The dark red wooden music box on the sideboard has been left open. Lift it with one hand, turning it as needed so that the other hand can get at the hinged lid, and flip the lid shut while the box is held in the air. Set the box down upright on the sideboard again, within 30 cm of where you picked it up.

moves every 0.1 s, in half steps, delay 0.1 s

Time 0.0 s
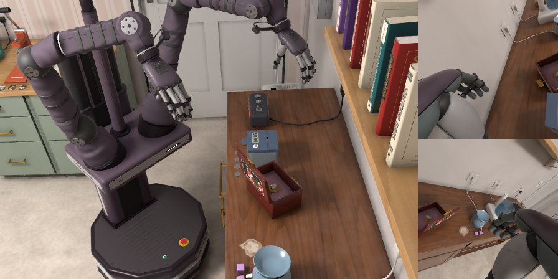C540 R461684508500600500568500427114t515476637i521609641m504609641r487610636l472611618e355660542 L557707578500600500432500573114t515524637i521391641m504391641r487390636l472389618e462663645

R496498501 L496498501
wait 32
L496502495500496500500t500498501i500502500m500502500r500502500l500502501
L497506489500492500500t500489502i500512500m500512500r500512500l501510503
L494516475499484502500i500512500m500512500r500512500
L495524464499476504500t500487501i500512500m500512500r500512500l500513501
L494534452500468506500t500487500i500512500m500512500r500512500l500511499
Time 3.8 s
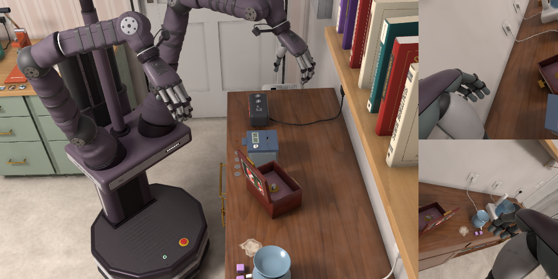C540 R461684508500600500568500427114t515476637i521609641m504609641r487610636l472611618e355660542 L557708576499600500429500570099t515515640i521401641m504401640r487400636l473398621e463663644

L491538442500462506500t500488500i500512500m500512500r500512500l500510499
L489542436500458506500t500489500i500512500m500512500r500512500l500511500
L489542436500458506500t500488500i500512500m500512500r500512500l500512500
L491544436500458506500t500489500i500512500m500512500r500512500l500512500
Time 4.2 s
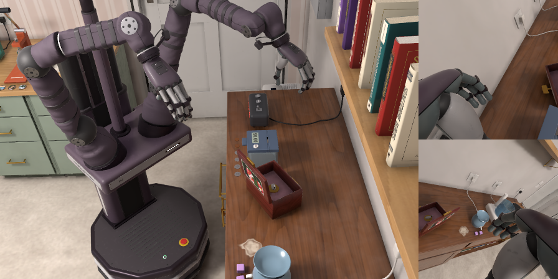C540 R461684508500600500568500427114t515476637i521609641m504609641r487610636l472611618e355660542 L555714567495600499416496554069t515500640i521416641m504416641r488415636l473412621e465663641

L491544436498458507500t500492500i500512500m500512500r500512500l500511500
L492544438498456507500t500495500i500510500m500511500r500511500l500510500
L492546438498456507500t500496500i500505500m500505500r500505500l500505500
L492546438500456506500t500495500i500503500m500503500r500503500l500503500
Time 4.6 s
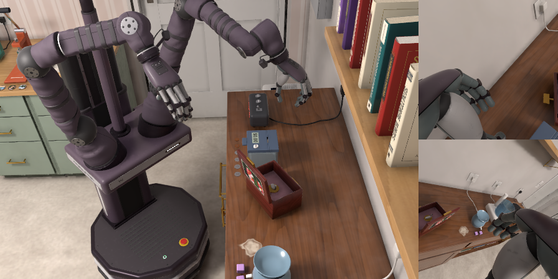C540 R461684508500600500568500427114t515476637i521609641m504609641r487610636l472611618e355660542 L554722555491600497405492531042t515488640i521431641m504431641r487431636l473428621e470664634

L491544436500456506500t500502500i500503500
L491544436500456506500t501488498i500510498m500506499
L491544436500458506500t500495499i500503499m500502499
L492546438500458506500t501483497i500506498m500504499
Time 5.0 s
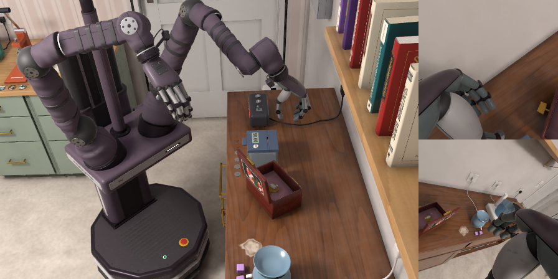C540 R461684508500600500568500427114t515476637i521609641m504609641r487610636l472611618e355660542 L553730544488599494401488504033t515484640i521438640m504435640r488434636l473431621e475666624

L492544438498458507500t499503501i500494501m500497501
L492544438498456507500
L490544440500458506500
L489548443500462506500m500499500
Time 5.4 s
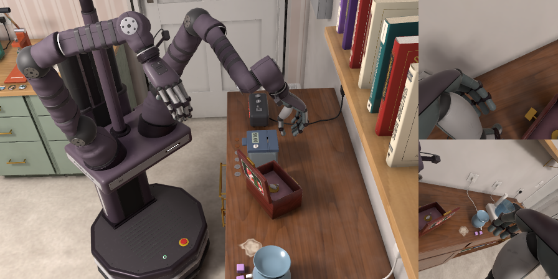C540 R461684508500600500568500427114t515476637i521609641m504609641r487610636l472611618e355660542 L552738533486598490404484479028t515479639i521436640m504435641r488434636l473431621e479671611

L489552449500466506500
L487560458499472504500
L486564469499480504500
L485564479
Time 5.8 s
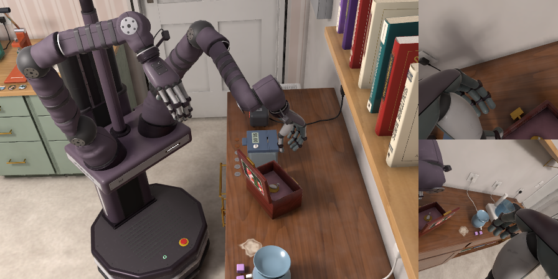C540 R461684508500600500568500427114t515476637i521609641m504609641r487610636l472611618e355660542 L550747523484598487411480459032t515481640i521435640m504434641r488434636l473431621e482676599

L486558488
L490546495500498500500
L493532498
L496516499
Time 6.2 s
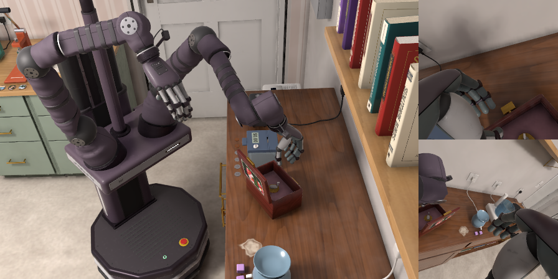C540 R461684508500600500568500427114t515476637i521609641m504609641r487610636l472611618e355660542 L548758520484598486413479455032t515481640i521435640m504434641r488434636l473431621e483679595

hold
hold
hold
hold
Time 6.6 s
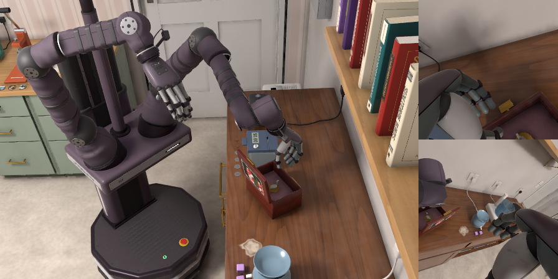C540 R461684508500600500568500427114t515476637i521609641m504609641r487610636l472611618e355660542 L547760520484598486414479454032t515481640i521435640m504434641r488434636l473431621e483679594

hold
L497496503
hold
hold
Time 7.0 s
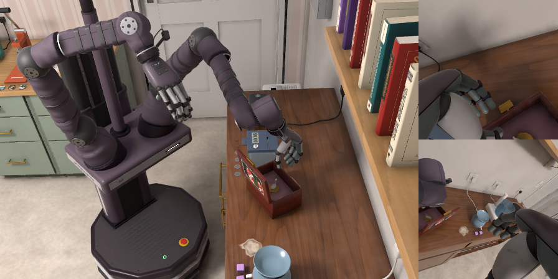C540 R461684508500600500568500427114t515476637i521609641m504609641r487610636l472611618e355660542 L547760520484598486413479454032t515481640i521435640m504434641r488434636l473431621e483679594

hold
hold
hold
hold
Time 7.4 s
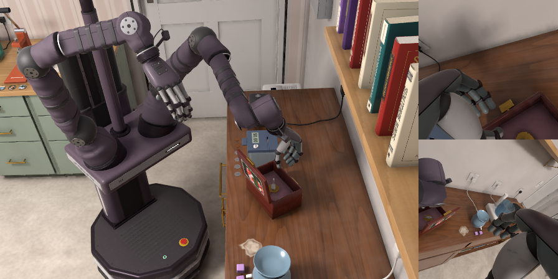C540 R461684508500600500568500427114t515476637i521609641m504609641r487610636l472611618e355660542 L547760520484598486413479454032t515481640i521435640m504434641r488434636l473431621e482679594

hold
hold
hold
hold
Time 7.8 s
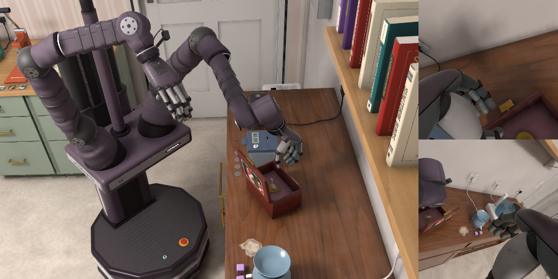C540 R461684508500600500568500427114t515476637i521609641m504609641r487610636l472611618e355660542 L547760520484598486413479454032t515481640i521435640m504434641r488434636l473431621e482679594

hold
hold
hold
hold
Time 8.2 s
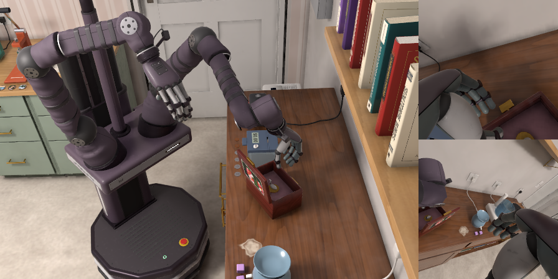C540 R461684508500600500568500427114t515476637i521609641m504609641r487610636l472611618e355660542 L547760520484598486413479454032t515481640i521435640m504434641r488434636l473431621e482679594

hold
hold
L499506502
L499514502t500495500i500505500m500505500r500505500l500505500
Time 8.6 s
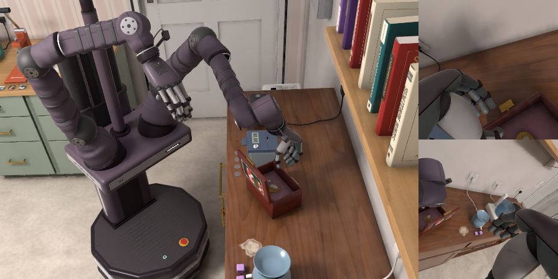C540 R461684508500600500568500427114t515476637i521609641m504609641r487610636l472611618e355660542 L547760520484598486413479454032t515481640i521435640m504434641r488434636l473431621e482679594

L501530502
L501540502t500498500i500501500m500501500
L501548502499500498500t501492498i500503499m500502499
L499544502t500499500i500501500m500501500
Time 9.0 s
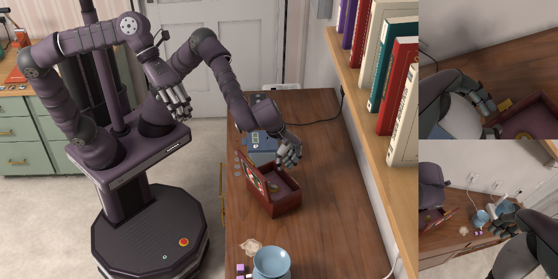C540 R461684508500600500568500427114t515476637i521609641m504609641r487610636l472611618e355660542 L547765520484598486413479454023t515477640i521439640m504438641r488438636l473436621e483680594

L498534501t500501500
L498524501
hold
L499504502
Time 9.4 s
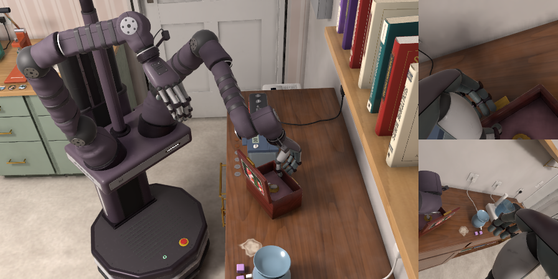C540 R461684508500600500568500427114t515476637i521609641m504609641r487610636l472611618e355660542 L547771520485598485413480455022t515476639i521440640m504439641r488439636l473436621e484681592

hold
Lt500496500i500505500m500505500r500505500l500505500
hold
Lt500496500i500505500m500505500r500505500l500505500
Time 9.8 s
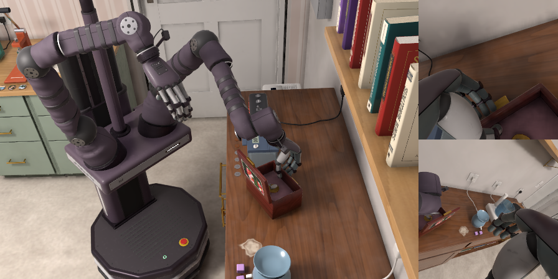C540 R461684508500600500568500427114t515476637i521609641m504609641r487610636l472611618e355660542 L547772520485598485413480455020t515476639i521441640m504441641r487440636l473437621e484681592

Lt500496500i500505500m500505500r500505500l500505500
Li500505500m500505500r500505500l500505500
Lt500496500i500505500m500505500r500505500l500505500
Lt500496500i500500499m500500499r500505500l500505500
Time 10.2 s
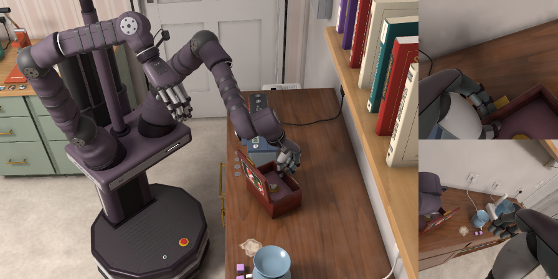C540 R461684508500600500568500427114t515476637i521609641m504609641r487610636l472611618e355660542 L548772520485598485413480455009t515471639i521447641m504447641r487447636l473444621e484681592

Lt500499500i500499499r500502500l500505500
Lt501487496i499509496m500505497r500503499l500505500
Lt503473489i498517493m500510496r501505497
Lt504464483i498521490m501513495r501507496
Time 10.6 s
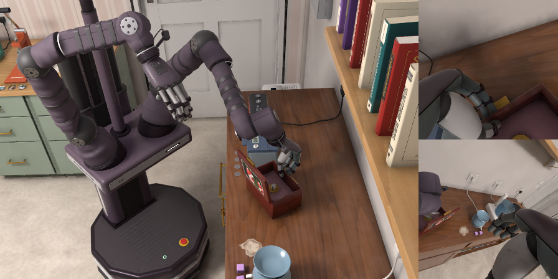C540 R461684508500600500568500427114t515476637i521609641m504609641r487610636l472611618e355660542 L548772520485598486413480455005t515468639i521448640m504447640r487449637l473451621e484681592

hold
hold
Lt503463483r501504498
Lt503462482i490518491
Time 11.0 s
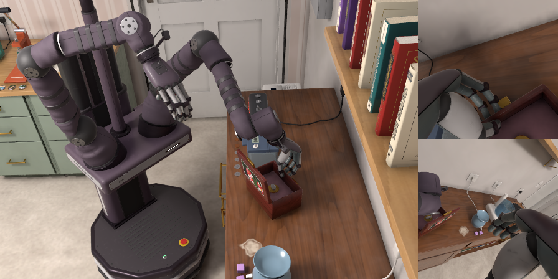C540 R461684508500600500568500427114t515476637i521609641m504609641r487610636l472611618e355660542 L548772520485598486413480454002t517468639i529452639m505450640r487451635l473452621e484681592

hold
Li489519490
hold
L501498496498504501500i489520489
L504498493498508501500
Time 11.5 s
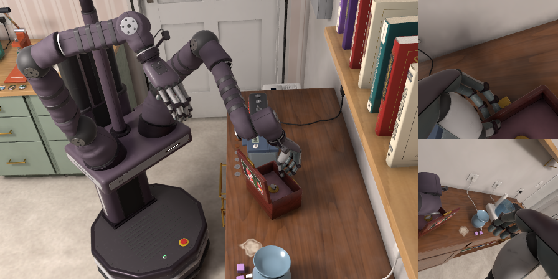C540 R461684508500600500568500427114t515476637i521609641m504609641r487610636l472611618e355660542 L548772520485598486413480454002t516468639i529452640m505450640r487451635l473452621e484681592

L512498486496516499500
L519498480493522498500e518512505
L529498472491528497500t508463482
L532498467491532497500
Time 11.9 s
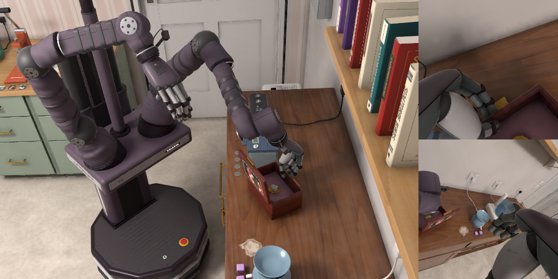C540 R461684508500600500568500427114t515476637i521609641m504609641r487610636l472611618e355660542 L550772518484598485409480463002t513468639i522451640m505450640r488451635l473452621e485682592

L535498462489536497500
L532498461489536497500
L532498459487536498500
L529498458486536496500r501502500
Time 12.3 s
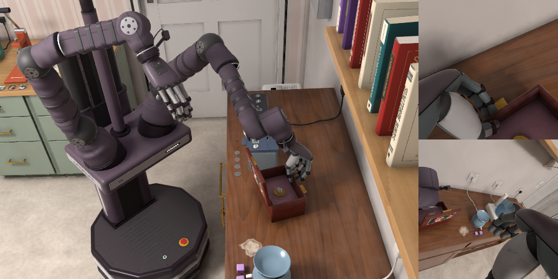C540 R461684508500600500568500427114t515476637i521609641m504609641r487610636l472611618e355660542 L555772512483597483403480484002t514468639i522451640m505450640r488452634l473452621e489685593

L528498456487538498500
L524498455487536498500
L522498456487536500500
L517498453485536500500
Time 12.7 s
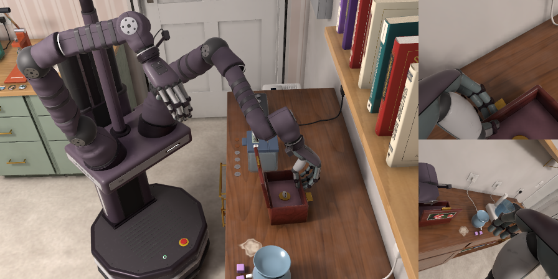C540 R461684508500600500568500427114t515476637i521609641m504609641r487610636l472611618e355660542 L560772504480596481402481507002t514468639i522450640m505450640r488452635l473452621e493689593

L515498452485536500500t508462482r500501500
L510498451485536500500
L508498450486536502500
L505498448489538503500
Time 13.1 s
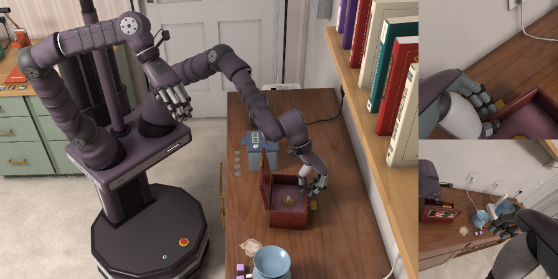C540 R461684508500600500568500427114t515476637i521609641m504609641r487610636l472611618e355660542 L563772495475595479406482529002t515468639i522450640m505450640r488452635l473452621e498695591

L503498449489538503500
L502498451489536503500
L499498454489532503500
L497498461489528505500
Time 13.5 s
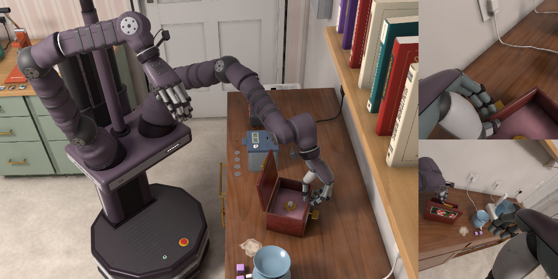C540 R461684508500600500568500427114t515476637i521609641m504609641r487610636l472611618e355660542 L563772487469593480415483550002t516468639i522450640m505451640r488452635l473452621e503705588

L495498470493522504500
L497498482495514504500t505471488i497517491m500508496
L497496490496508501500t502490497i499506498m500503499
Lt500501500i501499500m500499500r500499500l500499500
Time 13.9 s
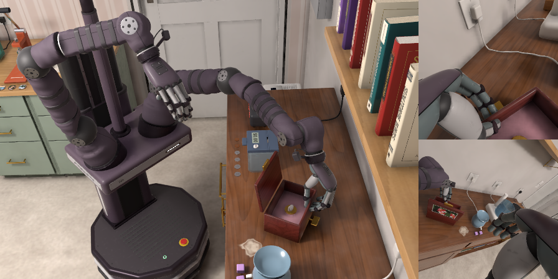C540 R461684508500600500568500427114t515476637i521609641m504609641r487610636l472611618e355660542 L563772482465592480423484561003t516468639i521450640m505451640r488453635l473452621e504714583

Lt500503500i501497500m500496500r500496500l500496500
Lt500504499i500495499m500494500r500494500l500494500
Lt500511500i500488500m500488501r500487501l500487500
Lt499509500i499490500r499489501
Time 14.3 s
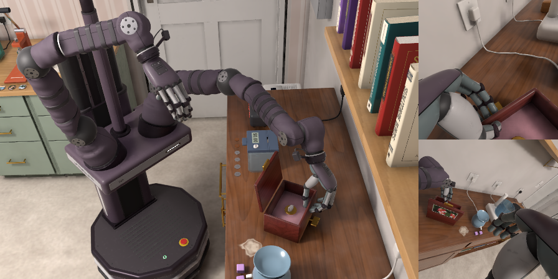C540 R461684508500600500568500427114t515476637i521609641m504609641r487610636l472611618e355660542 L563772481465591480423484562012t516473639i522445640m505446640r488447635l473447621e504715583

L499500502t499505500i499494500m499494500r499492500l500492500
Lt499500500m499499500l500494500
Lr500499500l500496500
Li500501500
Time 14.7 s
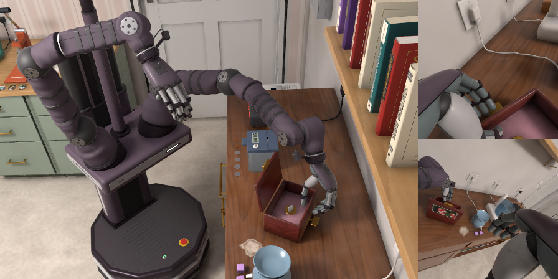C540 R461684508500600500568500427114t515476637i521609641m504609641r487610636l472611618e355660542 L563772481464591480423484562027t515479639i521437640m504438640r487437635l473435621e504715583

Lt500499500
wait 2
Lt500495500i500504500m500505500r500505500l500505500
hold
Lt500496500i500504500m500505500r500505500l500506500
Lt500496500i500504500m500505500r500505500l500506500
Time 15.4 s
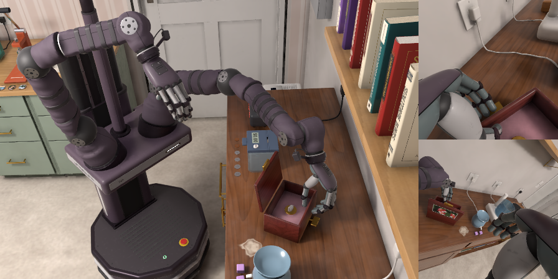C540 R461684508500600500568500427114t515476637i521609641m504609641r487610636l472611618e355660542 L563772481464591480423484562018t515475639i521441640m504442641r488441636l473438621e504715583

Li500504500m500505500r500505500l500506500
Lt500496500i500504500m500505500r500505500l500506500
Lt500496500i500504500m500505500r500505500l500506500
Lt500496500i500504500m500505500r500505500l500506500
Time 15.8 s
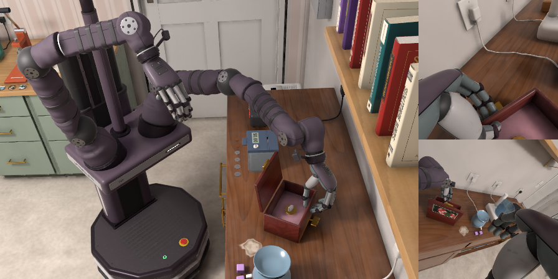C540 R461684508500600500568500427114t515476637i521609641m504609641r487610636l472611618e355660542 L563772481464591480423484562009t515471640i521446640m504448641r488447636l473445621e504715583

Lt500501500i500504500m500505500r500505500
Lt500498499i501500500m500501499r500504500
Lt501483495i499506497m500504497
Lt503469488i498513493m501508495
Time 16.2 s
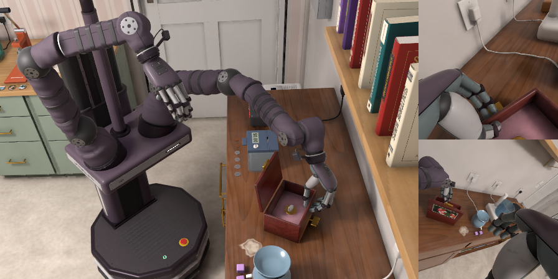C540 R461684508500600500568500427114t515476637i521609641m504609641r487610636l472611618e355660542 L563772481465591480423484562006t515471640i521449641m504451641r487453636l473451621e504715583

Lt504461482i498519490m501511494r501506497
Lt504463483
L498496499t504463483m501512494l500501500
L494496493498502499500
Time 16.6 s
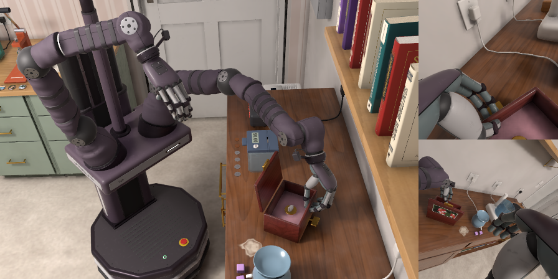C540 R461684508500600500568500427114t515476637i521609641m504609641r487610636l472611618e355660542 L563772482465591480423484562002t516468639i524450640m504451640r487454636l473451621e504715583

L491496484494506495500m500511494
L486496475489510493500
L484496467487514491500
L483496463484514490500
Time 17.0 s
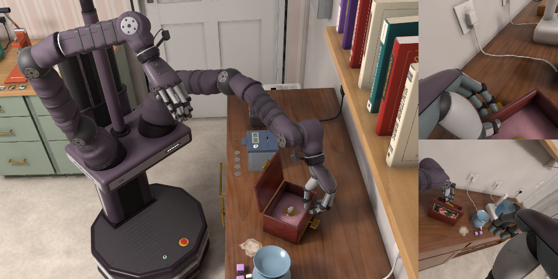C540 R461684508500600500568500427114t515476637i521609641m504609641r487610636l472611618e355660542 L562772479467592478425489565002t516468639i524450640m504451640r487454636l473452621e504715583

L484496467487514491500
L486496475489510493500
L491496484t501480493i497510496m501506497r501503499
Lt500501500i500501500m500501500r500501500
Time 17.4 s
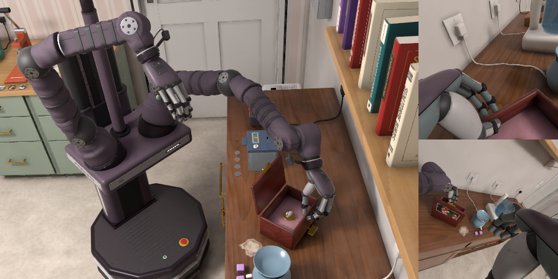C540 R461684508500600500568500427114t515476637i521609641m504609641r487610636l472611618e355660542 L560772473470592474430497572002t516468639i524450640m504452640r487454636l473452621e504716582

L497496497498500499500t500502500i500498500m500498500r500498500l500498500
Lt500504500i501496500m500496500r500496500l500495500
Lt500508500i500489500m500490500r498484500l501489500
L499498504500500500500t500512500i499487500m500487500r501487499l500485500
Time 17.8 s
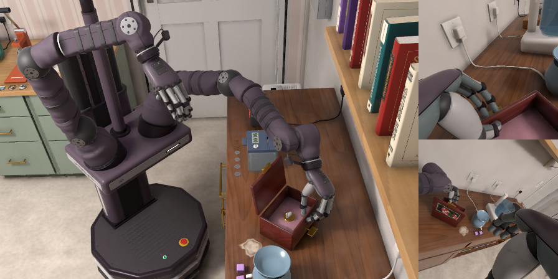C540 R461684508500600500568500427114t515476637i521609641m504609641r487610636l472611618e355660542 L560772472470591473431499572010t516472639i525447640m504448641r487450636l473449621e504716582

Lt499507500i498492500r501489500
L499498502t499502500i497497500r501495500l499492500
hold
hold
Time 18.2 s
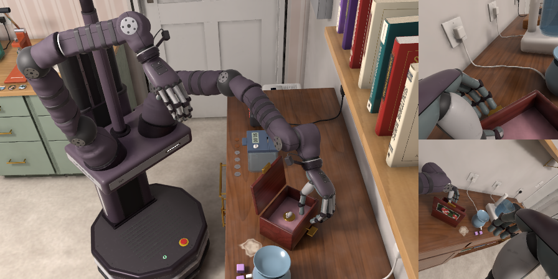C540 R461684508500600500568500427114t515476637i521609641m504609641r487610636l472611618e355660542 L560772472470591473431498572029t515480640i522436640m504437640r488436636l472434621e504716582

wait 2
L499490502
L499480502499500502500
L500464506495498504500
L499454511492498507500t500505500i499495501m500494500r500494500l500494500
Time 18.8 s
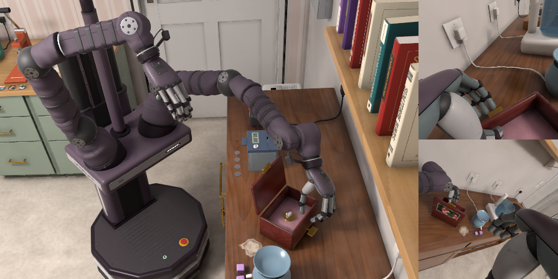C540 R461684508500600500568500427114t515476637i521609641m504609641r487610636l472611618e355660542 L560770472469591472430498572029t515480640i522436640m504437640r487436636l472433621e504716582

L506444525486496510500t500517500i499483501m500482500r500487500l500483500
L510442539481496514500t500528500i500472500m500474500r501479501l501476501
L516450560477494520500t500530500i500466499m500469500r500472501l500467499e536478583
L518460572471494523500t500527497i500473499m500474500r501479501l500475498
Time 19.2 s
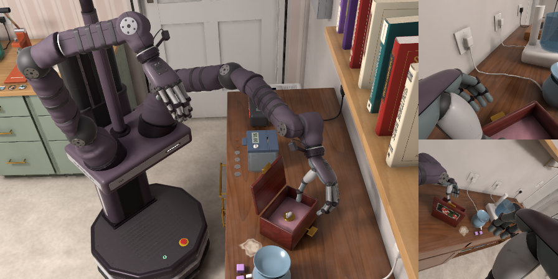C540 R461684508500600500568500427114t515476637i521609641m504609641r487610636l472611618e355660542 L561761476464586464429500570074t515503640i521413641m504414641r488417637l473411622e506712588

L519478578468494526500i500484499m500482499r500478499
L517494578466492527500t500508498i500494500l500495498
L514512573466492527500
L509522570467492529500m500499500
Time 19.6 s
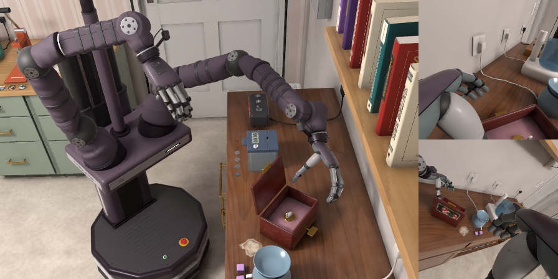C540 R461684508500600500568500427114t515476637i521609641m504609641r487610636l472611618e355660542 L564757488454572448426501567114t515524637i521391640m504391640r488391636l472391619e513710606

L505532563467494529500
L503540558467492529500
L500548548466492527500
L495552539466492527500
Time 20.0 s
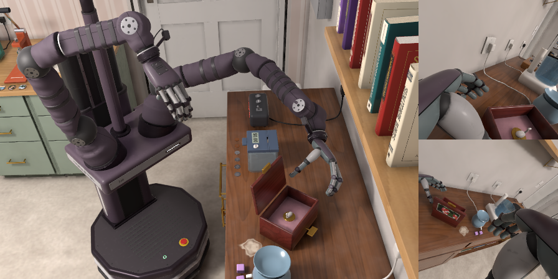C540 R461684508500600500568500427114t515476637i521609641m504609641r487610636l472611618e355660542 L565762498447552433422502563114t515524637i521391641m504391640r488390636l472389618e519717622

L490552528470494524500
L486548517473494521500
L488536508480496517500
L491526505487496512500
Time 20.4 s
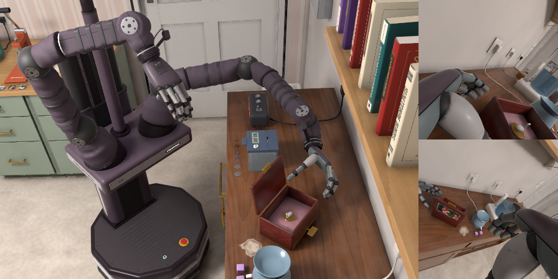C540 R461684508500600500568500427114t515476637i521609641m504609641r487610636l472611618e355660542 L564770502444532424420502560114t515524637i521391641m504391640r488390636l472389618e523732633

L492512502492498507500
hold
hold
hold
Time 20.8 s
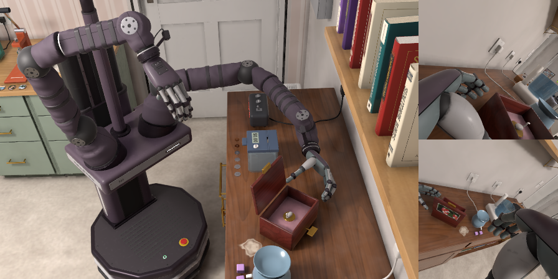C540 R461684508500600500568500427114t515476637i521609641m504609641r487610636l472611618e355660542 L563773502444525421419501558114t515524637i521391641m504391640r488390636l472389618e523739636

hold
L498498501
L498500499
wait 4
Lt500503499i500496498m500498500r500499500
Lt500511494i500488493m500492496r500495497l500498499
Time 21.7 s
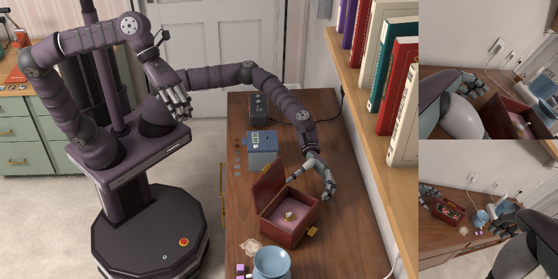C540 R461684508500600500568500427114t515476637i521609641m504609641r487610636l472611618e355660542 L563773502444525421419501558114t515524637i521391640m504390640r488390636l472389618e523740636

Lt500518488i500481487m500487491r500491494l499492495
Lt500519486i500482487m500486489r500482488l498486490
Lt500512489i500488490m500485488r500481486l498485488
Lm500489492
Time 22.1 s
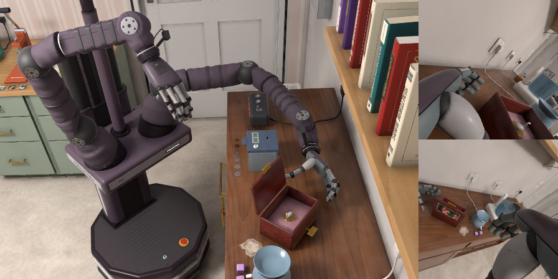C540 R461684508500600500568500427114t515476637i521609641m504609641r487610636l472611618e355660542 L563773502444525421419501558114t515545624i521370627m504376630r488376627l471377610e523740636

Lr500494495l499491492
hold
L496498499t500498503i500504504m500503503r500503503l500500501
L492500494500502500500t500497503i500502501m500501500
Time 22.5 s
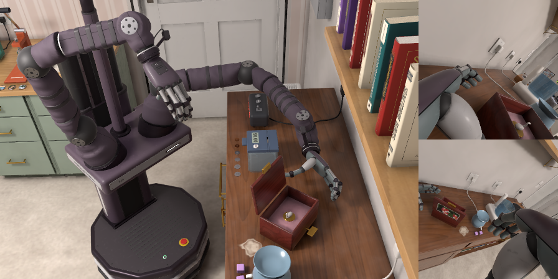C540 R461684508500600500568500427114t515476637i521609641m504609641r487610636l472611618e355660542 L563773502444525421419501558114t515548620i521367623m504367624r488366619l469367600e523740636

L487506485t500489508i500507503m500504501
L479512473502504499500t500498501i500502501m500501500
L470518463502504499500t500493504i500505503m500503502r500505504l500503502
L465520460t500502499i500501503m500502504l501504503
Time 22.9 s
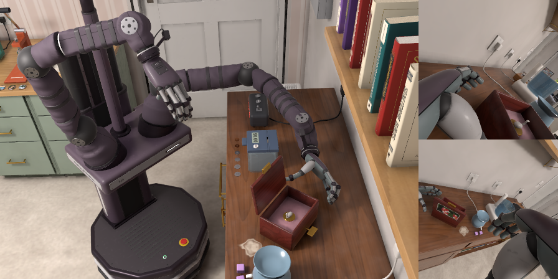C540 R461684508500600500568500427114t515476637i521609641m504609641r487610636l472611618e355660542 L561774499442526422420501560114t515541626i521372627m504370625r488370623l470372605e523740634

L466518464t500500501i500502503m500503504r500505504
L472512475t500501501i500502503m500504504l500499499
L481506485t500498501i500501500m500501500
Lt500489506i500508503m500504501
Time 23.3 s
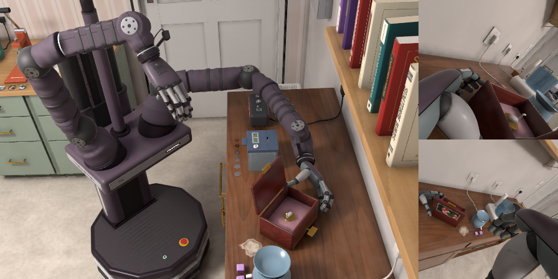C540 R461684508500600500568500427114t515476637i521609641m504609641r487610636l472611618e355660542 L556778494442526423420501560114t515540628i521375631m504375630r488376627l471379611e524742630

Lt500499501i500501501m500502502
L496498499t500494504i500504502m500503502
Lt500503499i500500502m500502503r500505503l501511507
Lt500499502i500502503m500504504r500505504l502514509
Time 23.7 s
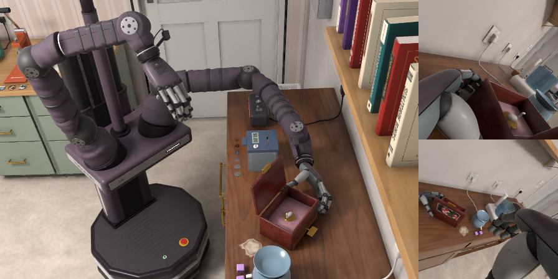C540 R461684508500600500568500427114t515476637i521609641m504609641r487610636l472611618e355660542 L555778493442526423420501560114t515534631i521380633m504377632r488376627l471379612e524742629

Lt500499501i500502502m500504503r500505503
Lt500497501i500505503m500506503r500505503l500505502
Lt500496501i500505503m500506503r500506503l500505501
Lt500497501i500505503m500502501l500505500
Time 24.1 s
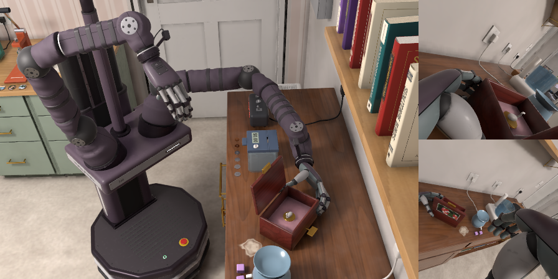C540 R461684508500600500568500427114t515476637i521609641m504609641r487610636l472611618e355660542 L555778493442526423420501560114t515532633i521382636m504383636r488383632l472395621e524742629

Lt500498501i500499499m500499499r500499499l500504500
Lt500498502l500504500
Lt500497502l500504500
Lt500496503l500504500
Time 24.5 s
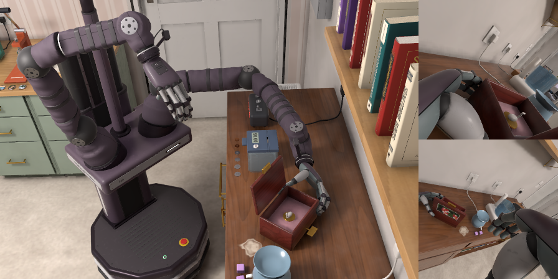C540 R461684508500600500568500427114t515476637i521609641m504609641r487610636l472611618e355660542 L555778493442526423420501560114t515529635i521382636m504382636r488382632l473401621e524742630

Lt500495502l500504500
Lt500495502l500504500
Lt500493503i500503501m500502500l500493499
Lt500478506i500512503m500507501r500503501l499480495
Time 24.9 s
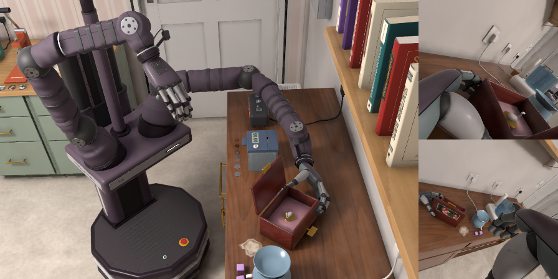C540 R461684508500600500568500427114t515476637i521609641m504609641r487610636l472611618e355660542 L555778493442526423420501560114t515524637i521382635m504382636r488382631l473406621e524742630

Lt501464507i500520504m500512502r500505501
Lt501457507i499522504m500513502
L499498498500500500500i499523504r500506502
Li499524504m500515501r500507502
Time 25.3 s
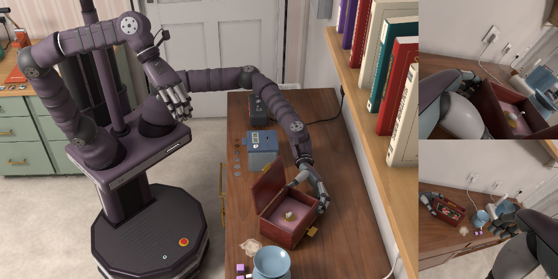C540 R461684508500600500568500427114t515476637i521609641m504609641r487610636l472611618e355660542 L555778493441526423421501561114t515514640i521383636m504383636r488382631l472386616e524742630

Lt500469504r500508502
hold
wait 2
L499498496
L501498496
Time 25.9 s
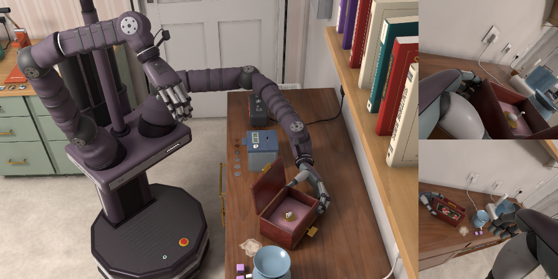C540 R461684508500600500568500427114t515476637i521609641m504609641r487610636l472611618e355660542 L555778493442526423421501561114t515515640i521384636m503384636r488383632l472386616e524742629

L500498494t499468505i500524504m501514502
hold
L499498496
hold
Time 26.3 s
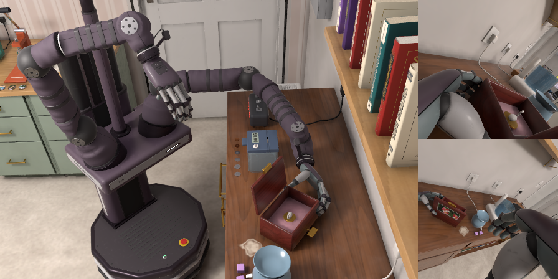C540 R461684508500600500568500427114t515476637i521609641m504609641r487610636l472611618e355660542 L555778492441526423421501561114t515517639i521385636m504384636r488384632l472386616e524742629

hold
hold
Lt499467505
Lt499475505i500517503m500510501r500505501
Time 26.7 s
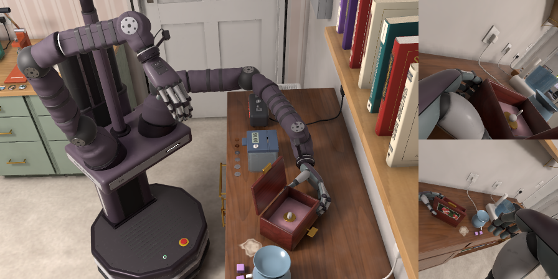C540 R461684508500600500568500427114t515476637i521609641m504609641r487610636l472611618e355660542 L555778492441526423421501561114t515517639i521385636m504384636r488384632l472386616e524742629

Lt500492502i500506501m500503500r500502500
Lt500502499i500499499m500499499r500499499l500499499
Lt500503499i500497498m500497498r500497498l500497498
Lt500504498i500495497m500495497r500495497l499495497
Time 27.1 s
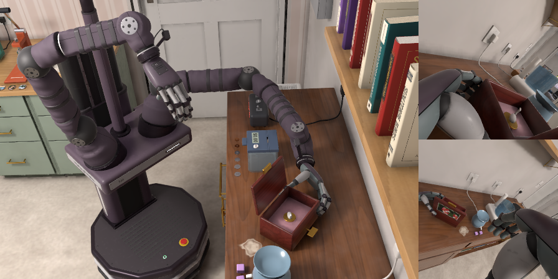C540 R461684508500600500568500427114t515476637i521609641m504609641r487610636l472611618e355660542 L555778492441526423421501561114t515520638i521384636m504383636r488383631l472386616e524742628

hold
Li500499500m500499500r500499499
Lt499508497l500497498
Lt499510496r500500501l500497498
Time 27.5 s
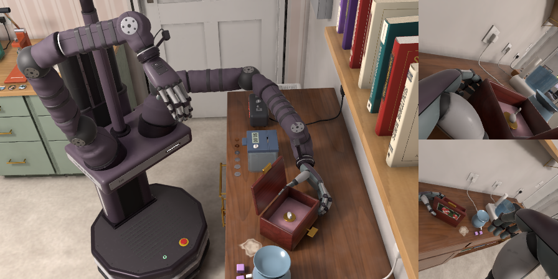C540 R461684508500600500568500427114t515476637i521609641m504609641r487610636l472611618e355660542 L555778492442526423421501561114t515523637i521380634m504380634r488379629l471381613e524742628

L498498501t500509496i500499500r500499500
Lt499506497i500499500m500499500
Lt501503498
Lt501502499
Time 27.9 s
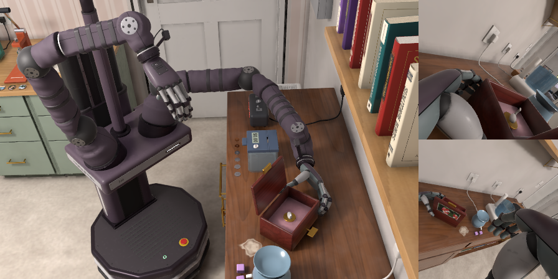C540 R461684508500600500568500427114t515476637i521609641m504609641r487610636l472611618e355660542 L555778492442526423420501561114t514534632i521380634m504380634r488379629l471378611e524742628

hold
L498498499
L499500498
L501500496
hold
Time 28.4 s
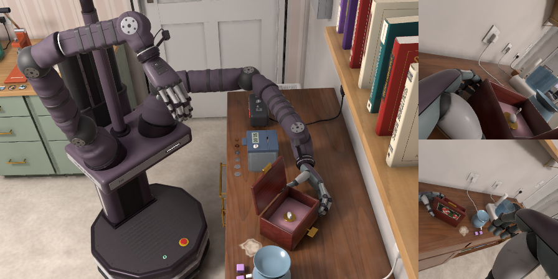C540 R461684508500600500568500427114t515476637i521609641m504609641r487610636l472611618e355660542 L555778492442526423421501561114t515535631i521379634m504379634r488379629l471378611e524742628

hold
L498498499
L498498499498498499500t500496502i500506503m500506503r500505503l501505503
Lt500495502
L498498501t500496502i500505503m500505503r500505503l501505503
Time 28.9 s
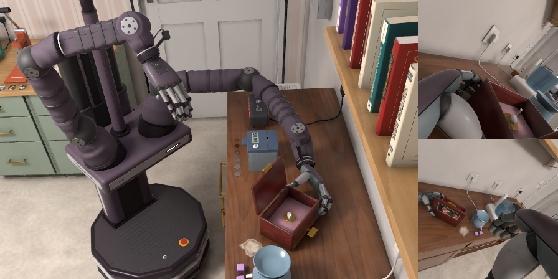C540 R461684508500600500568500427114t515476637i521609641m504609641r487610636l472611618e355660542 L556778491442526423420501560114t515534632i521383636m504382636r488381631l471382613e524743627

L499498502500500500500i500504503m500504503r500504503l501504503
L498498501i500504503m500504503r500504503l500504503
Lt500499501i500505503m500505503r500505503l500504503
Lt500497502i500500499m500501500r500505502l501505503
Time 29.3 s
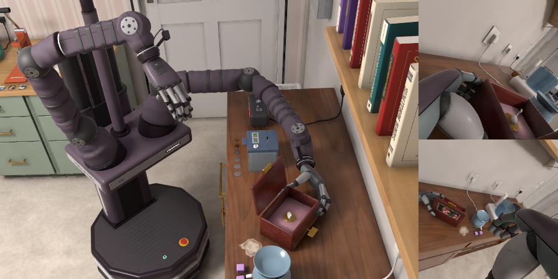C540 R461684508500600500568500427114t515476637i521609641m504609641r487610636l472611618e355660542 L556778491442526423420501560114t515531634i521387639m504387640r488387635l472387617e524743628

Lt500495503i500499499r500506501
Li500502500m500502500r500501500l501504502
Lt500485505i500511503m500508501r500502500
Lt501468508i499520504m500513501r500505501
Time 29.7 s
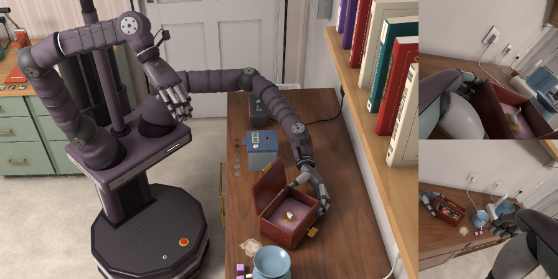C540 R461684508500600500568500427114t515476637i521609641m504609641r487610636l472611618e355660542 L556778491442526423420502560114t515530635i521387639m504388640r488388635l472392620e524743628

Lt501457508i499527504m500516501r500507501
Lm500517501r500509501
Lt500465505i499528503m500518501
hold
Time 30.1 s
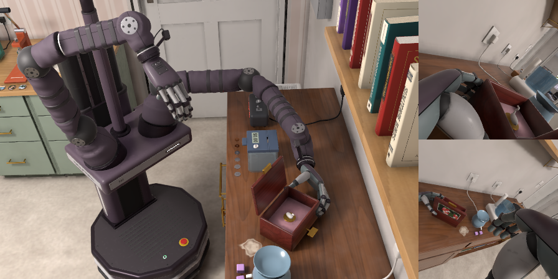C540 R461684508500600500568500427114t515476637i521609641m504609641r487610636l472611618e355660542 L556778492442526423420502561114t515520638i521388639m504388640r487388635l472393620e524744628

Li499528504
hold
Lt499468504
hold
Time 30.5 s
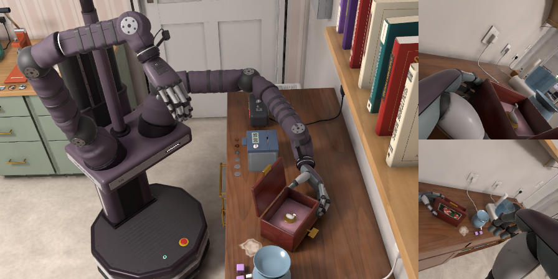C540 R461684508500600500568500427114t515476637i521609641m504609641r487610636l472611618e355660542 L556779491442525423421502561114t516519639i521386639m504386640r487387635l472393620e524744628

hold
Lt498469504i499530504
R498500499t500504502i500495500m500495500r500495500l500496502 L501494502502498501500
R499504498504504499500 L506490507504498499500
R501510496508508498500i500495500m500495500r500495500 L513480517509498495500
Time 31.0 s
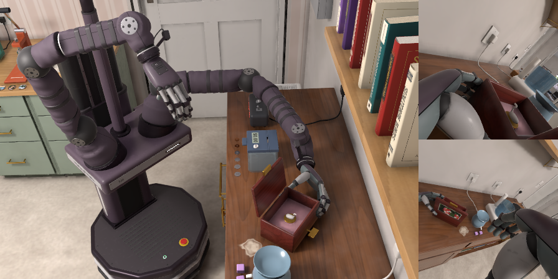C540 R461684508500600500568500427114t515478638i521606641m504607640r488607636l472609619e355660542 L555778491441526423421502561114t515519639i521386639m503386640r487386635l472393620e524744628

R502518493514514498500t500507501i500495500m500495500r500495500l500493501 L527466534514498492500
R503524489520520498500t500507501i500495500m500495500r500495500 L536450550519498488500t498470504i500531504m501521501r501511502
R504532486526526496500t500506500i500495500m500495500r500495500l500495500 L546440561526498482500e487404519
R507538483530530495500t500505500i500495500m500495500r500495500l500496499 L549434565531500478500e481396512
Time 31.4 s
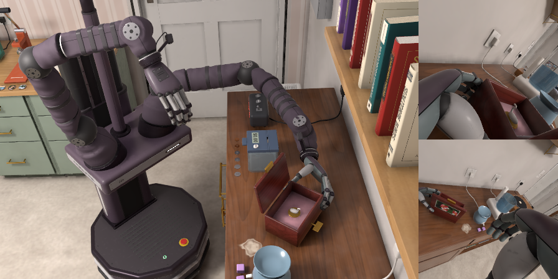C540 R463688507501600509561506421099t515486640i521600641m504600640r488601636l472601621e357660541 L560774497444534425420501560114t514519639i520386639m503386640r487386635l472393620e523736629

R507542483530532495500t500505500i500495500m500495500r500495500l500496500 L546432563534500475500e475392501
R509544481532532497500t500505500i500495500m500495500r500495500l500495500 L540434555536500473500t499471504r501512502
R507544481532532497500t500504500i500495500m500495500r500495500l500495500 L530438543535500471500
R507542481532532495500t500504500i500495500m500495500r500495500l500495500 L516440526535500471500
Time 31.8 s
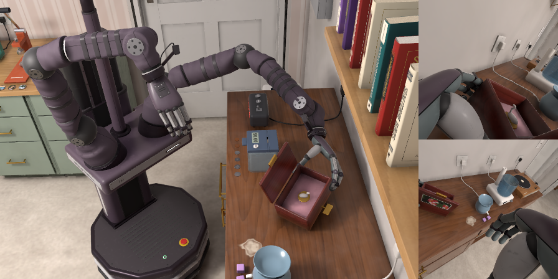C540 R465695505507596527546521414086t515492640i521593641m504594640r488594636l472595621e360660540 L569765508450556434421501561114t514519639i520386639m503386640r487386635l472393620e519718631

R507544481532532495500t500504500i500495500m500495500r500495500l500495500 L501444510535500471500
R507544481532532495500t500504500i500495500m500495500r500495500l500495500 L486448496533500469500t498472504
R507544483532532497500t500505500i500495500m500495500r500495500l500495500 L471452481531500465500
R506544484532532497500t500505500i500495500m500495500r500495500l500495500 L461456474529500464500
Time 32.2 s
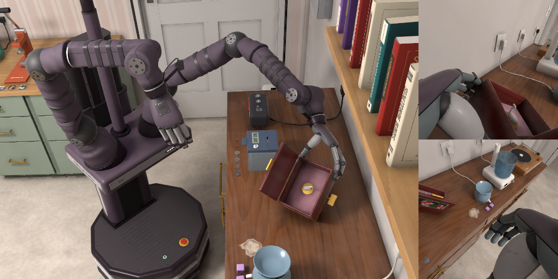C540 R467703502517589543530537412075t515497640i521587641m504587641r488588636l472588621e363660538 L570758510462576448421503561114t515519639i520386639m503386640r487387635l472393620e512702626

R506544484532532497500i500495500m500495500r500495500l500495500 L450460467528500462500t496473504r501512503
R506546484532532495500t500503500i500495500m500495500r500495500l500495500 L444464467526498463500
R508546485530532495500t500503500i500495500m500495500r500495500l500495500 L440470466526498461500
R506546484530532497500t500503500i500495500m500495500r500495500l500495500 L440476466524496461500m501521501r502514503
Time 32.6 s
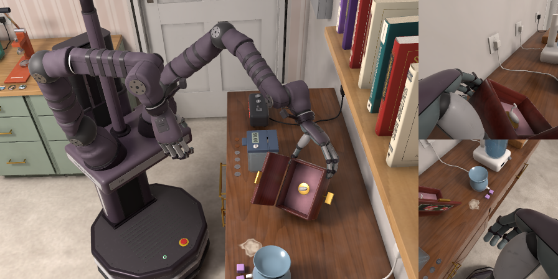C540 R470710500528579555514553416063t515502640i521580641m504581641r488581636l472581621e366661536 L563752505480590461421509561114t516519639i520386639m503386640r487387635l472393620e500687617

R506546486532532497500t499503500i500495500m500495500r500495500l500495500 L437482465524496461500
R506546486532532497500t499503500i500495500m500495500r500495500l500495500 L437488463524496461500
R509546487532532495500t500503500i500495500m500495500r500495500l500495500 L437492463524494463500e415464434
R508546485530532495500t500504500i500495500m500495500r500495500l500495500 L442494465523494466500
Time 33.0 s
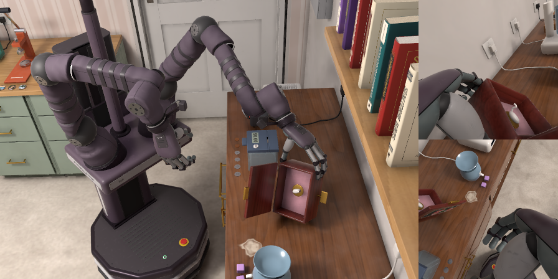C540 R472718498541567562500568427053t515506640i521574641m504574641r488575636l472575621e368662534 L554749500502597474423518561114t516519639i521386639m504387640r488387636l472393620e484675607

R507546488532532495500t500504500i500495500m500495500r500495500l500495500 L451490471520494469500
R507546488532532497500t500504500i500495500m500495500r500495500l500495500 L464482477516496476500
R507546489532532497500t500504500i500495500m500495500r500495500l500495500 L478464488510496484500
R507544489530532497500t500504500i500495500m500495500r500495500l500495500 L489446497
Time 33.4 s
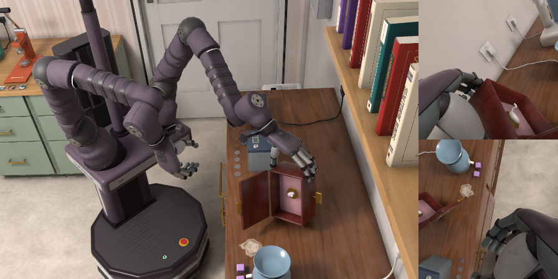C540 R474725496555553564490581442041t515511640i521567641m504568641r488568636l472568621e370663531 L547748495519597486424524561114t516520639i521387639m504387640r488387636l472393620e474672599

R506544492530532495500t500505500i500495500m500495500r500495500l500495500 L493436504501500496500
R506544492532532495500t500505500i500495500m500495500r500495500l500495500 L493438506
R508546491532532497500t500505500i500495500m500495500r500495500l500495500 L497454505
R507546489532532497500t500505500i500495500m500495500r500495500l500495500 L499468502
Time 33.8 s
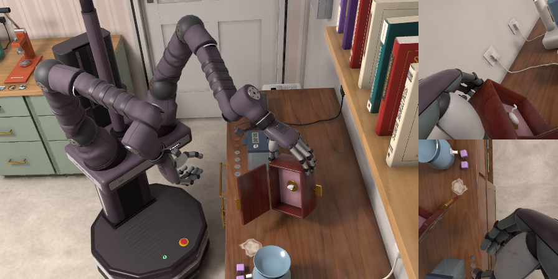C540 R476733494569539561483591461029t515517640i521561641m504561641r488562636l472562621e371664528 L546739496522597488425525561114t516520639i521387639m504387640r488387636l472393620e472670600

R508546491532532497500t500505500i500495500m500495500r500495500l500495500
R506546492532532497500t500506500i500495500m500495500r500495500l500495500
R508546491532532497500t500506500i500495500m500495500r500495500l500495500 L499490502
R508546493530532497500t500506500i500495500m500495500r500495500l500495500
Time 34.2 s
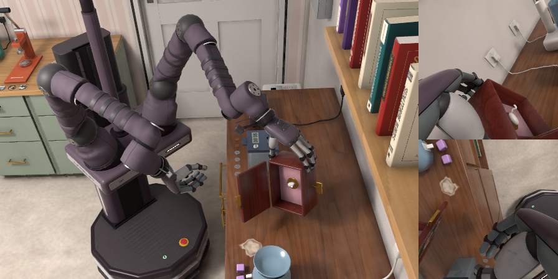C540 R479740491581526553480597484016t515523640i521554641m504555641r488555636l472555621e374666525 L546737496522597488425524561114t516520639i521387639m504387640r488387636l472393620e472670601

R508546493530532497500t500506500i500495500m500495500r500495500l500495500
R511544495530532495500t500506500i500495500m500495500r500495500l500496500 L497492503498500499500
R519544494528528496500t500506500i500495500m500495500r500495500 Lt494471505i500530504m501521502r501514502
R530542495524524497500t500506500
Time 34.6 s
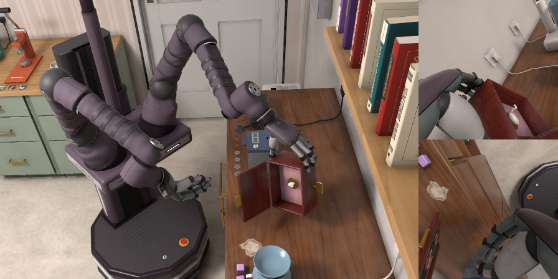C540 R481748489590515540481598506002t515531640i521548641m504548641r488549636l472549621e376668521 L546737496522597487425525561114t516520639i521387639m504387640r488387636l472393620e472670601

R544540495516516499500t500506500
R557536493510512499500t500503499i500498499m500499499 Lt496470505
R561532496506506498500t501513495i499492496m500496498
R560526497t501513495
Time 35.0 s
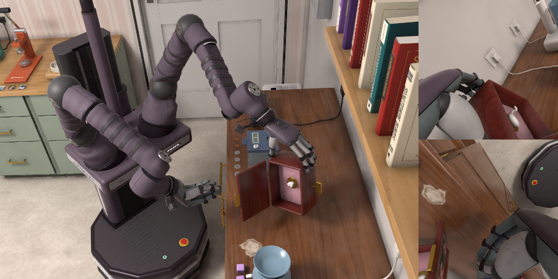C540 R491756487594510532483597518000t515536639i521546641m504545640r488546636l472549621e384673516 L546737496522597487425525561114t514523638i522389640m504389642r488389636l472393620e472670601

R546518499t500504499i500497499m500499500
R532510501t500502500
Ri500498499
Lt498470505m500519500r500512502
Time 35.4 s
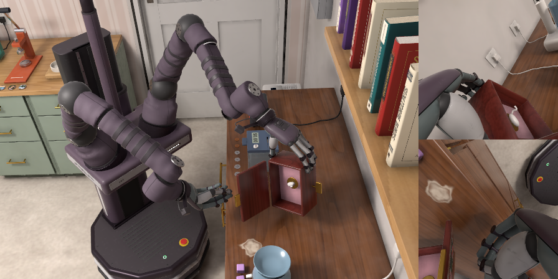C540 R498758487594510532484597519000t515536639i522546641m504544640r488546636l472549621e389676514 L546737496522597487425525561114t514523638i522389640m504389642r488389636l472393620e472670601

hold
R498498501
hold
Ri499497499
hold
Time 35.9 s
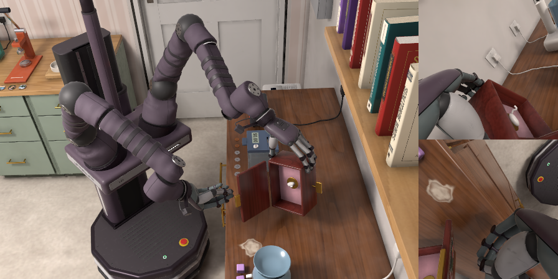C540 R498758487594510532484597518000t515536640i521546641m504544640r488546636l472549621e390676514 L546737496522597487425525561114t516522638i522389640m504389642r488389636l472393620e472670601

R497496503 L499490502
Rt501503499
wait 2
R506496498
R515494493
R529492487
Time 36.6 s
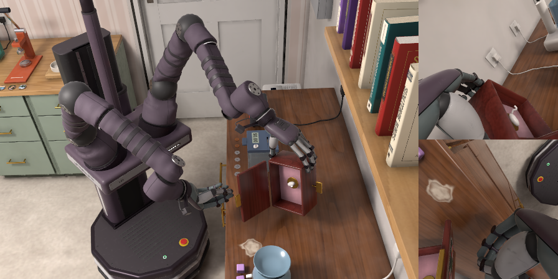C540 R498758487594510532484597518000t515536639i521546641m504544640r488546636l472549621e390676514 L547737496522597487425525561114t516522638i522389640m504389642r488389636l472393620e472670601

R542488481
R554484471
R557482462
R559480453
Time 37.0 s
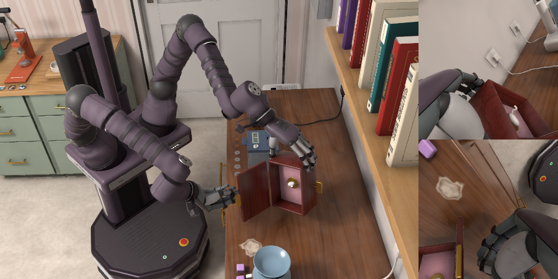C540 R505756483594510532484597518000t515536639i521546641m504544640r488546636l472549621e395679513 L547737496522597487425525561114t516522638i522389640m504389642r488389636l472393620e472670601

R560478449
R566478449t501508497i499494497m500499499 L496492501499500498500
R573480457t503521492i498487494m500495497
R581484469t504533484i497481489m500491495 Lt494470505m502519500
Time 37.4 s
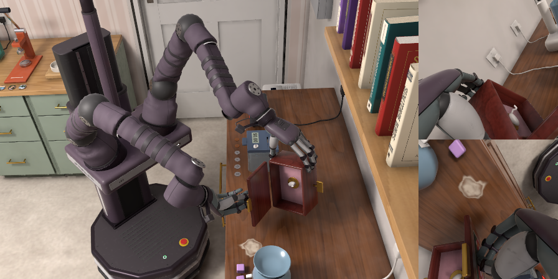C540 R516753474594510532483597518000t515537639i521546641m504544640r488546636l472549621e404687510 L547737496522597487425525560114t517522638i521388640m503389641r487389637l472393620e472670601

R583488483t505535482i497479488m501491495
R583492498t505532483
R578496510t505525488i496482490m501493496
R568498519t505527486i497480489m500491495
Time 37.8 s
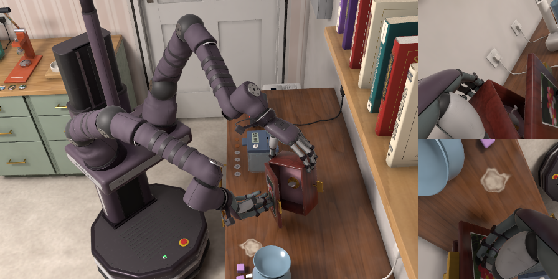C540 R530751470594510532483597518000t514544637i521546641m505544640r488546636l472549621e415697509 L547737496523597487424526560114t517522638i521388640m504389641r488389637l472393620e472670601

R555500523t503518492i496486493m500494497
R538500522t501496502i497500500m500499500 Lt493469505i499528503r501513502
R524500516t502499501i499497498m501498499
Rt501495502i500499500m500499500
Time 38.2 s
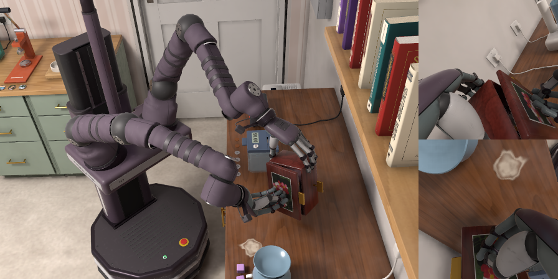C540 R540752473594510532483597518000t514552634i521541639m504544640r488545635l472549621e423705511 L547737496522597488425525561114t515522638i521388640m504388641r488389636l472393620e472670601

R498496501t501495501
R483492486t500490502i501501501m500500501
R469490474t499486503i501504503m500502501
R452488464t499488503m500502501
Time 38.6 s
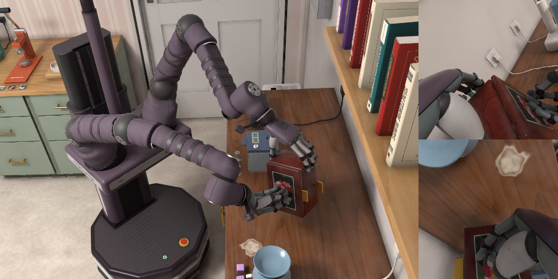C540 R541751473594510532484597518000t514550634i522541639m503543640r488546636l472549621e424705511 L547737496522597487425525561114t514522638i521388640m504388641r488388637l472393620e472670601

R440488462 Lt496470505
R442490467t498489502i502504502
R453492477
Ri502505502
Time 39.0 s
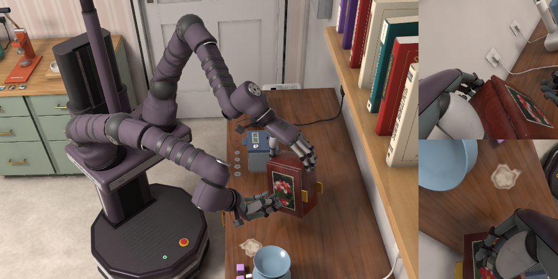C540 R533750467594510532484597518000t514549633i522541640m503542639r488546636l472549621e418702508 L547737496522597487425525561114t514522638i521388640m504388641r488388637l472393620e472670601

R487496498t497490503i502505503
Ri502506503 Lt497470505
Rt497490502
Rt496489502
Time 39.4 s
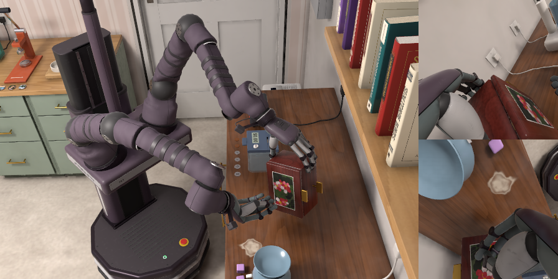C540 R530749465594510532484597519000t514548633i523542641m504542639r488546636l472549621e416700507 L547737496522597487425525561114t514522638i521388640m504388641r488388637l472393620e472670601

R496498501 L495492504
R488496495 L490496501500500500500
R478494488 L481502499502500501500
R456488478i499499500 L467514495503500503500
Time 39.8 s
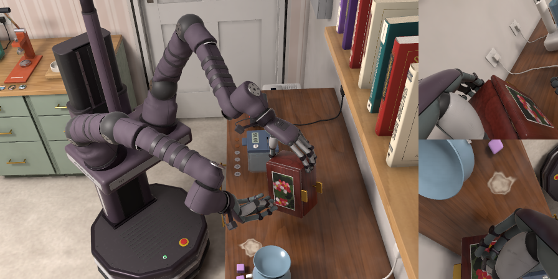C540 R529749465594510532484597518000t515544632i525547643m504542639r488546636l472549621e416700507 L546737496522597487425525561114t515522638i521388640m504388641r488388637l472393620e472670602

R436482469i499499499 L458524494504500505500
R414472463t496490503i499502499m499507502r499504500l500504500 L457532494504500505500
R402462465t496482503i500513501m500514502r500510500l500507500 L463532496504500505500
R391452470t496479503i500517501m499517501r500511499l500512500 L482530503500502508500
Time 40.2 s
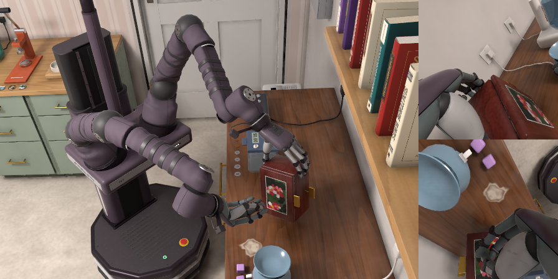C540 R520747460594510532484597518000t514540633i524546642m503544640r488547636l472550621e410696505 L540742495519598490424521561114t515522638i521388640m504388641r488388637l472393620e471670600

R386446476t500486502i500513499m501513500r501511500l501509500 L502522512493502511500
R389444479t501494501i498505498r500508500l500508500 L521514523486504517500
R397448483t502499501l500505500 L533506534481504520500t498470505m500519500r501513502
R414456486t502501501 L541502540478504525500
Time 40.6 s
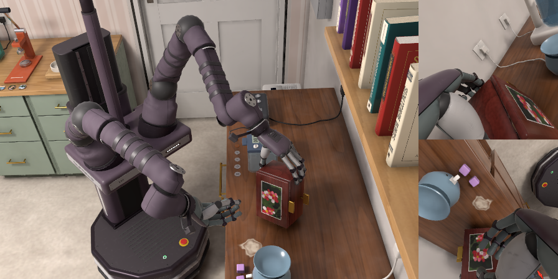C540 R499737455594509532484597519028t511520637i523563642m504562641r488562636l473563621e394685505 L540748496510599487423516562114t515522638i521388640m504388641r488388637l472393620e474670602

R434466491t502501501m500500499l500502500 L549502544475504526500
R459478496t502501501 L551506545475504528500
R479488498 L551512545473504529500
Ri499500499 L551518545474502531500
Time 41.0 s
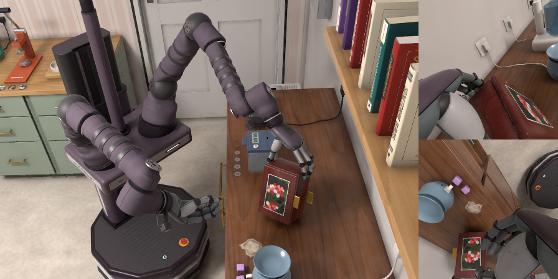C540 R489732453594510532484597519027t513520638i522563641m504562640r488563636l473566621e389682506 L546749502496597475423513562114t516522638i521388640m504388641r488389637l472393620e480672608

Rt501500501 L551522545473502529500
R499498502 L549526544473502529500
Rt501501501 L546530542473502529500t495470505r501512502
L544532543473502529500
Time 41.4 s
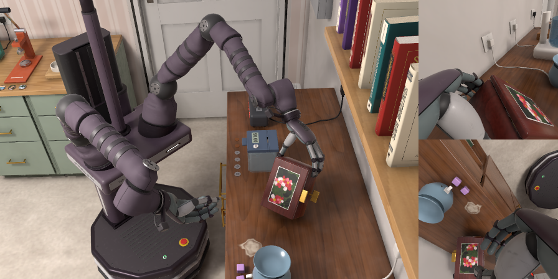C540 R488732453594510532484597518027t514521639i521563640m504563640r488563636l473566621e388682506 L554752508478589461422507562114t517522638i521388640m503388641r488389637l472393620e493679618

L542536542471502528500
L538538543470500526500
L538540543470500526500
L536544542470500524500
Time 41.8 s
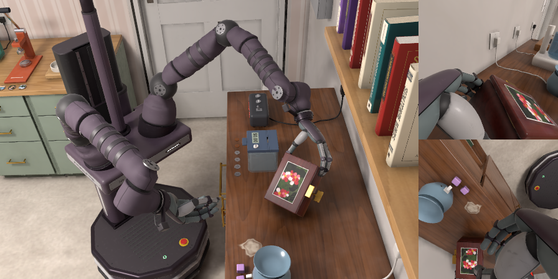C540 R488732453594510532484597518026t515522640i521563640m504563640r488563636l473566621e388682506 L561758515463577448421503562114t516522638i521388640m504388641r488389637l472393620e506692629

L533546540470500524500
L528548538470500524500
L525546534471498523500
L524544530473498521500
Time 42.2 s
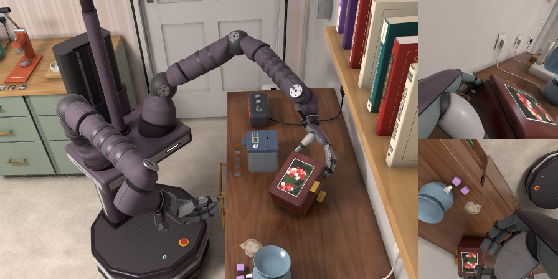C540 R488732453594510532484597518026t515522640i521563640m504563640r488563636l473566621e388682506 L566765521452559436421503562114t515522638i521388640m504388641r488388637l472393620e515709640

L521542527477498520500
L518540524480500517500
L512538517481500514500
L509534516483500513500
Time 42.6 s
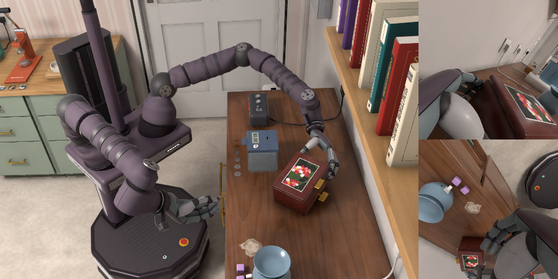C540 R488732453594510532484597518026t515522640i521563640m504563640r488563636l473566621e388682506 L570772525446542427421503561114t514521638i521388640m504388641r488388637l472393620e520726646

L506528513486498510500
L505518509490498507500e506546505
L502514506495500506500t498479505i500522504m500514501r501509501e502534501
Lt499493502i500507502m500505501r500503501e501518498
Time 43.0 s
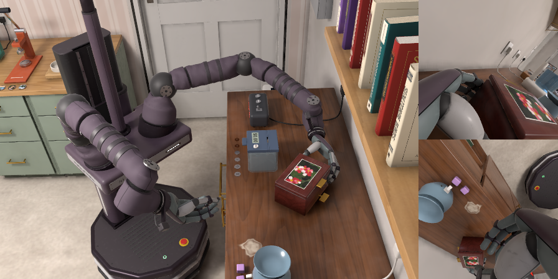C540 R488732453594510532484597518026t515522640i521563640m504563640r488563636l473566621e388682506 L572778527443531424420503560114t514521638i521388640m504388641r488388637l472393620e521738649

Lt500501500i500499499m500499499r500499499l500499500
Lt500502500i500497498m500497498r500496498l500497499
Lt501502499i500495497m500495497r500495497l500496498
Lt501512494i500484489m500489491r500485489l499488492
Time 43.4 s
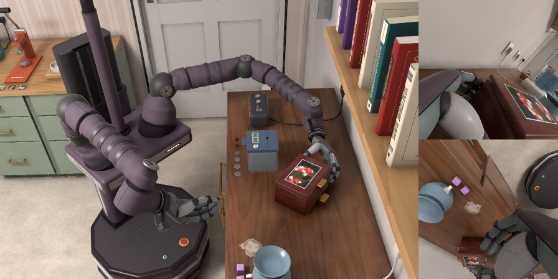C540 R488732453594510532484597518026t515522640i521563640m504563640r488563636l473566621e388682506 L572778527442529424421502561114t514527636i521386638m504386640r488386636l472392620e521740649

Lt504520486i500484488m500488489r500489490l498483488
Lt500518487i500492494r500493493
L496498501t500506494i500500499r500497497
Lt499498501l499495496
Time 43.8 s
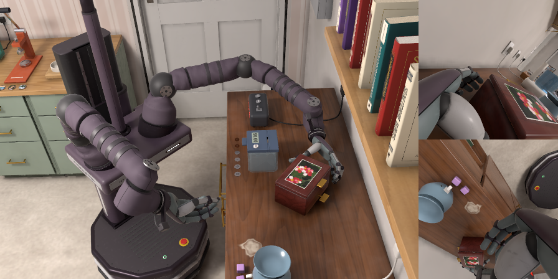C540 R488732453594510532484597518026t515522640i521563640m504563640r488563636l473566621e388682506 L572779527442530424420502561114t516545624i521370627m504374629r488374625l471377610e521740649

Lt498497502i500501501
Lt500498501
hold
hold
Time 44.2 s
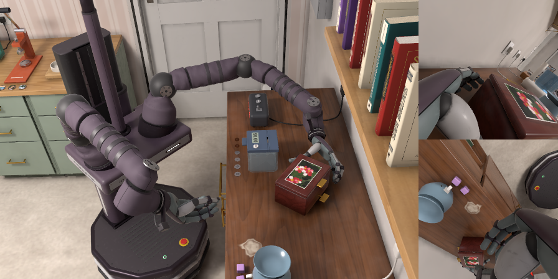C540 R488732453594510532484597518026t515522640i521563640m504563640r488563636l473566621e388682506 L572779527442530424421502561114t515543625i521372629m504373629r488371624l470372606e521740649

hold
L501492502t503505496i500495495m500494495r500494495l499494494
L502484506
L505472511t502504496r500496496
L508460514t497502498l500499499
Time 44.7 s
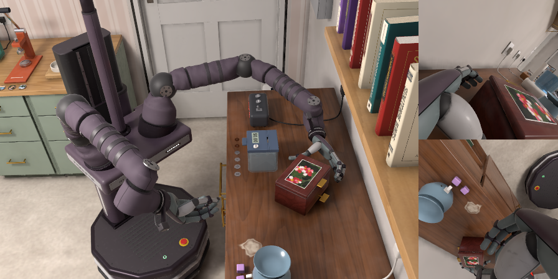C540 R488732453594510532484597518026t515522640i521563640m504563640r488563636l473566621e388682506 L572777528443530424420502561114t518547622i521368624m504367624r487366619l469367600e521739649

L510444518i500499499
L510426518
L508410514
L505402511
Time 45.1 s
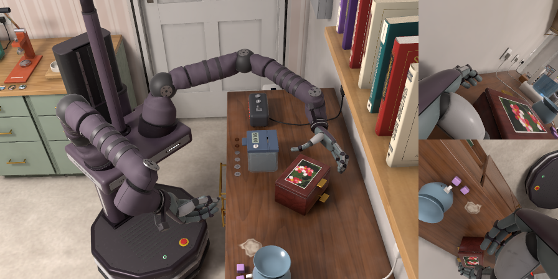C540 R488732453594510532484597518026t515522640i521563640m504563640r488563636l473566621e388682506 L575768531443530424420502560114t515548621i521366623m504367624r487366619l469366600e520734650

L499406504
L499416502
L498436501
L498454501
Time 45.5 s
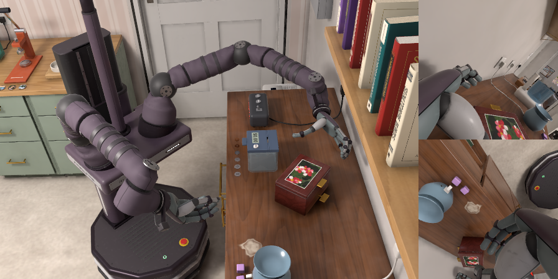C540 R488732453594510532484597518026t515522640i521563640m504563640r488563636l473566621e388682506 L575752532443530424420502561114t515548621i521366623m504367624r487366619l469366600e519725650

hold
hold
L496496501
hold
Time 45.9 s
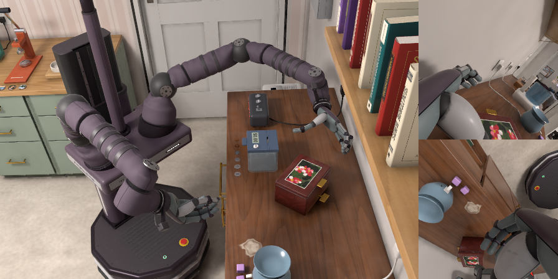C540 R488732453594510532484597518026t515522640i521563640m504563640r488563636l473566621e388682506 L575748532443530424420502561114t515548621i521366623m504367624r487366619l469366600e518722650

hold
hold
hold
hold
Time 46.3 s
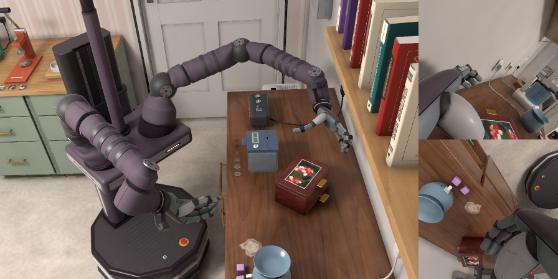C540 R488732453594510532484597518026t515522640i521563640m504563640r488563636l473566621e388682506 L575748532443530424420502561114t515548621i521366623m504367624r487366619l469366600e518722650

hold
hold
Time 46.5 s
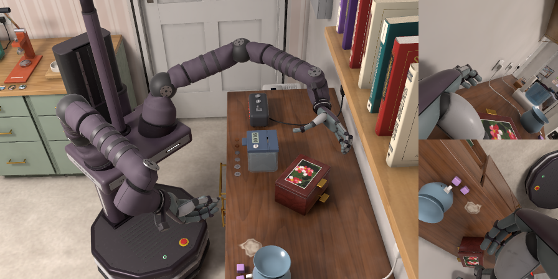C540 R488732453594510532484597518026t515522640i521563640m504563640r488563636l473566621e388682506 L575748532443530424420502561114t515548621i521366623m504367624r487366619l469366600e518722650

hold
hold
hold
hold
hold
hold
L498496499
done
